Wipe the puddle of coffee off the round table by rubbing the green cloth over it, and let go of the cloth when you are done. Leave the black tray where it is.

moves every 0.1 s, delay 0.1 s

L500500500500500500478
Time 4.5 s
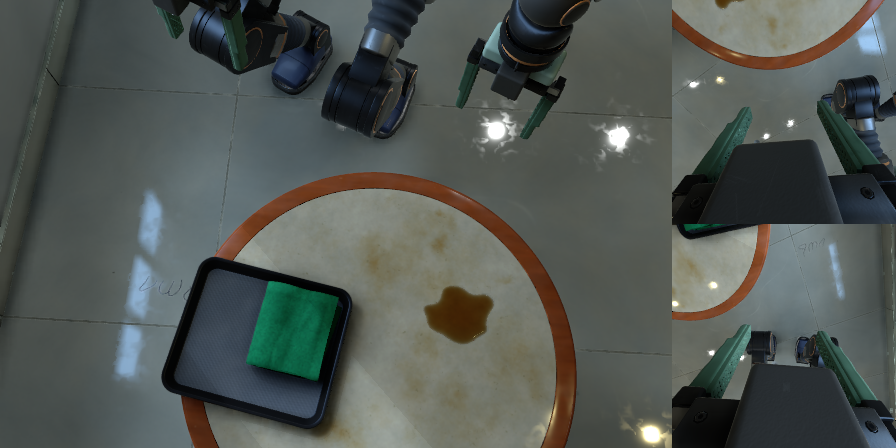C569 R462655365500600501413499550080e410600413 L551675353499600501413499550080e609592388

L496501496499499500500
L489504490498498501500
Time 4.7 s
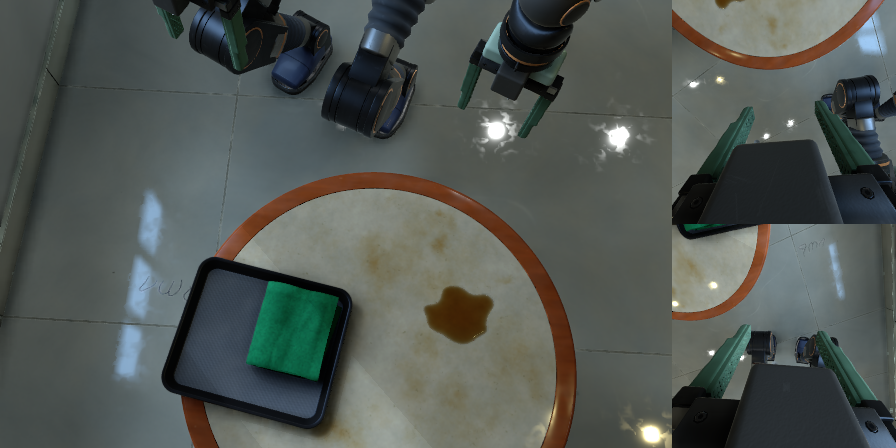C569 R462655365500600501413500550080e410600413 L551675353499600500413499550070e609592388

L480508482497497502500
L471510474496497501500
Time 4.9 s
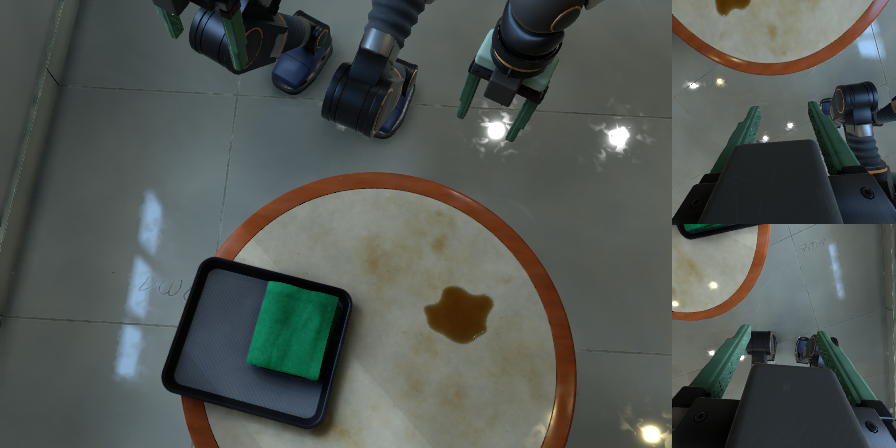C569 R462655365500600501413500550080e410600413 L548676350498600499412499548058e609596386

L466512470496497501500
L464513468496496501500
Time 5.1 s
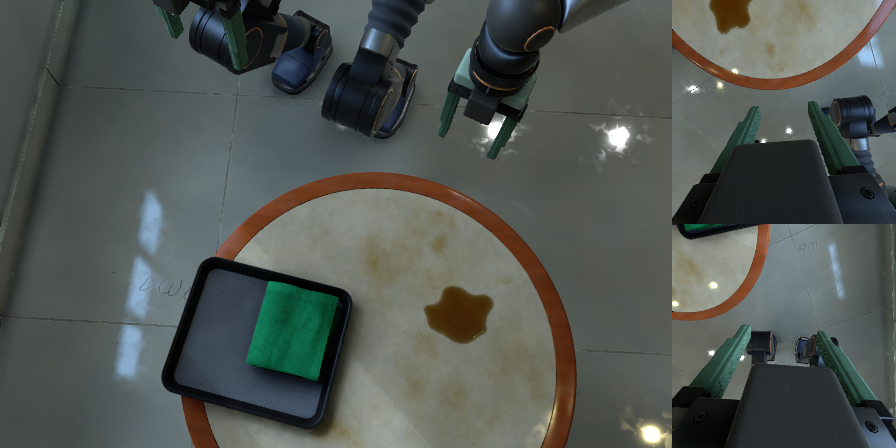C569 R462655365500600500413500550080e410600413 L541678344498600496411500546058e607608380

L464512467496496501500
L463513467496497502500
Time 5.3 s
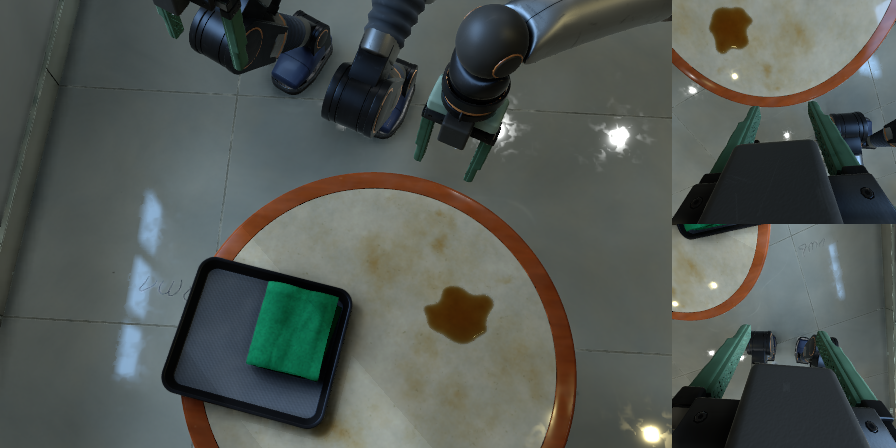C569 R462655365500600500413500550080e410600413 L533681337497600493410500543058e601624374

L463514468496497502500
L463514468496497501500
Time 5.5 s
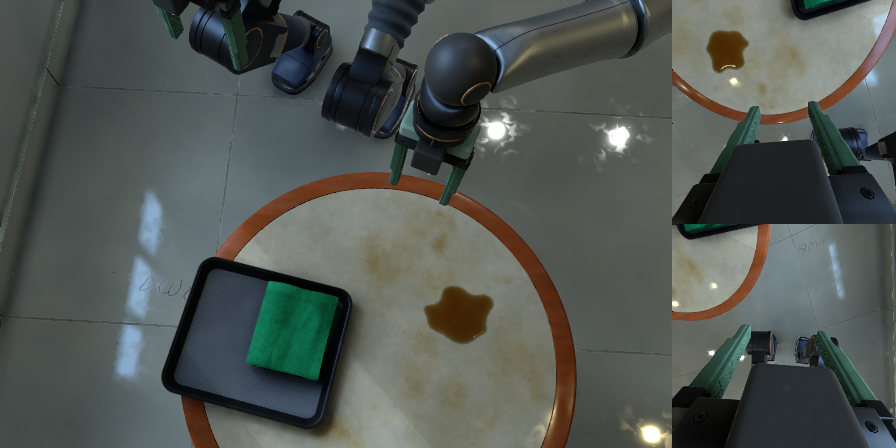C569 R462655365500600500413499550080e410600413 L523685328496599490409500541058e588638367

L463515468496497501500
L465517468496497501500
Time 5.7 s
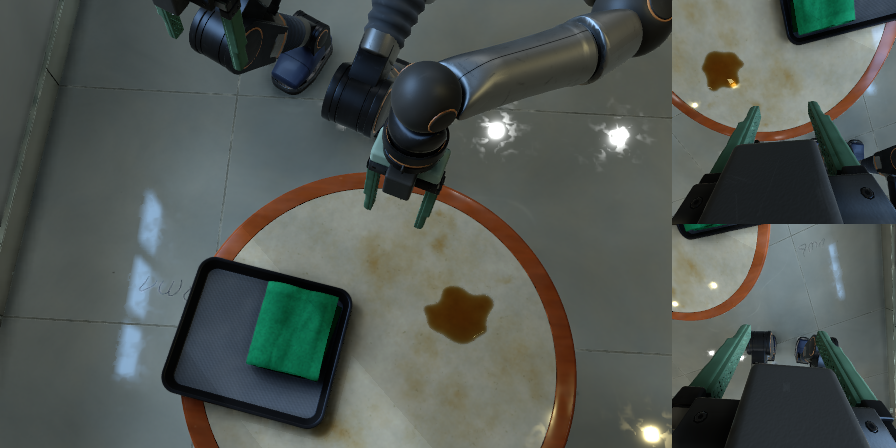C569 R462655365500600501413499550080e410600413 L515688321495599488408501538058e579642363

L465519468496497502500
L465520469495498502500
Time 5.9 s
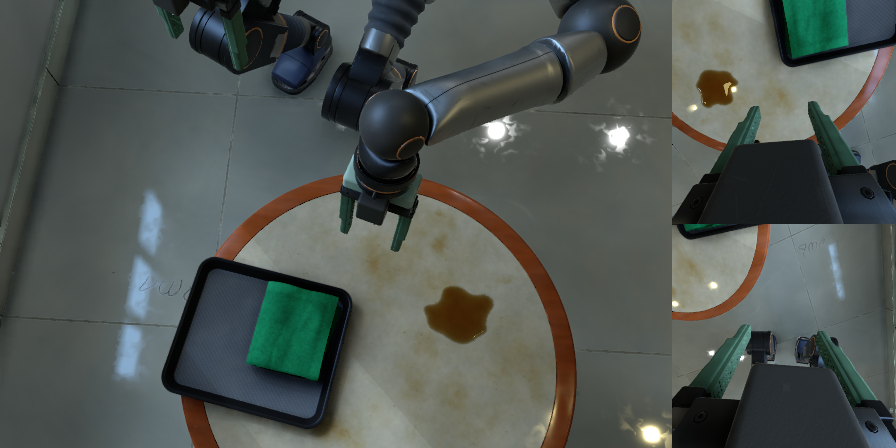C569 R462655365500600501413499550080e410600413 L509691316495599486407501536058e575644361

L466522469495498502500
L467525470496497502500
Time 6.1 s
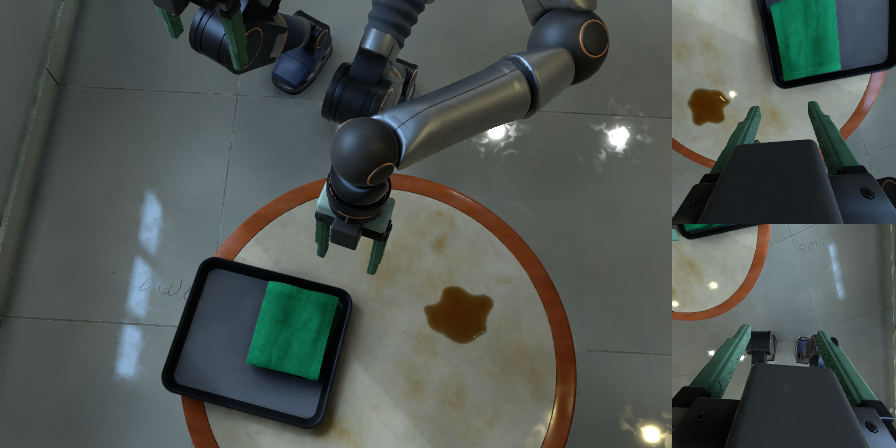C569 R462655365500600501413499550080e410600413 L501695309494598483406501535058e566646359

L469527471496497502500
L471528473495497502500
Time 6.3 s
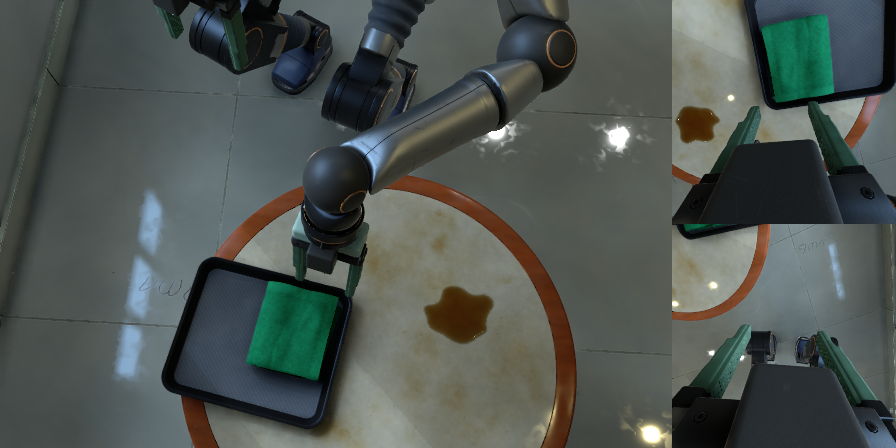C569 R462655365500600501413499550080e410600413 L493702301493598480405500532058e553648357

L477525478495497502500
L484520484495497502500
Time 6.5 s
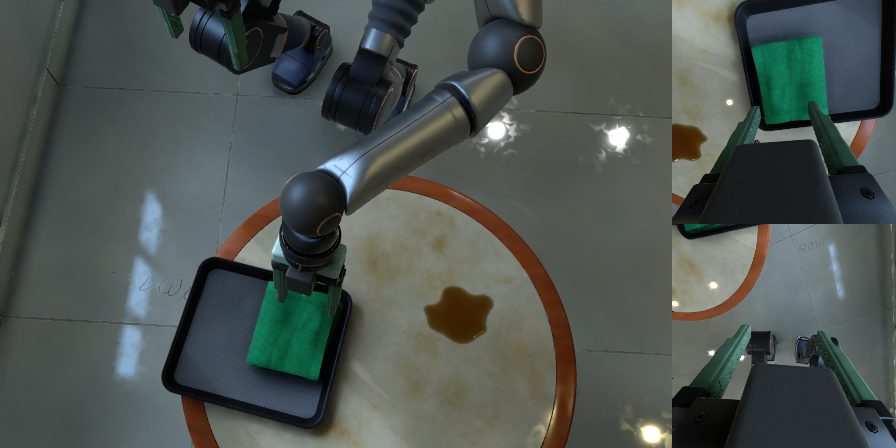C569 R462655365500600501413499550080e410600413 L487708296493597477404500529058e546648357

L491512489
hold
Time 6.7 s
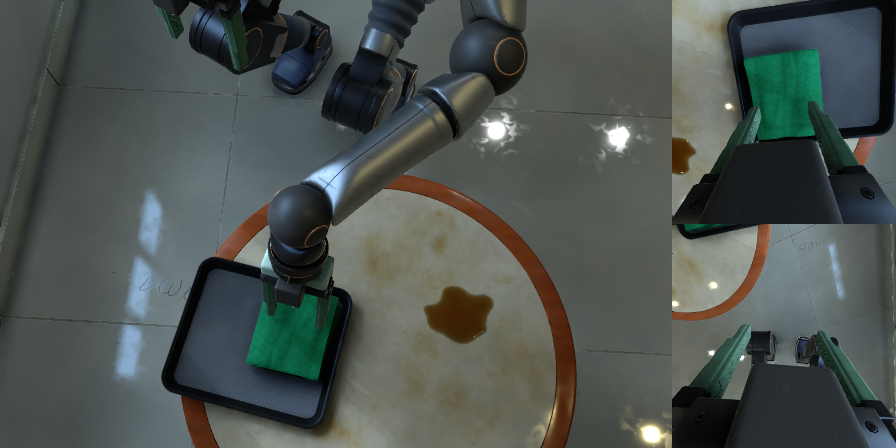C569 R462655365500600501413499550080e410600413 L485710294493596474404500528058e544649357

L499501499499500500500
hold
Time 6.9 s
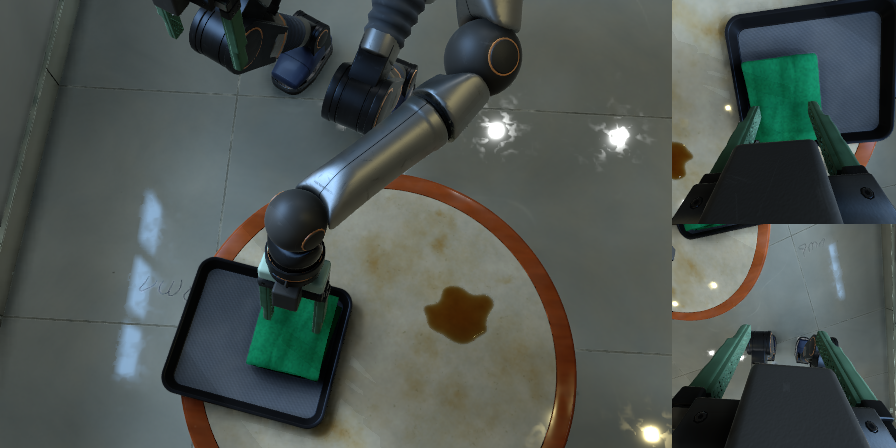C569 R462655365500600501413499550080e410600413 L485711294493596474404500528058e543649357

hold
L501508500
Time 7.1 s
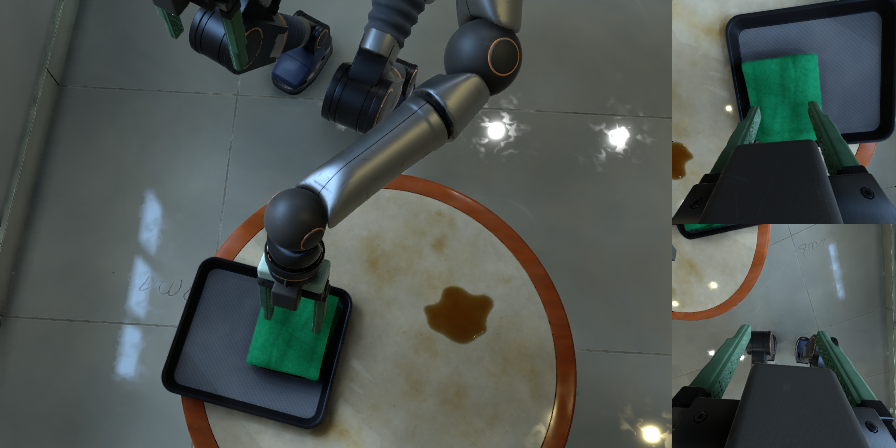C569 R462655365500600501413499550080e410600413 L484711294493596473404500528058e543649357

L501520499
L501526498
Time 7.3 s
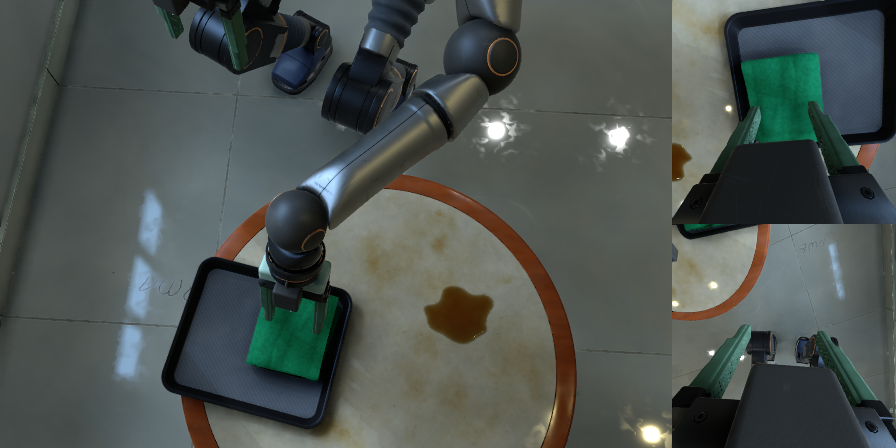C569 R462655365500600501413499550080e410600413 L485714294493596473404500528058e542649357

L500523498
L500517500
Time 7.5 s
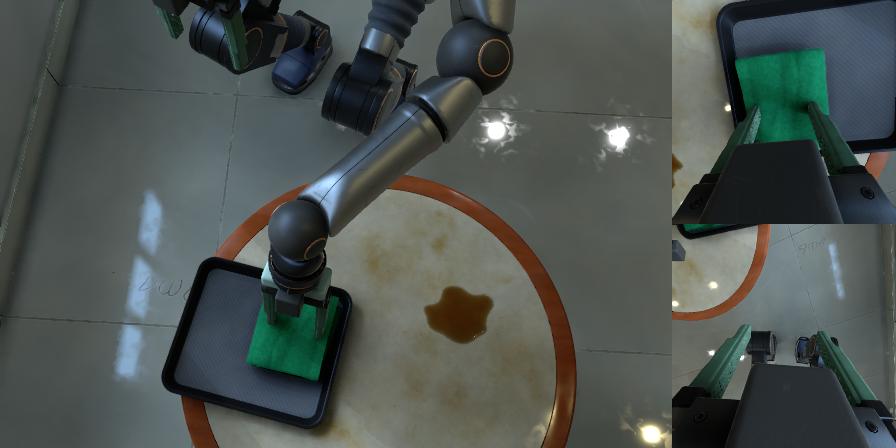C569 R462655365500600501413499550080e410600413 L485719293493596474404500528058e541650358

L500512501
L501508501
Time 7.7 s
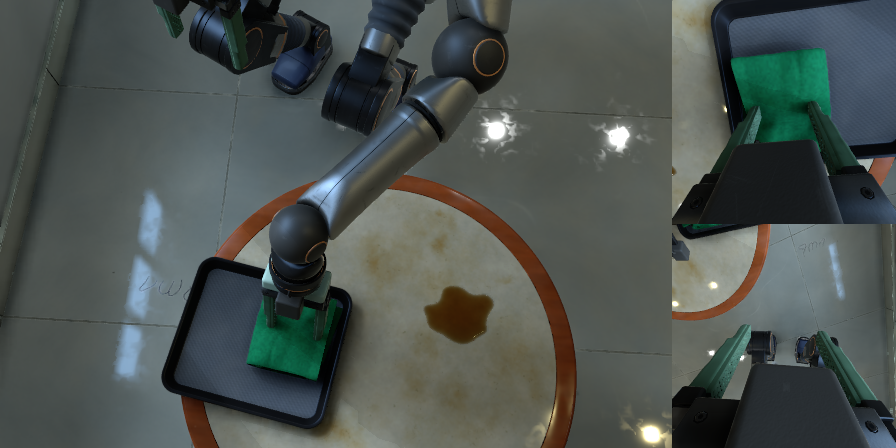C569 R462654365500600500413500550080e410600413 L484721293492596473404499528058e539651359

L501506501
L501505501
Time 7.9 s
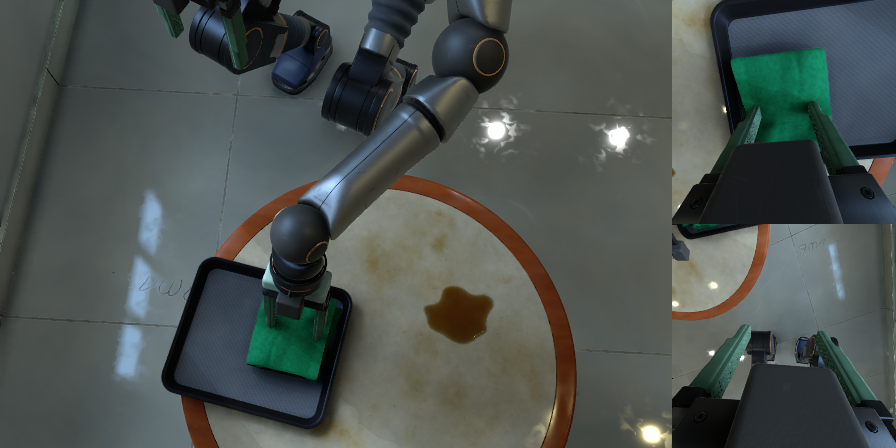C569 R462655365500600500413500550080e410600413 L484721293491596473404499528058e539651358

L501504501500499499460
L501504501500499499490
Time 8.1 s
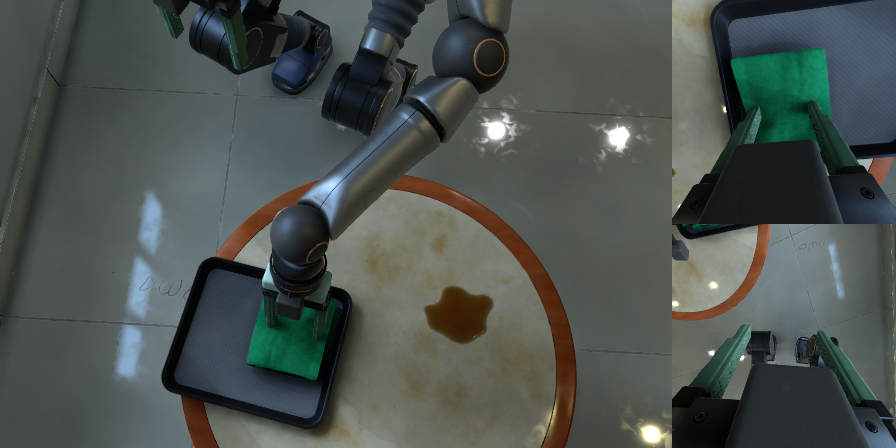C569 R462655365500600500413500550080e410600413 L484721293491596473404499528058e539651358

L502504501500500499490
L503504501500500499490
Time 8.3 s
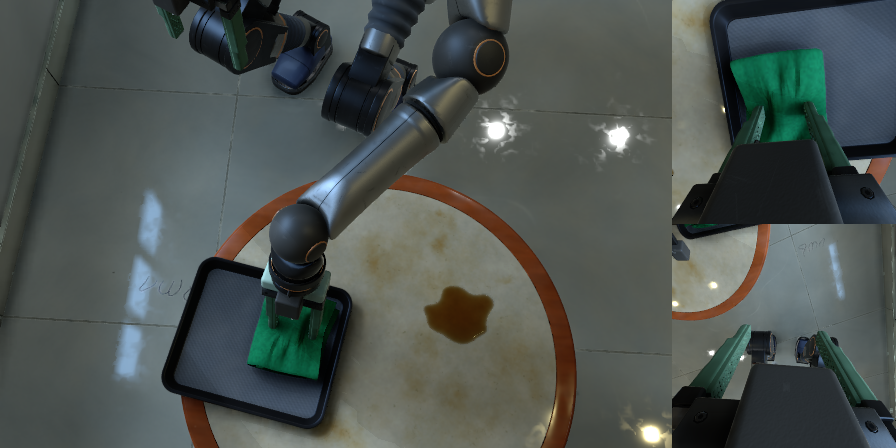C569 R462655365500600501413500550080e410600413 L484721293491596473404499527048e540651358

L503504501501500499490
L503504501501500498490
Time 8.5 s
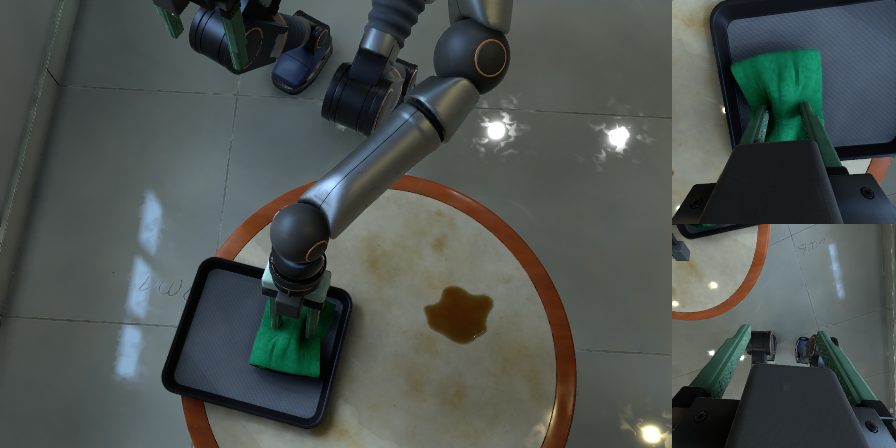C569 R462655365500600500413500550080e410600413 L484721293491596473404499527036e540651358

L503504501500500498490
L502504501500500499490
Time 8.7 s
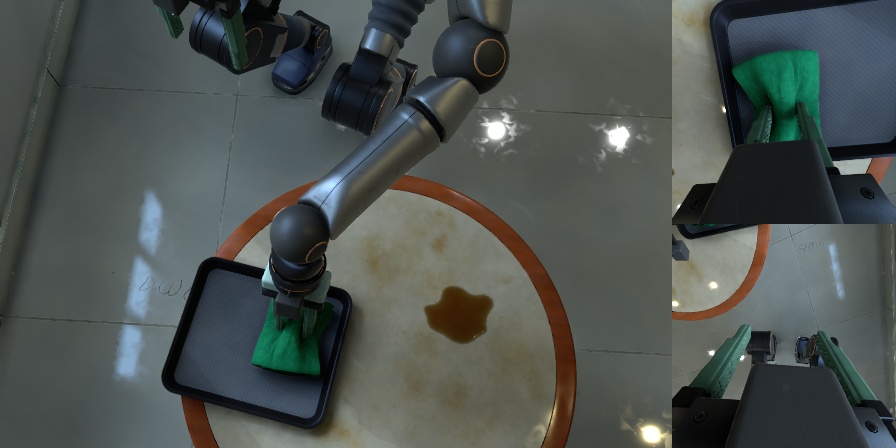C569 R462655365500600500413500550080e410600413 L484721293491596473404499528027e540651358

L503504501501499499490
L503505501501499499490
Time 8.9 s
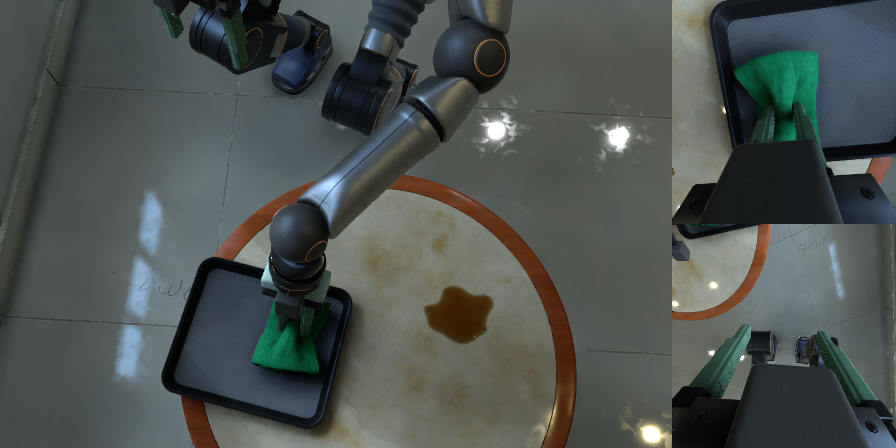C569 R462655365500600500413500550080e410600413 L484721293491596473404499528021e540651358

L502504501500500499490
L502504501500500499491
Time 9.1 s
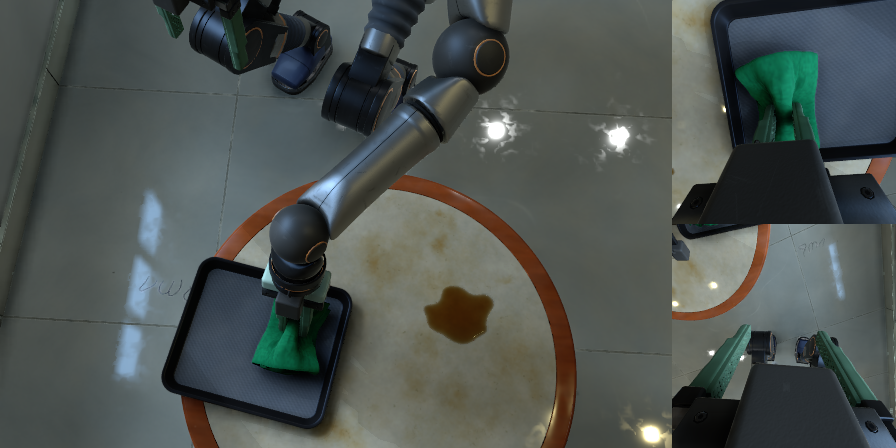C569 R462655365500600500413500550080e410600413 L484721293491596473404499527018e540651358

L503505501501500499491
L502504501501500499491
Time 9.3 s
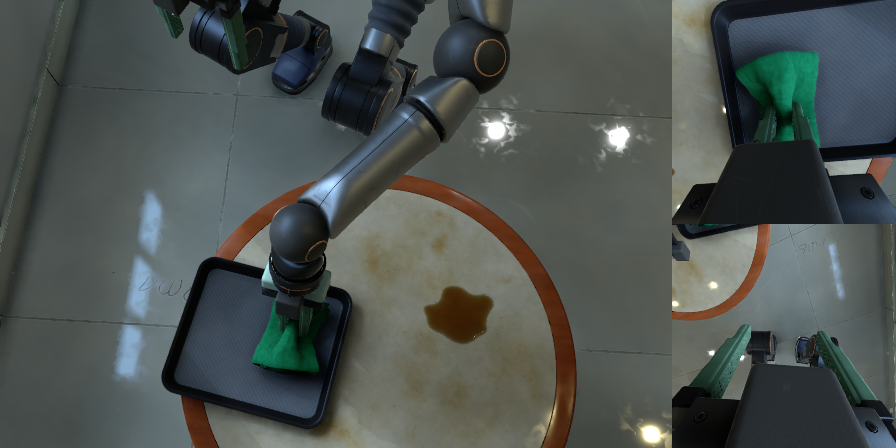C569 R462655365500600500413500550080e410600413 L484721293491596473404499527017e540651358

hold
hold
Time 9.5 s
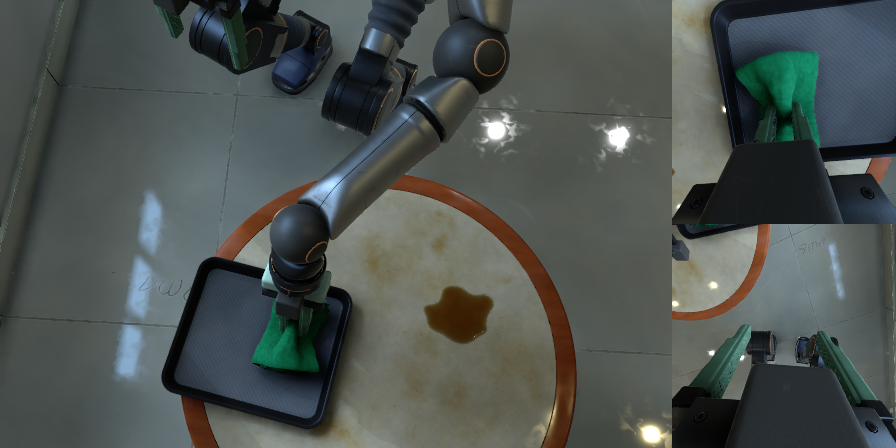C569 R462655365500600500413500550080e410600413 L484721293491596473404499527017e540651358

L502494501
L503483501
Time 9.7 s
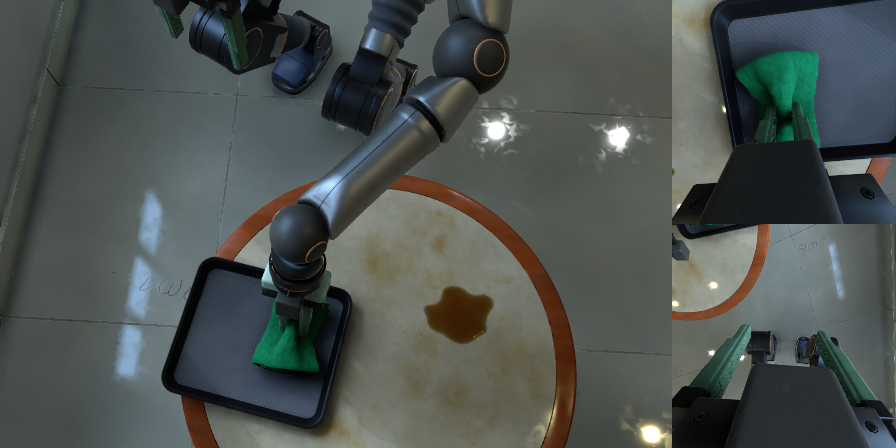C569 R462655365500600501413500550080e410600413 L484720293491596473404499527017e540651358

L508468501
L516458501
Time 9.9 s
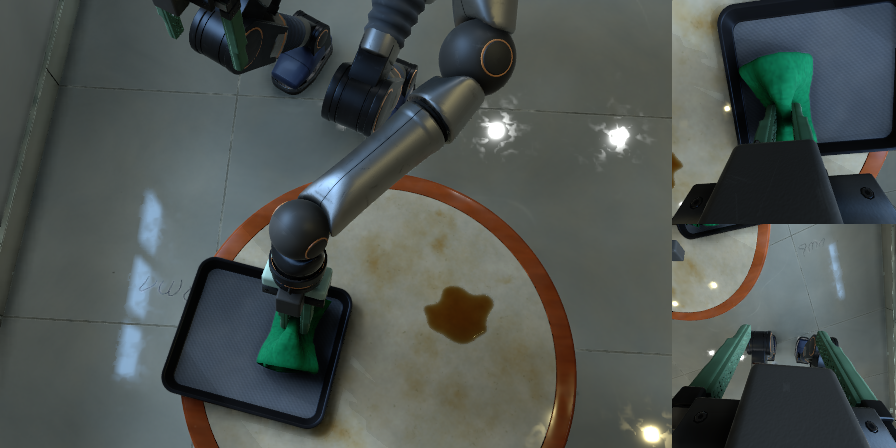C569 R462655365500600501413500550080e410600413 L486713293492596473404500527017e544649357

L530466503
L543480505
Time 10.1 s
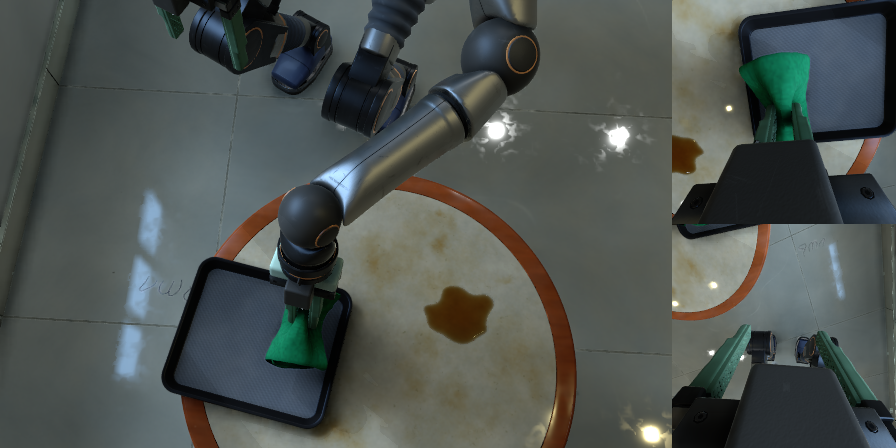C569 R462655365500600501413500550080e410600413 L492705294492596473404500527017e552647356

L551492505e546498508
L553498506e545498512
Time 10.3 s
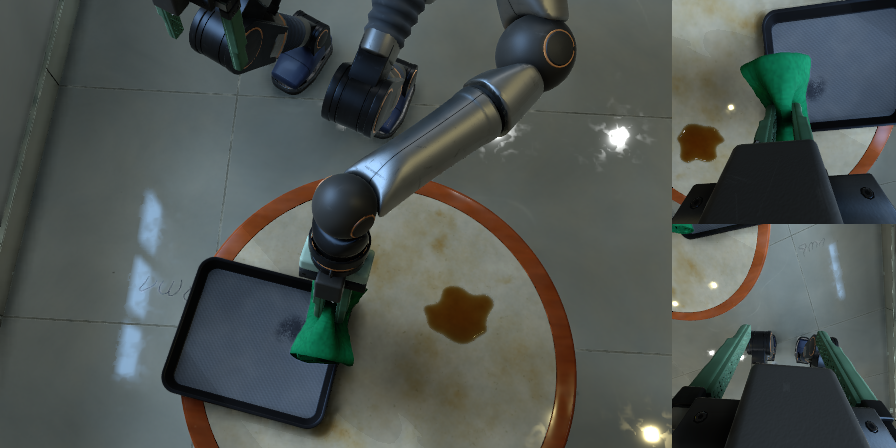C569 R462655365500600501413500550080e410600413 L503703295492596473404500527017e562646358

L553500506
L552500506500500499500
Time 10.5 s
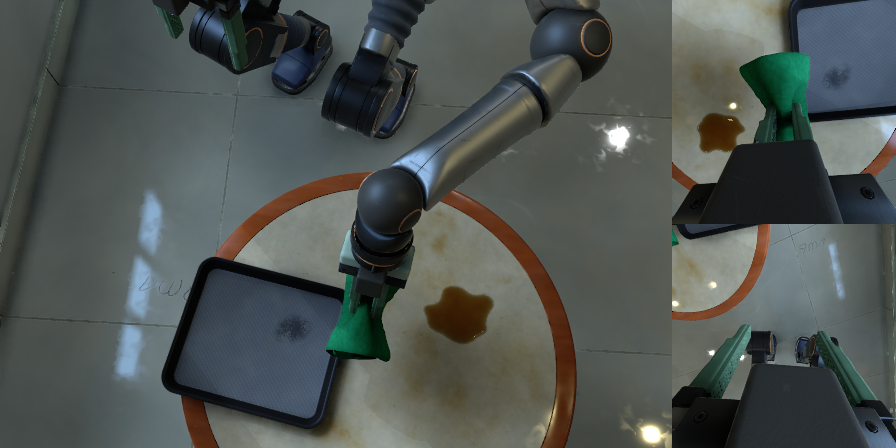C569 R462655365500600501413500550080e410600413 L515703296492596473404500527017e572645361

L552502506
L552506506
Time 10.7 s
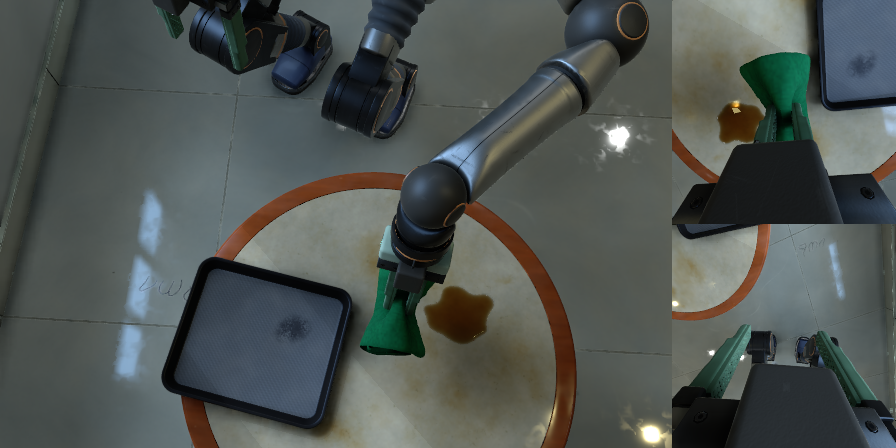C569 R462655365500600501413500550080e410600413 L526703297493596473404501527017e581642364

L550513505
L543520505
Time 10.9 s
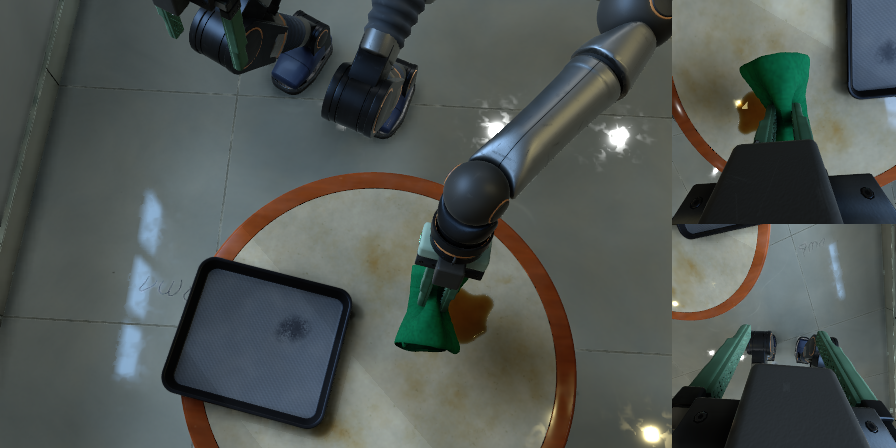C569 R462655365500600501413500550080e410600413 L535705298493596473404500527017e585640366

L534521504
L522517502500500499500
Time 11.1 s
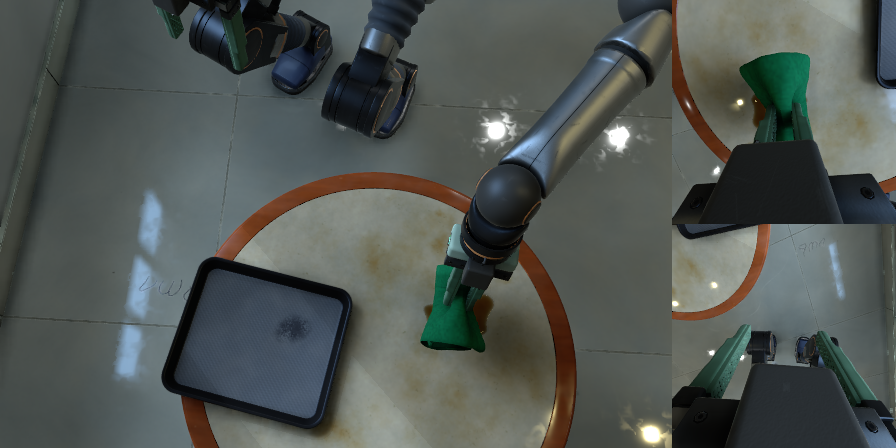C569 R462655365500600501413500550080e410600413 L544710299493596473404500527017e591638369

L511509501
hold
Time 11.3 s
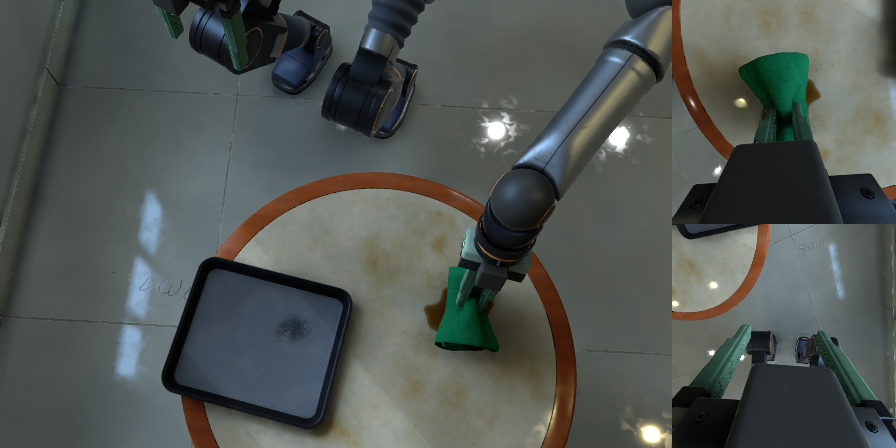C569 R462655365500600501413500550080e410600413 L547713299493596473404501527017e593637371

hold
hold
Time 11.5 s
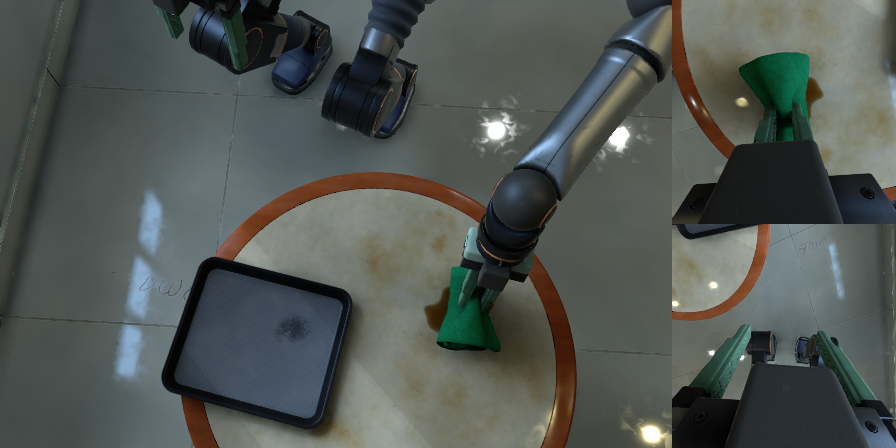C569 R462655365500600501413500550080e410600413 L548713300494596473404501527017e593637371

hold
hold
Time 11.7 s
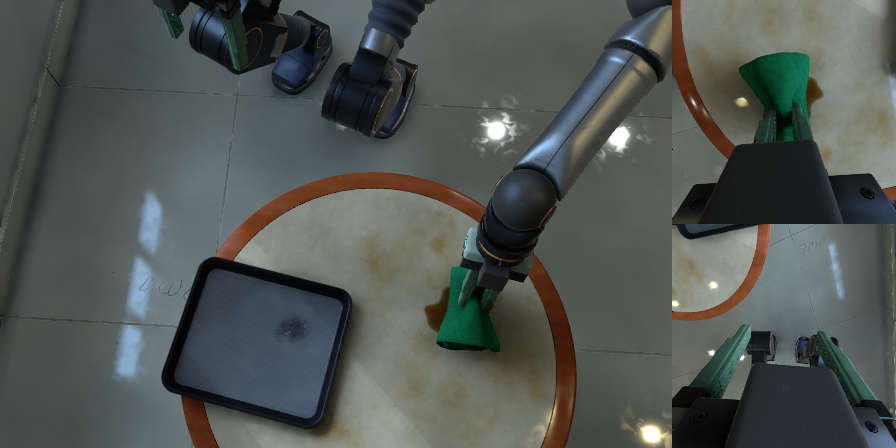C569 R462655365500600501413499550080e410600413 L548713300494596473404501527017e593637371

L499500500
hold
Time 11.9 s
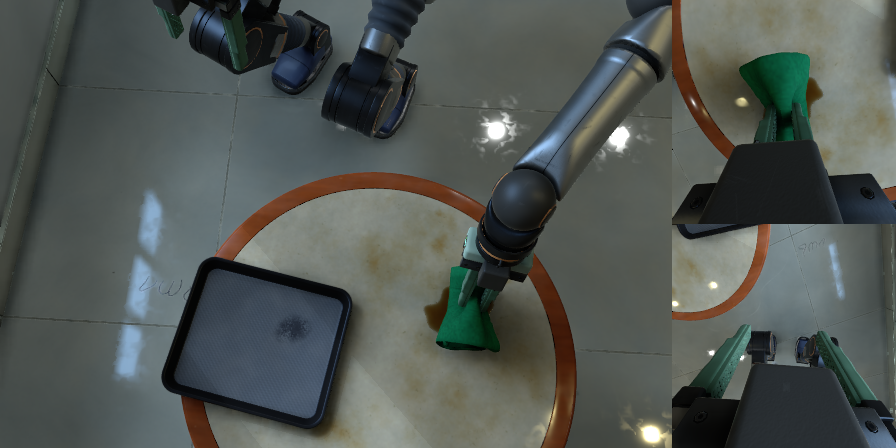C569 R462655365500600501413499550080e410600413 L548713300494596473404501527017e593637371

hold
hold
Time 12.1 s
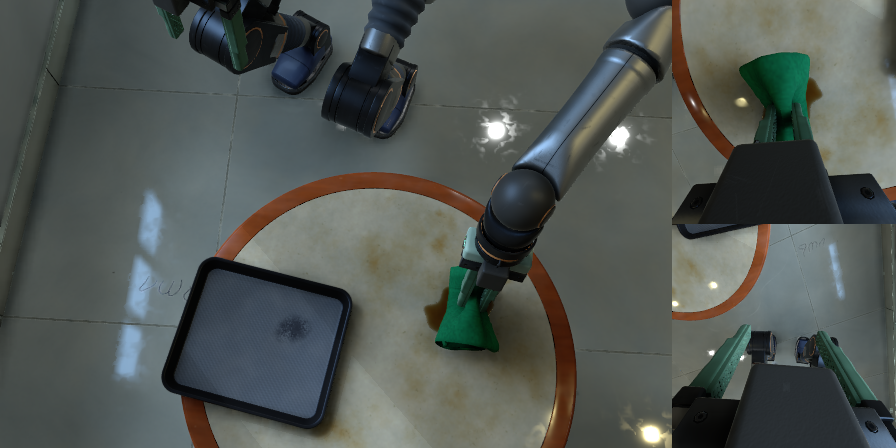C569 R462655365500600501413499550080e410600413 L547713300494596473404501527017e593637371

L499506500
L499516499
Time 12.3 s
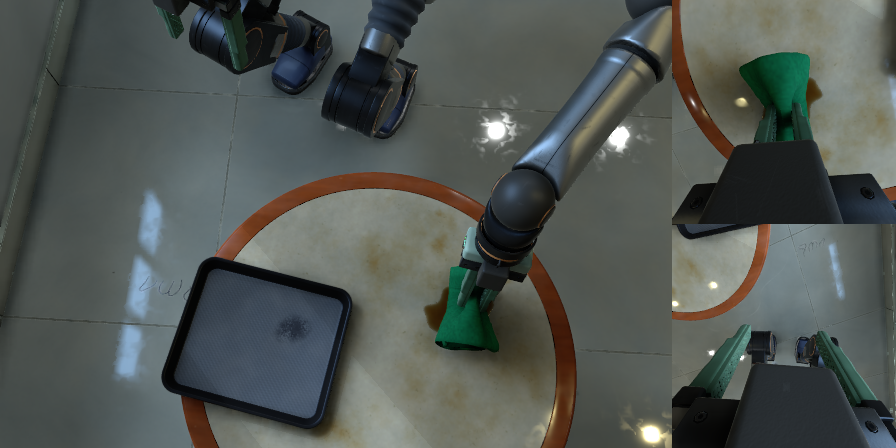C569 R462655365500600501413499550080e410600413 L547713300494596473404501527017e593637371

L499520499
L499517500
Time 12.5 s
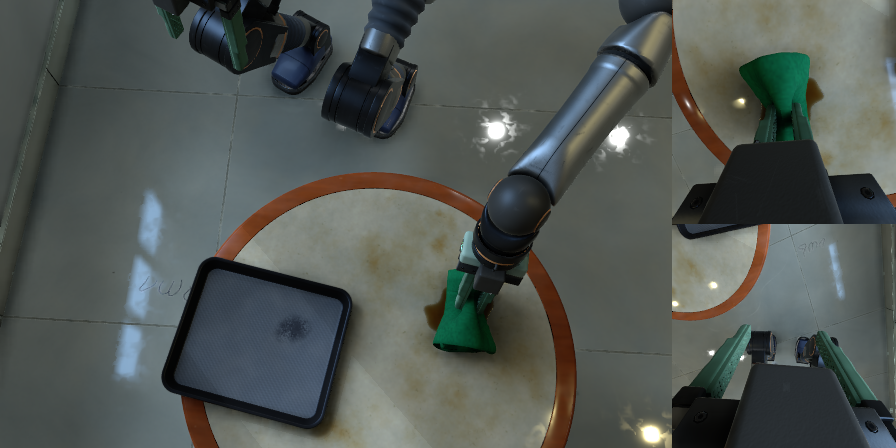C569 R462655365500600501413499550080e410600413 L547718299493596473404501527017e591640371

L497511499500500500500
L493505496
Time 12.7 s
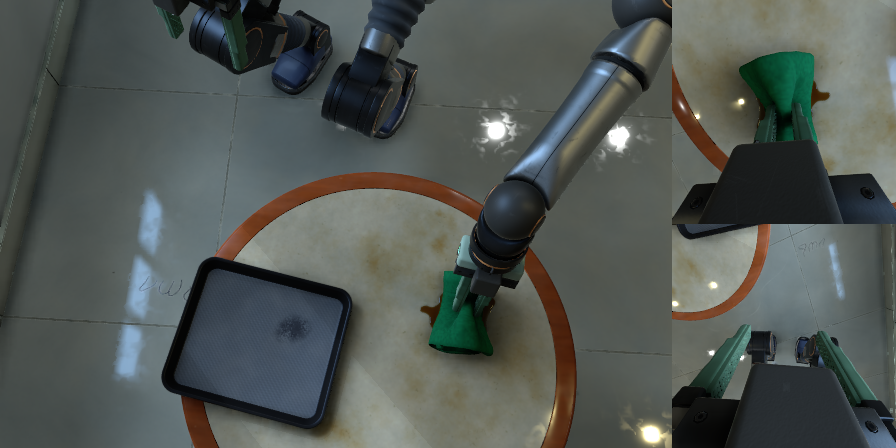C569 R462655365500600501413500550080e410600413 L547720299494596473404501527017e591641371

L495501491
L505501484
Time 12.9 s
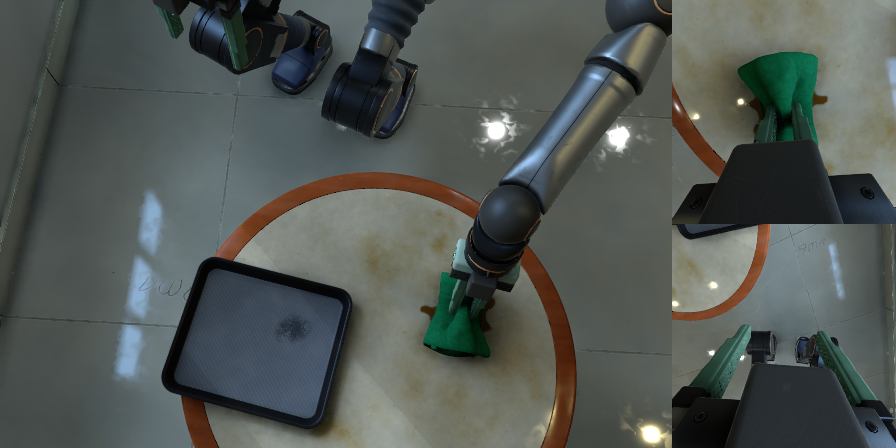C569 R462655365500600501413500550080e410600413 L545721297494596474404501527017e588642370

L516501486
L525501497
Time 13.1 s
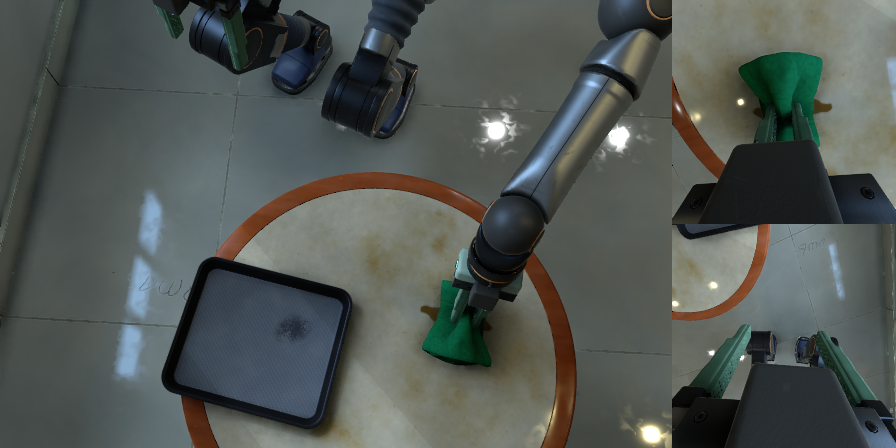C569 R462655365500600501413500550080e410600413 L547721294493596474404500527017e587643369

L527502510
L523502520
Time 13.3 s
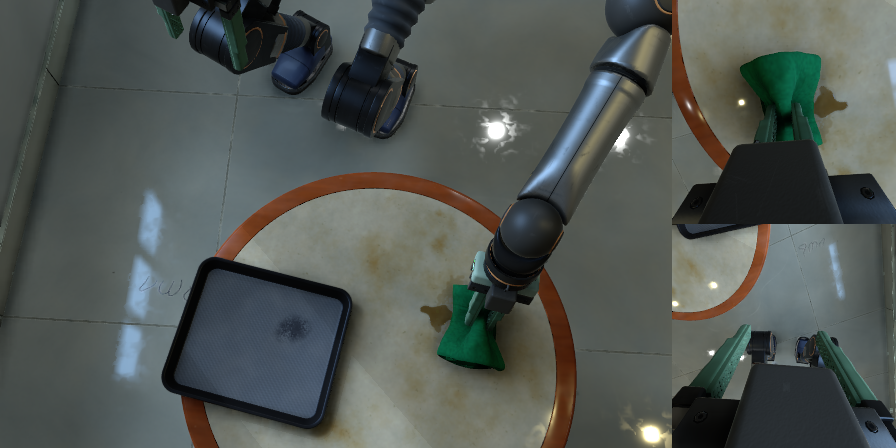C569 R462655365500600501413500550080e410600413 L554721296493596473404501527017e591640371

L513502526
L501502528
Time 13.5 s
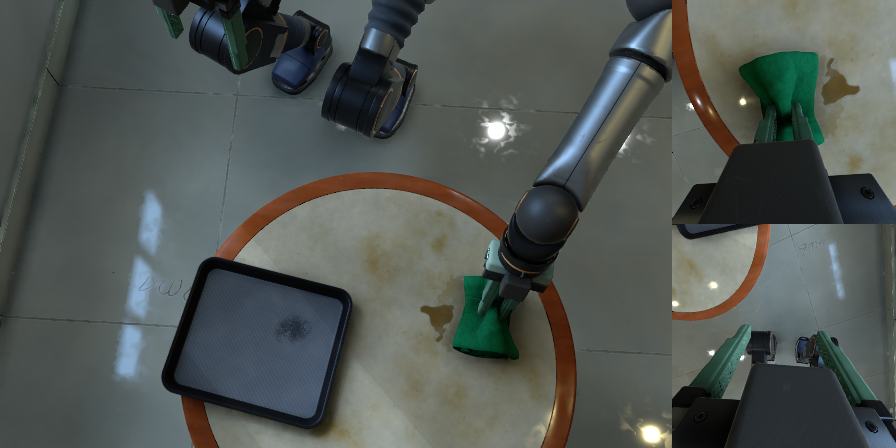C569 R462655365500600501413500550080e410600413 L557721301493596473404501527017e596636373

L488503526
L477503519
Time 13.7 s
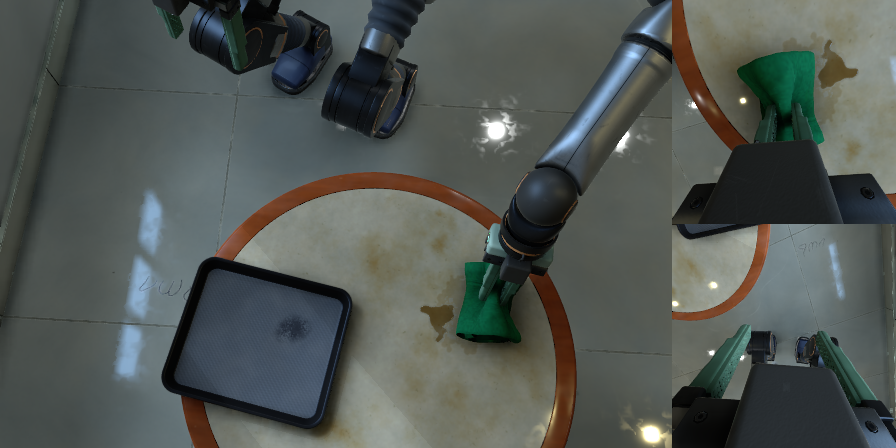C569 R462655365500600501413500550080e410600413 L557721305494596473404501527017e597635374

L470503512
L467503507
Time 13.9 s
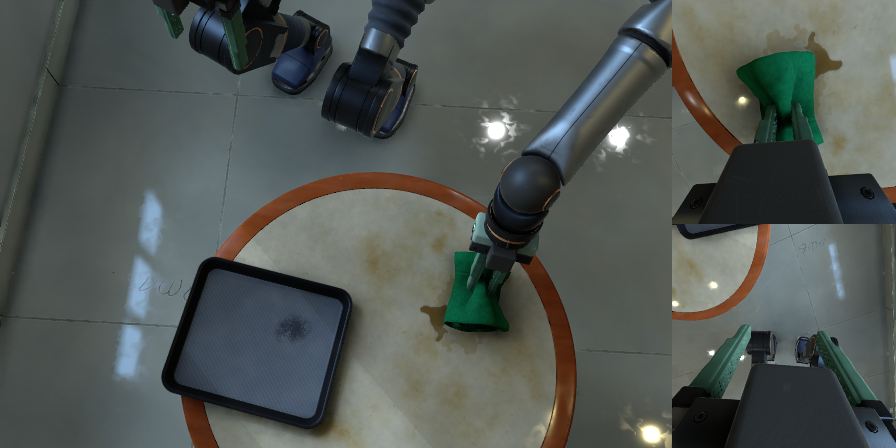C569 R462655365500600501413500550080e410600413 L550721308494596473404502527016e597636374

L467503500
L468503491
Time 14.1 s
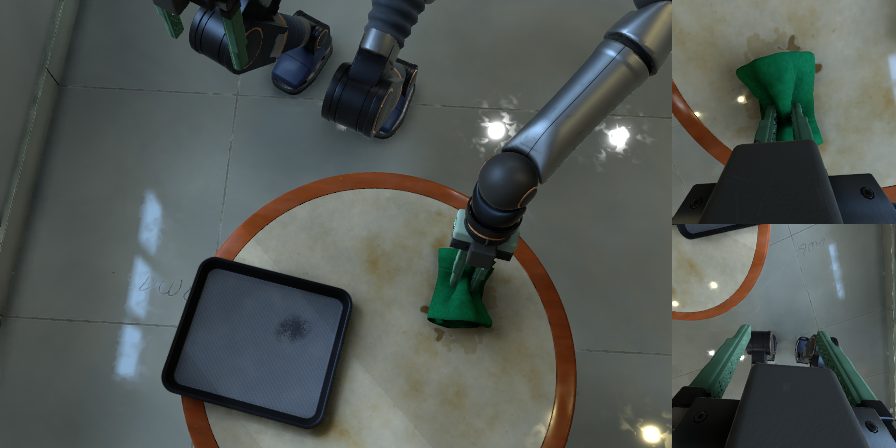C569 R462655365500600501413500550080e410600413 L544721309494596473404502527016e594639373

L472503483
L478502478
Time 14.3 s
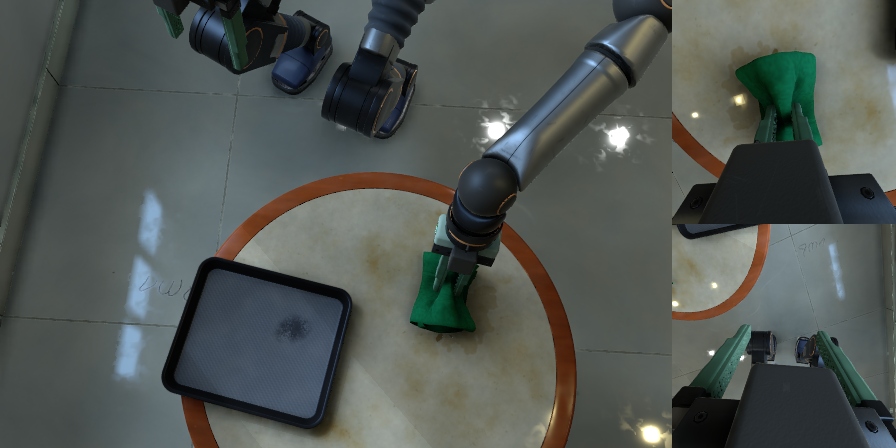C569 R462655365500600500413500550080e410600413 L539721306494596474404501527017e591641372

L487502474
L498503471
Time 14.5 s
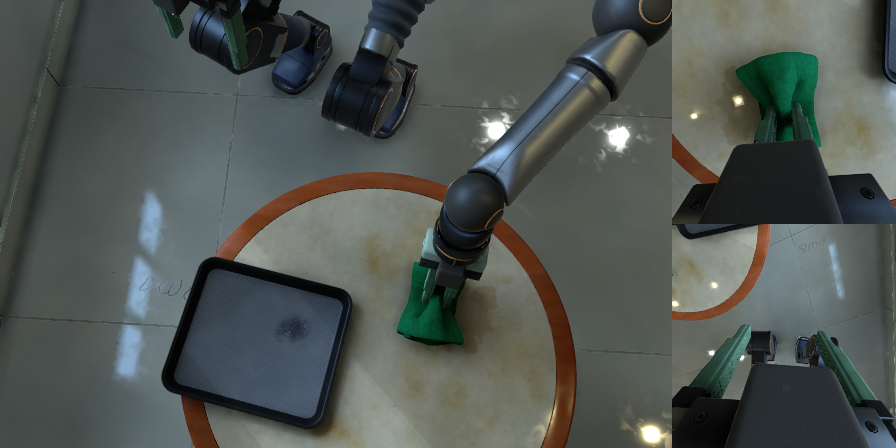C569 R462655365500600500413500550080e410600413 L535721300494596474404501527017e584645368

L509502473
L519502478
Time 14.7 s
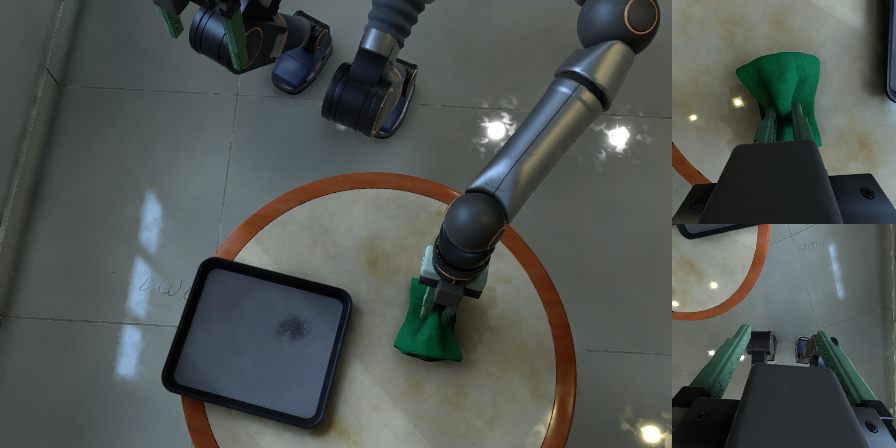C569 R462655365500600500413500550080e410600413 L536721295493596474404500527017e582646367

L526502483
L530502488
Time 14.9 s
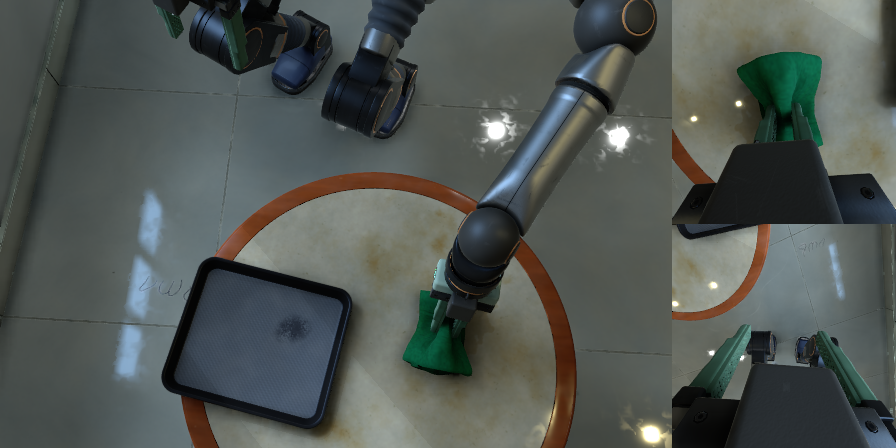C569 R462655365500600500413500550080e410600413 L541721290492596474404500527017e581645366

L532502496
L531502505
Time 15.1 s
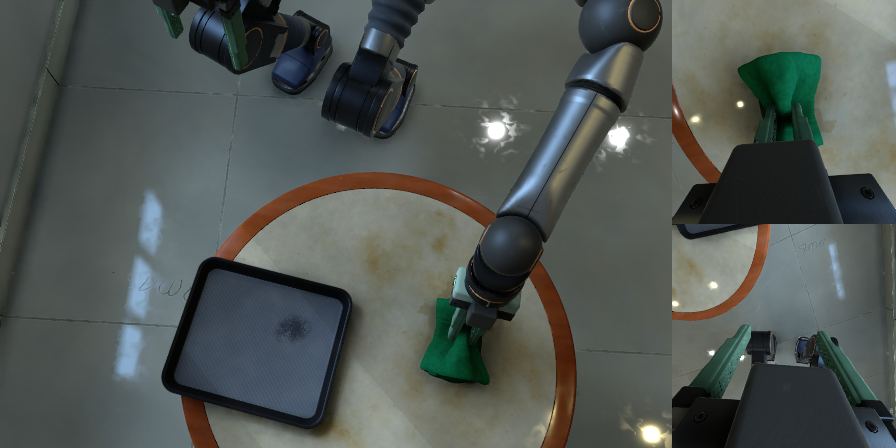C569 R462655365500600501413500550080e410600413 L546721289492596473404500527017e582644366

L528502513
L524503521
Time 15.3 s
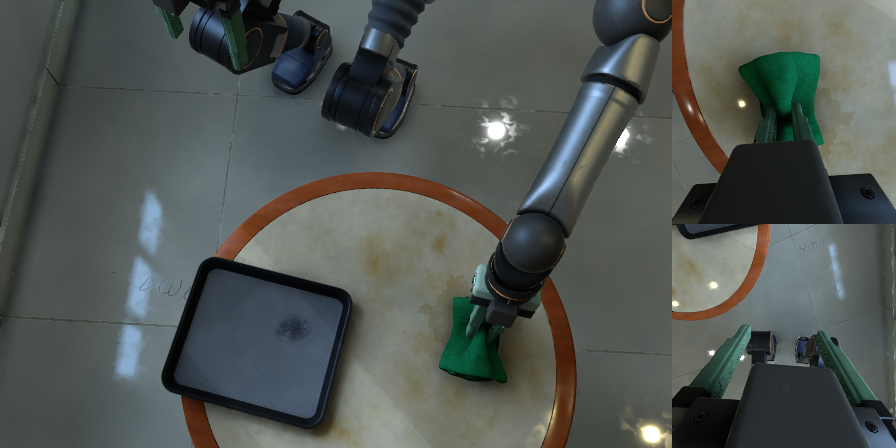C569 R462655365500600501413500550080e410600413 L554721291493596473404500527017e588642369

L518503527
L511503530
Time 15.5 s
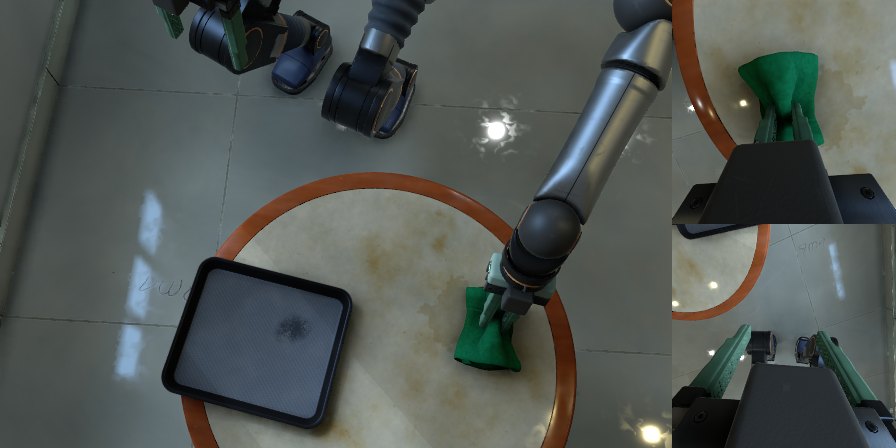C569 R462655365500600501413500550080e410600413 L558721296493596472404501527017e593638372

L502503530
L491504528
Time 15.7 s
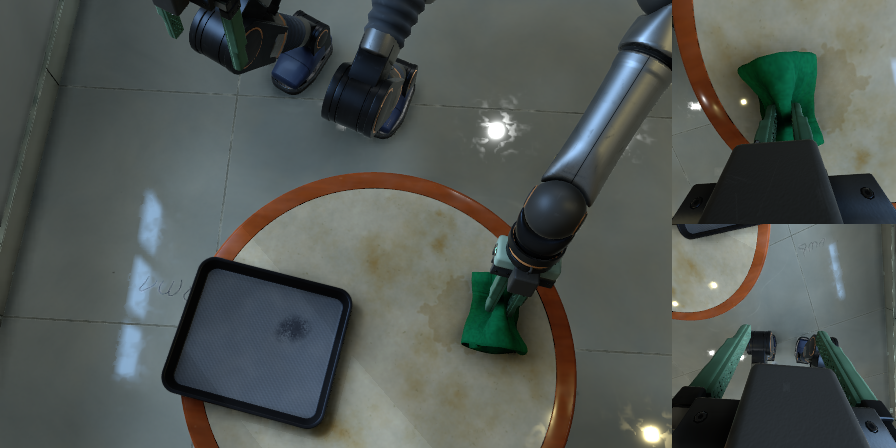C569 R462655365500600501413500550080e410600413 L559721301493596472404501527017e596636373

L480504524
L472503518
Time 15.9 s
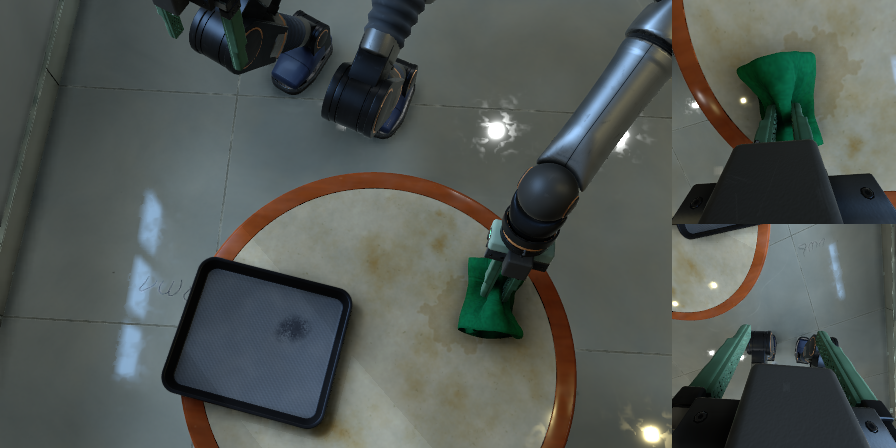C569 R462655365500600501413500550080e410600413 L556721307494596472404502527016e599634375

L469504516
L469504517
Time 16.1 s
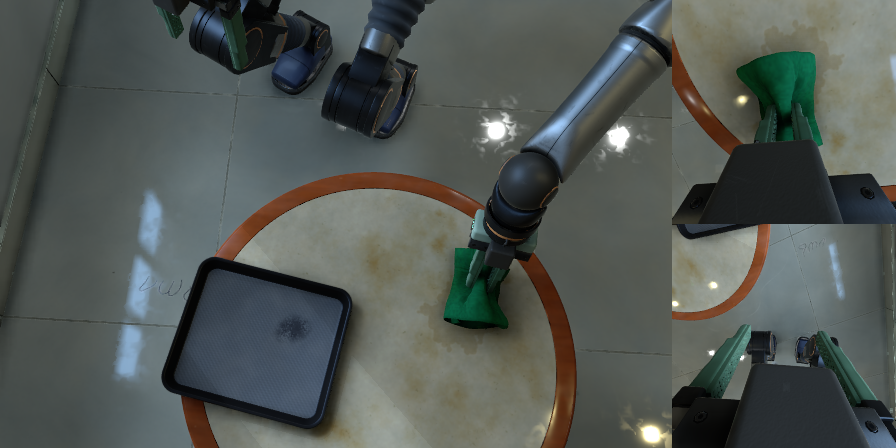C569 R462655365500600501413500550080e410600413 L551721309494596473404502527016e598634375

L469504519
L470503520
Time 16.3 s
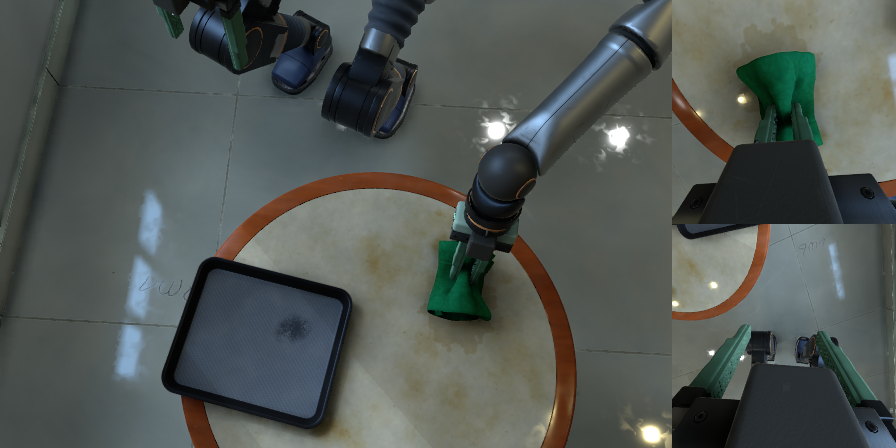C569 R462655365500600501413500550080e410600413 L545722313494596473404502527016e597636375

L470503520
L470504520
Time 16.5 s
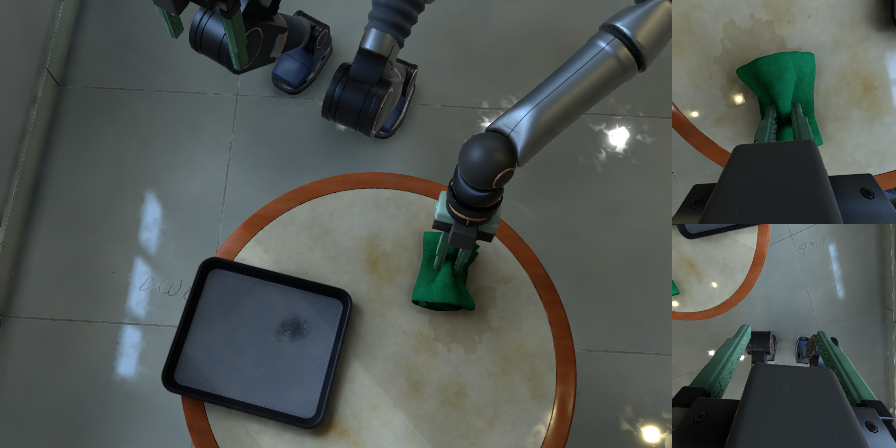C569 R462655365500600501413499550080e410600413 L538721317494596473404502527016e595639374

L471503519
L470503520
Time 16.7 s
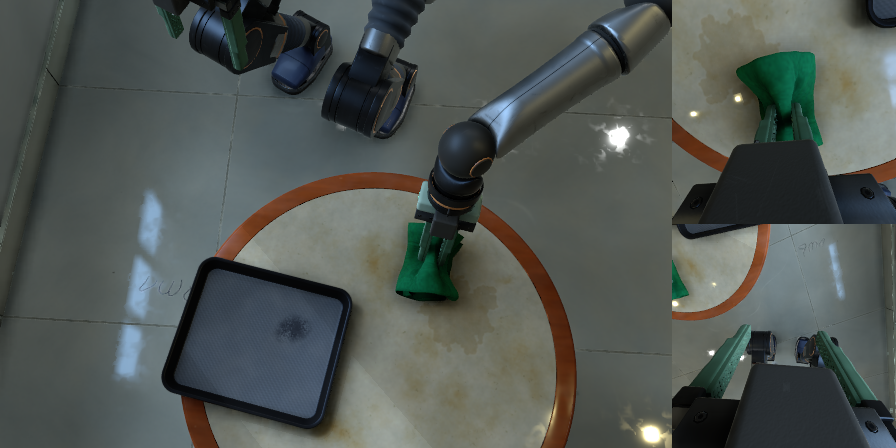C569 R462655365500600501413500550080e410600413 L533721321494596473404502527016e593641374

L471503520
L472503519
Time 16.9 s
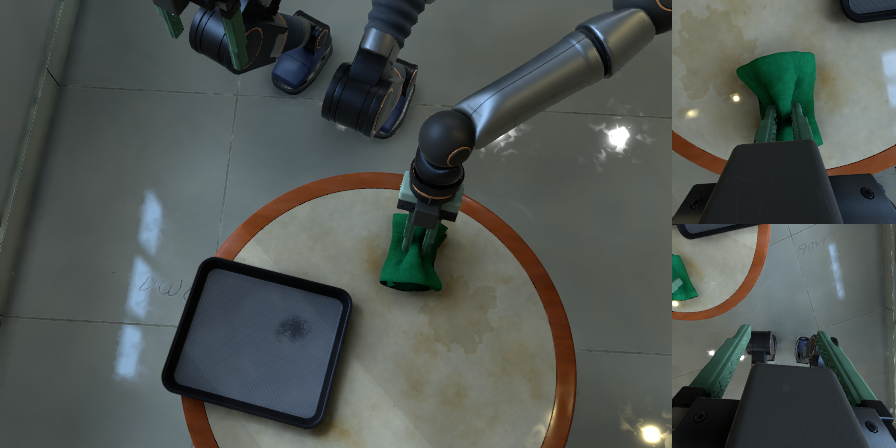C569 R462655365500600501413500550080e410600413 L529721324494596473404502527016e592643374

L476503516501500501500
L480502514
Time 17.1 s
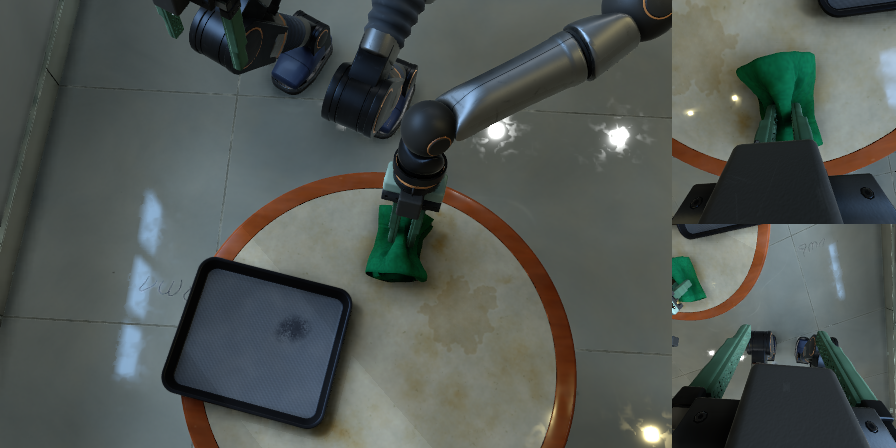C569 R462655365500600501413499550080e410600413 L523721327494596473404502527016e590645373

L486502510
hold
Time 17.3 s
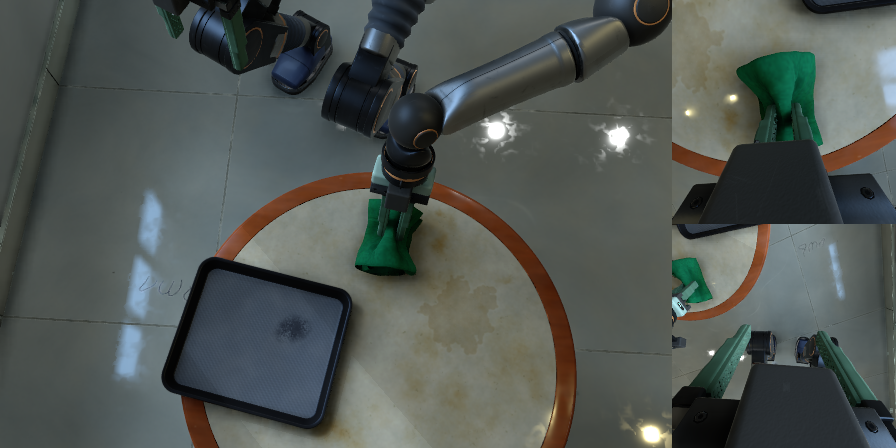C569 R462655365500600501413499550080e410600413 L520721329494596473404501527016e588647373

hold
hold
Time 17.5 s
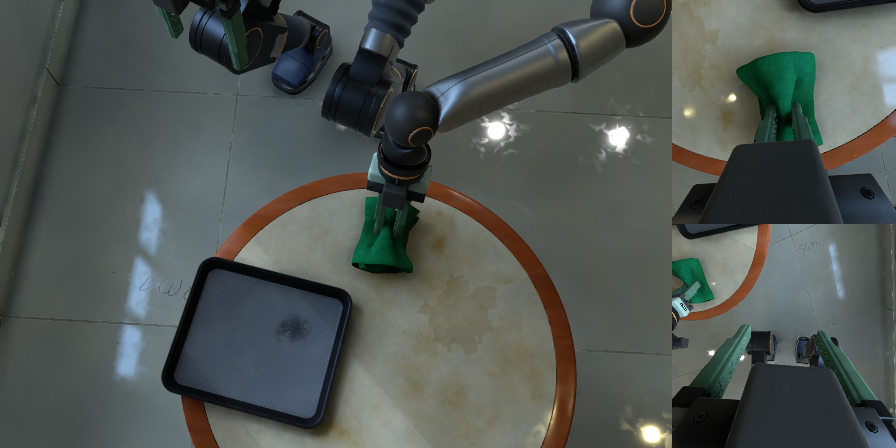C569 R462655365500600501413500550080e410600413 L520721330494596473404502527016e588648373

hold
hold
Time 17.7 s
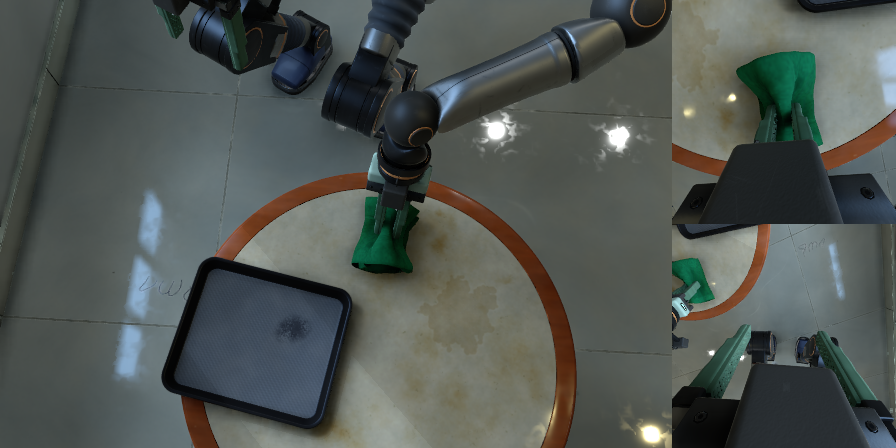C569 R462655365500600501413500550080e410600413 L520721330494596473404501527016e588648373

hold
hold
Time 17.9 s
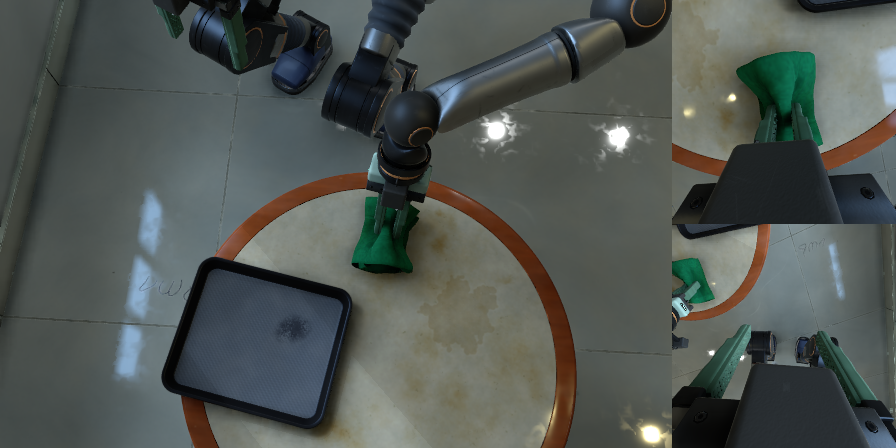C569 R462655365500600501413500550080e410600413 L520721330494596473404501527016e588648373

hold
hold
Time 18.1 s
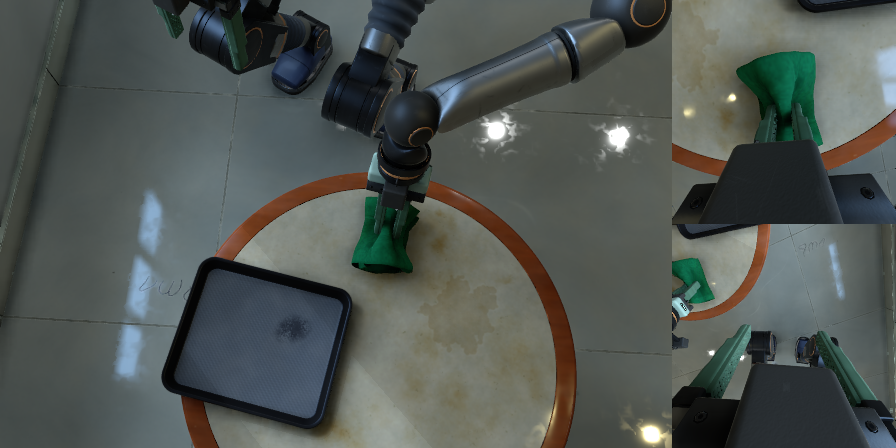C569 R462655365500600501413500550080e410600413 L520721330494596473404501527016e588648373

hold
hold
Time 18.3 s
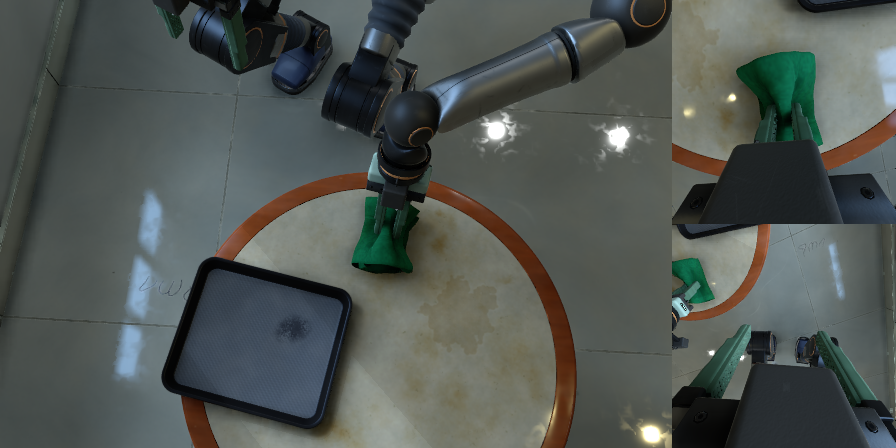C569 R462655365500600501413500550080e410600413 L520721330494596473404501527016e588648373

hold
hold
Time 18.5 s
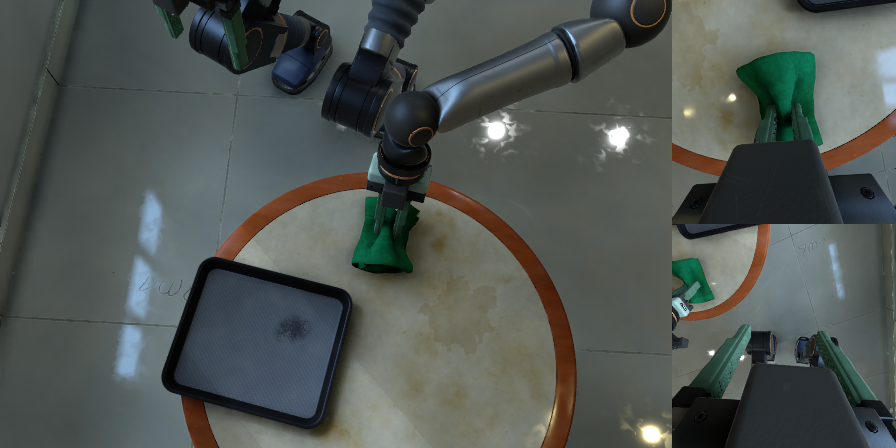C569 R462655365500600501413500550080e410600413 L520721330494596473404501527016e588648373

hold
hold
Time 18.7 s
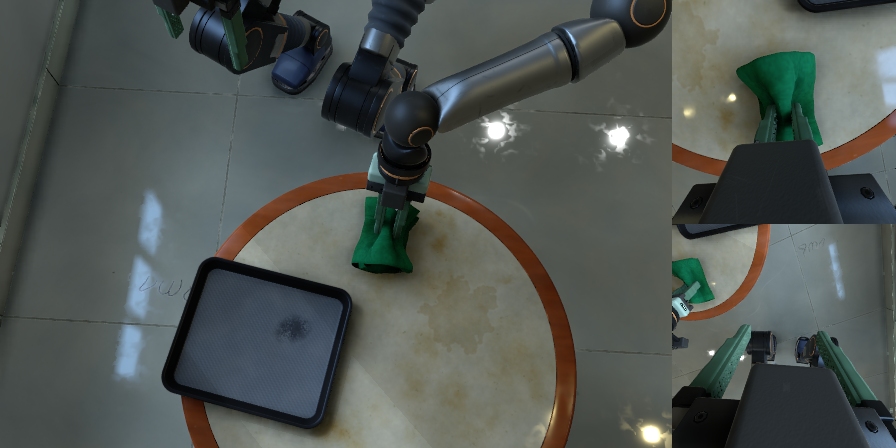C569 R462655365500600501413500550080e410600413 L520721330494596473404501527016e588648373

hold
hold
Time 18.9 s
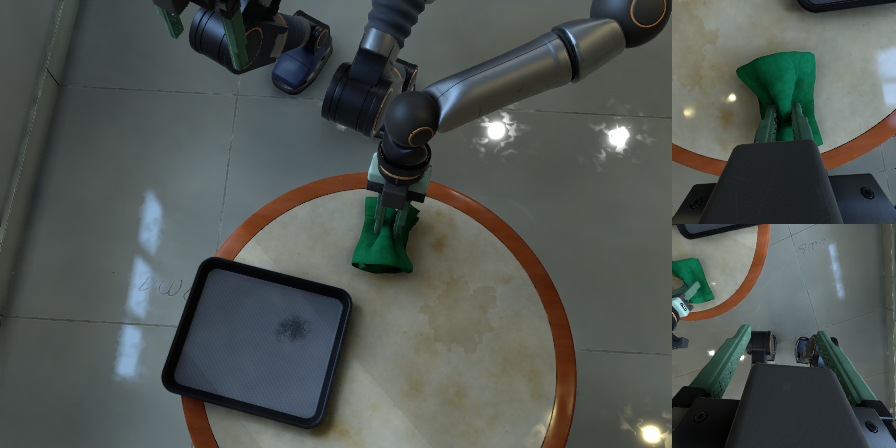C569 R462655365500600501413500550080e410600413 L520721330494596473404501527016e588648373

hold
hold
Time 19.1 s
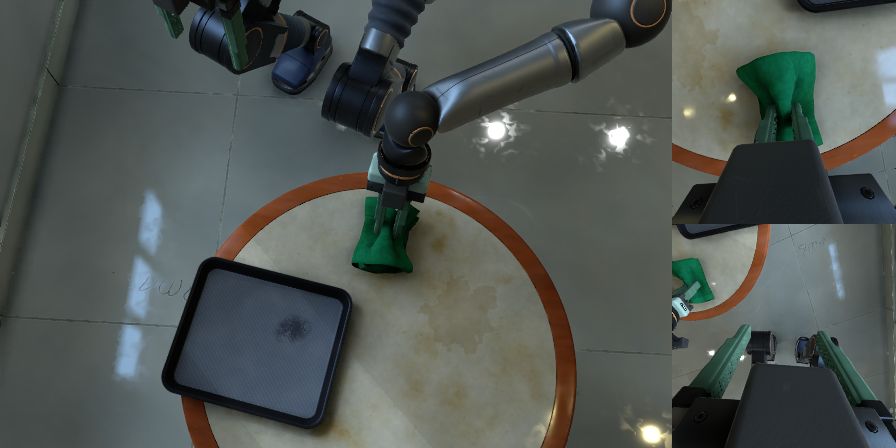C569 R462655365500600501413500550080e410600413 L520721330494596473404501527016e588648373

hold
hold
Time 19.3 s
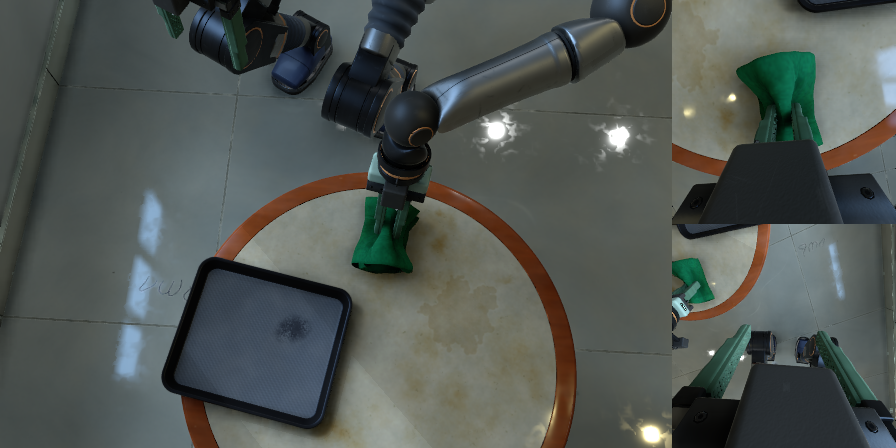C569 R462655365500600501413500550080e410600413 L520721330494596473404501527016e588648373

hold
hold
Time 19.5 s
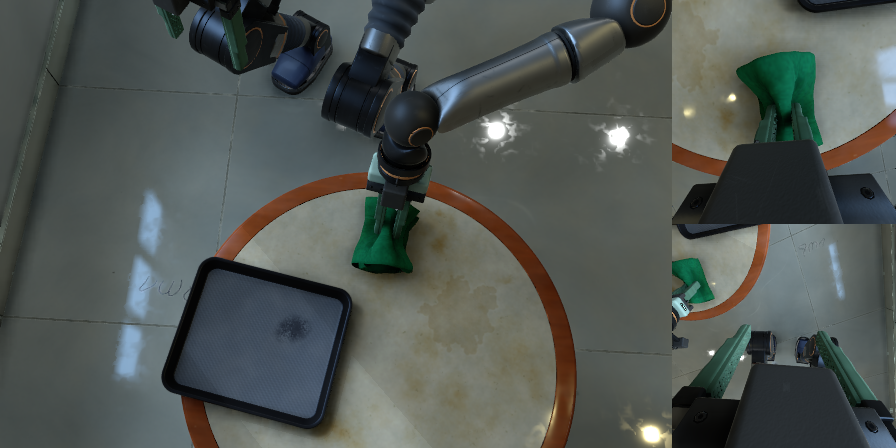C569 R462655365500600501413500550080e410600413 L520721330494596473404501527016e588648373

L498501502501500501540
L498500502501500501540
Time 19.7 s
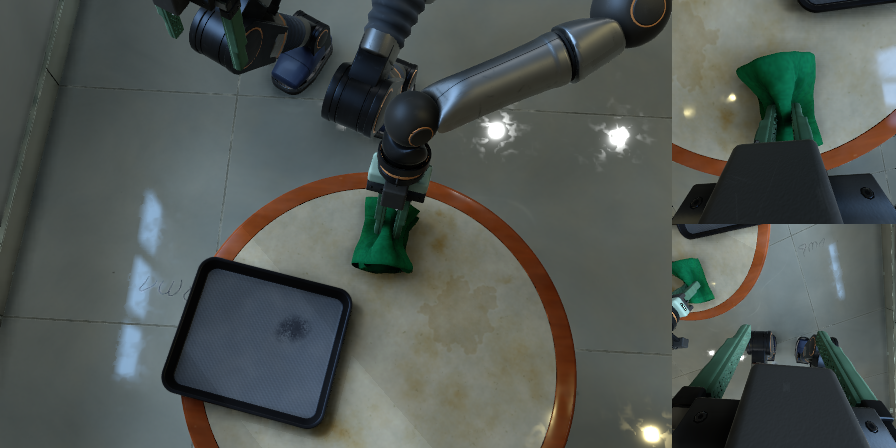C569 R462655365500600501413500550080e410600413 L520721330494596473404501527018e588648373

L498499502500500500540
L498497501500500500538
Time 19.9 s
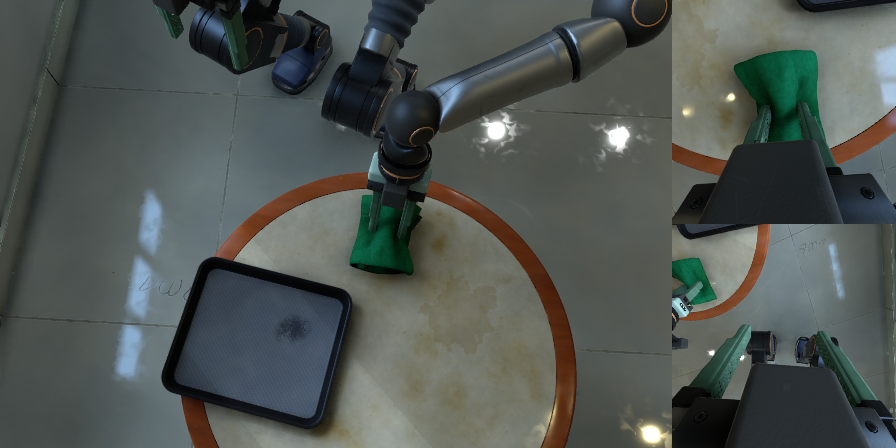C569 R462655365500600501413499550080e410600413 L520721330494596473404501527041e588648373

L498494500
L499490500
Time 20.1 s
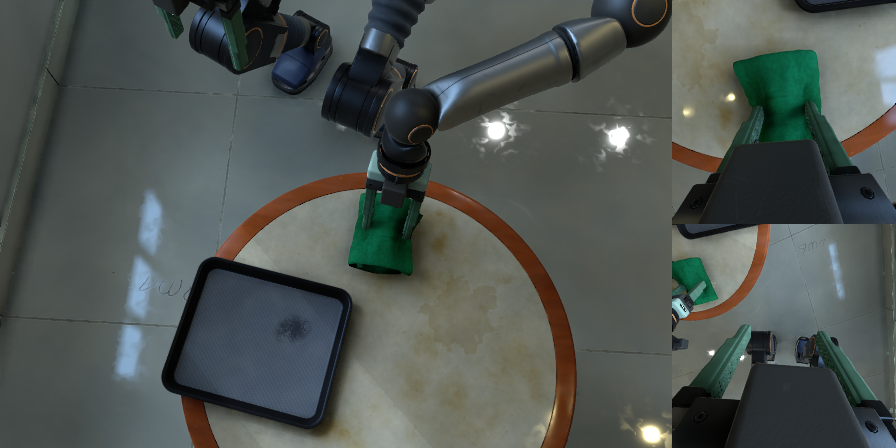C569 R462655365500600501413499550080e410600413 L519720330493596474404501527060e588647373

L500479501
L501469503
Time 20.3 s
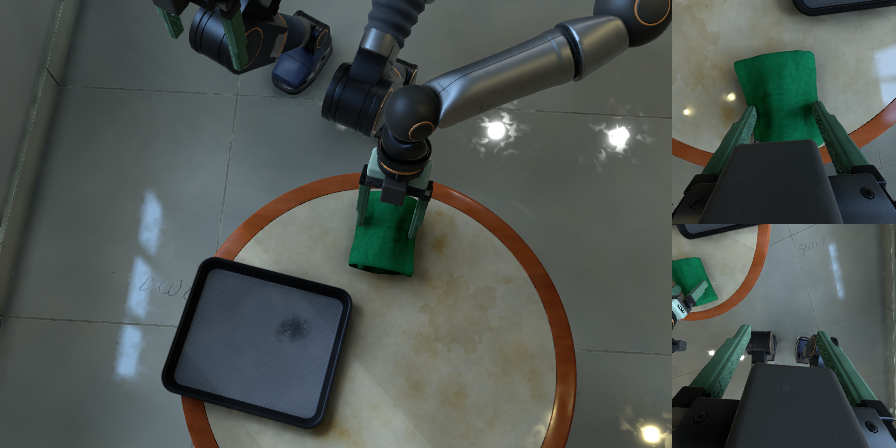C569 R462655365500600501413499550080e410600413 L519716331493596474404501527070e589646372

L502461508
L503458512
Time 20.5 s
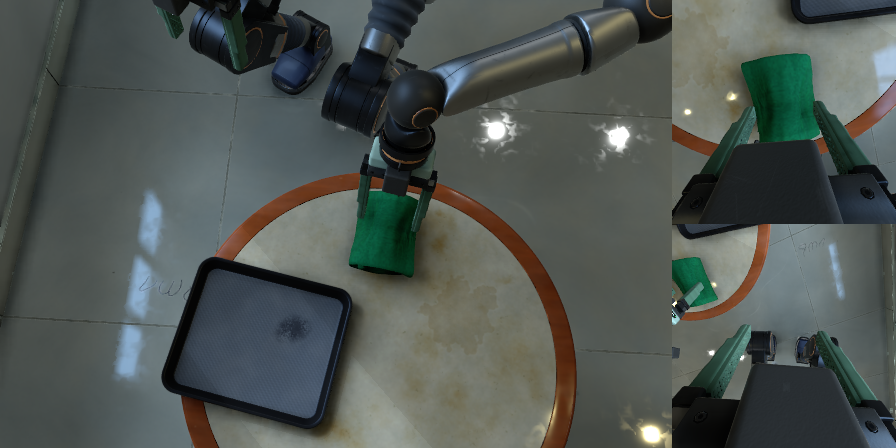C569 R462655365500600501413499550080e410600413 L520710332493596474404501527070e590644372

L504462514
L504471514
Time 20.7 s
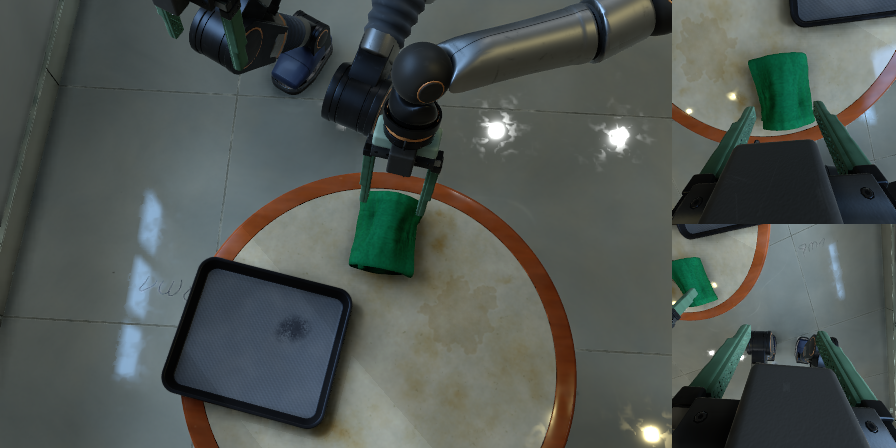C569 R462655365500600501413499550080e410600413 L520701335493596473404501527070e592640371

L502483509
hold
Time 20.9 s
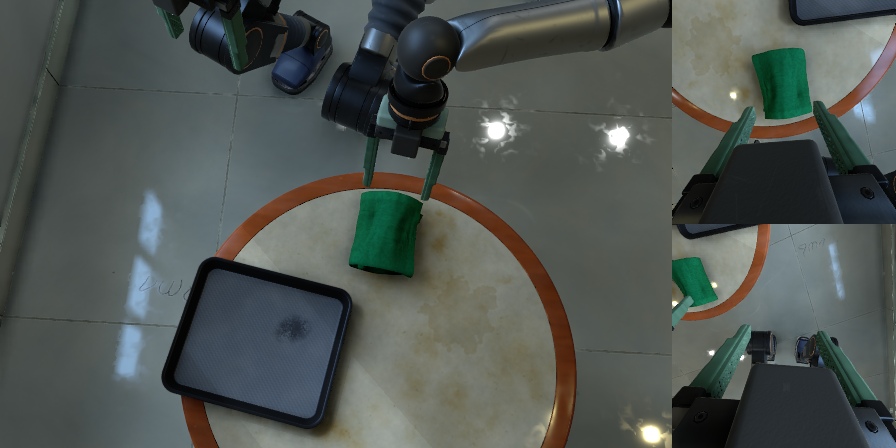C569 R462655365500600501413499550080e410600413 L521695337493596473404501527070e594636371

hold
hold
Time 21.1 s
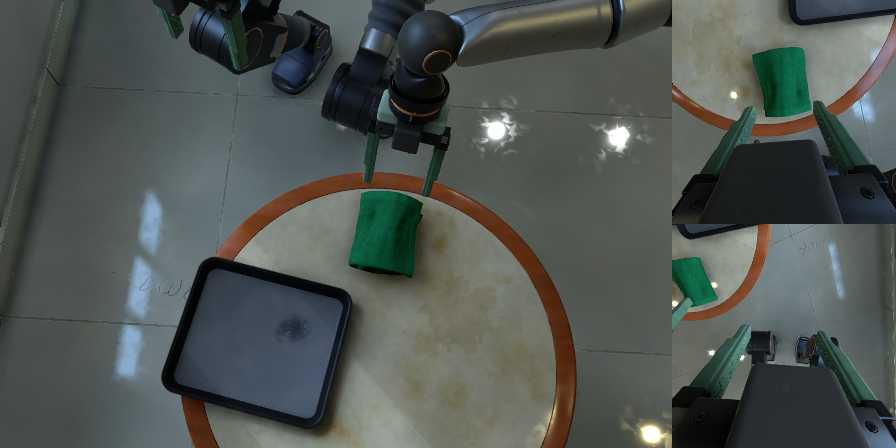C569 R462655365500600501413499550080e410600413 L521694338494596474404501527070e594636371

hold
hold
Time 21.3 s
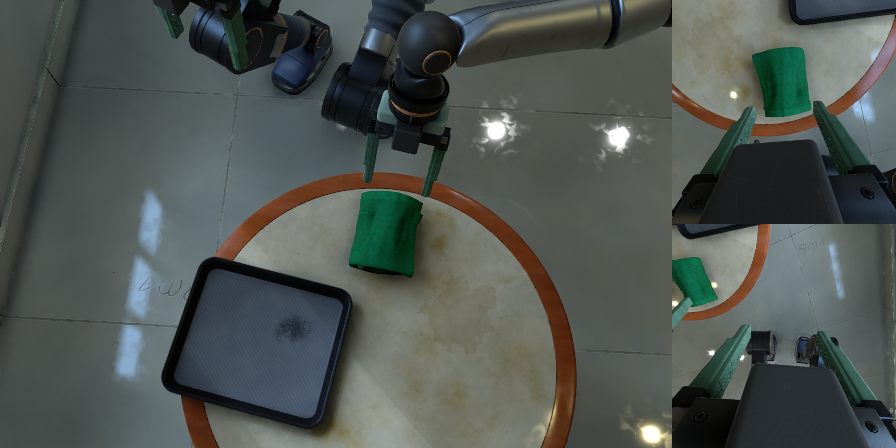C569 R462655365500600501413499550080e410600413 L521695338494596474404501527070e594636371

hold
hold
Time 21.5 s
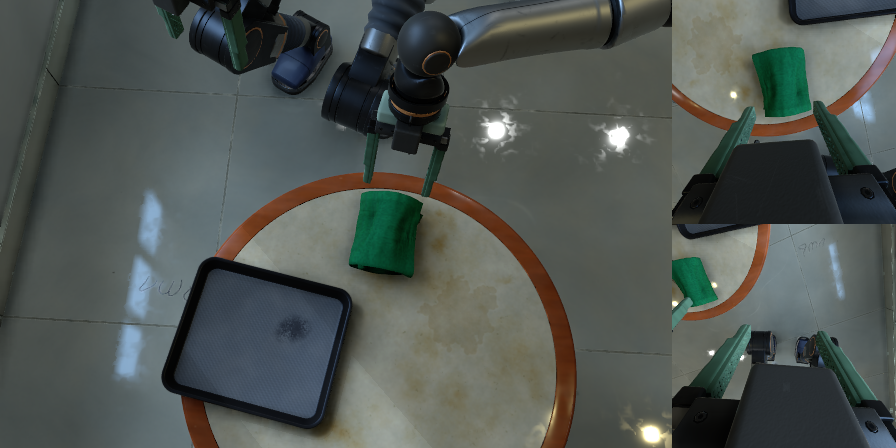C569 R462655365500600501413499550080e410600413 L521695338494596474404501527070e594636371

hold
hold
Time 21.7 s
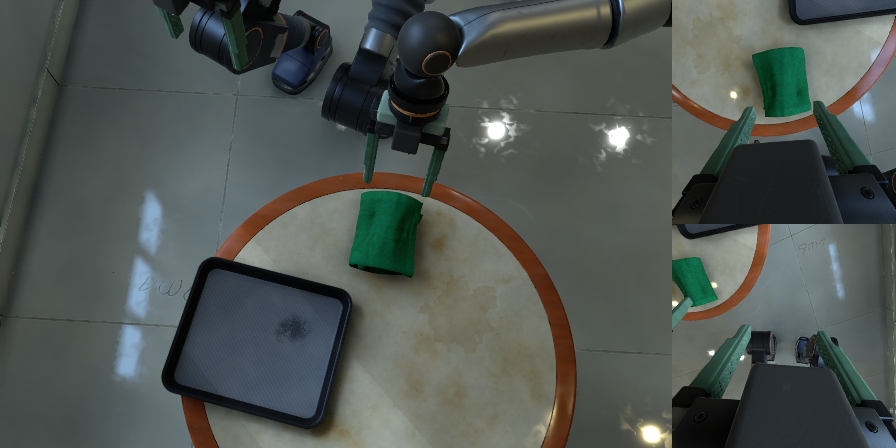C569 R462655365500600501413499550080e410600413 L521695338494596474404501527070e594636371

hold
hold
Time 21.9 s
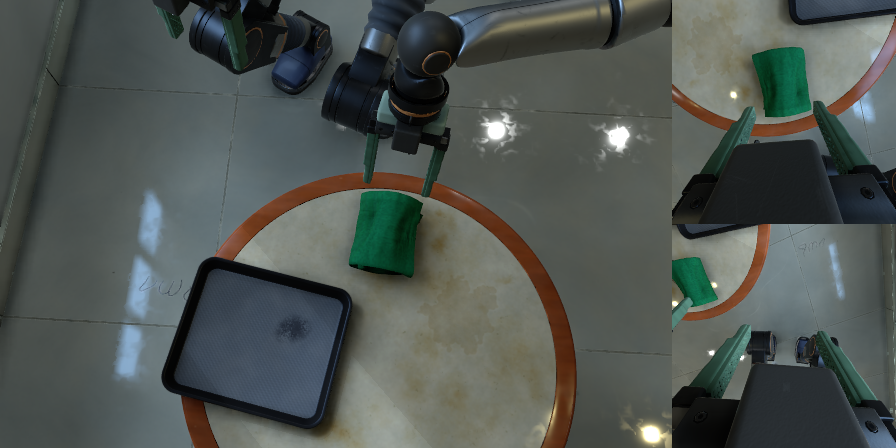C569 R462655365500600501413499550080e410600413 L521695338494596474404501527070e594636371

hold
hold
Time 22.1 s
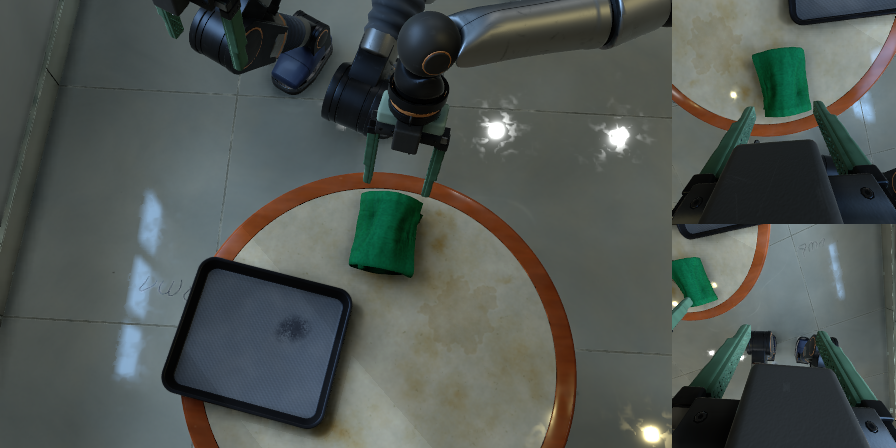C569 R462655365500600501413499550080e410600413 L521695338494596474404501527070e594636371

hold
hold
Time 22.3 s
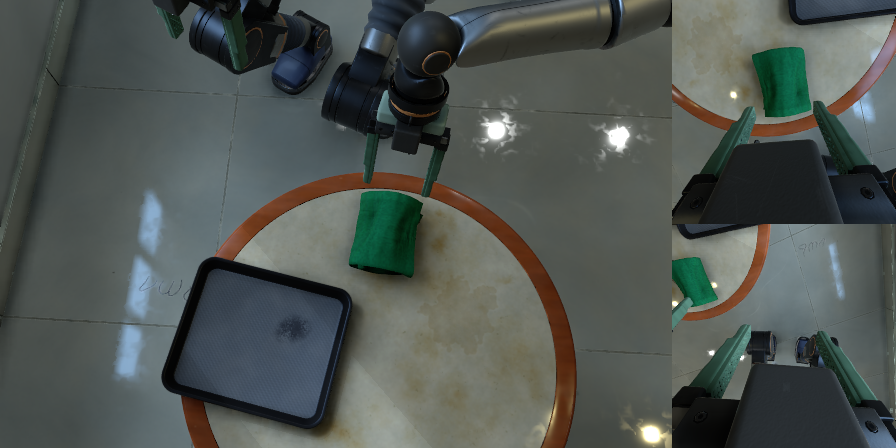C569 R462655365500600501413499550080e410600413 L521695338494596474404501527070e594636371

done
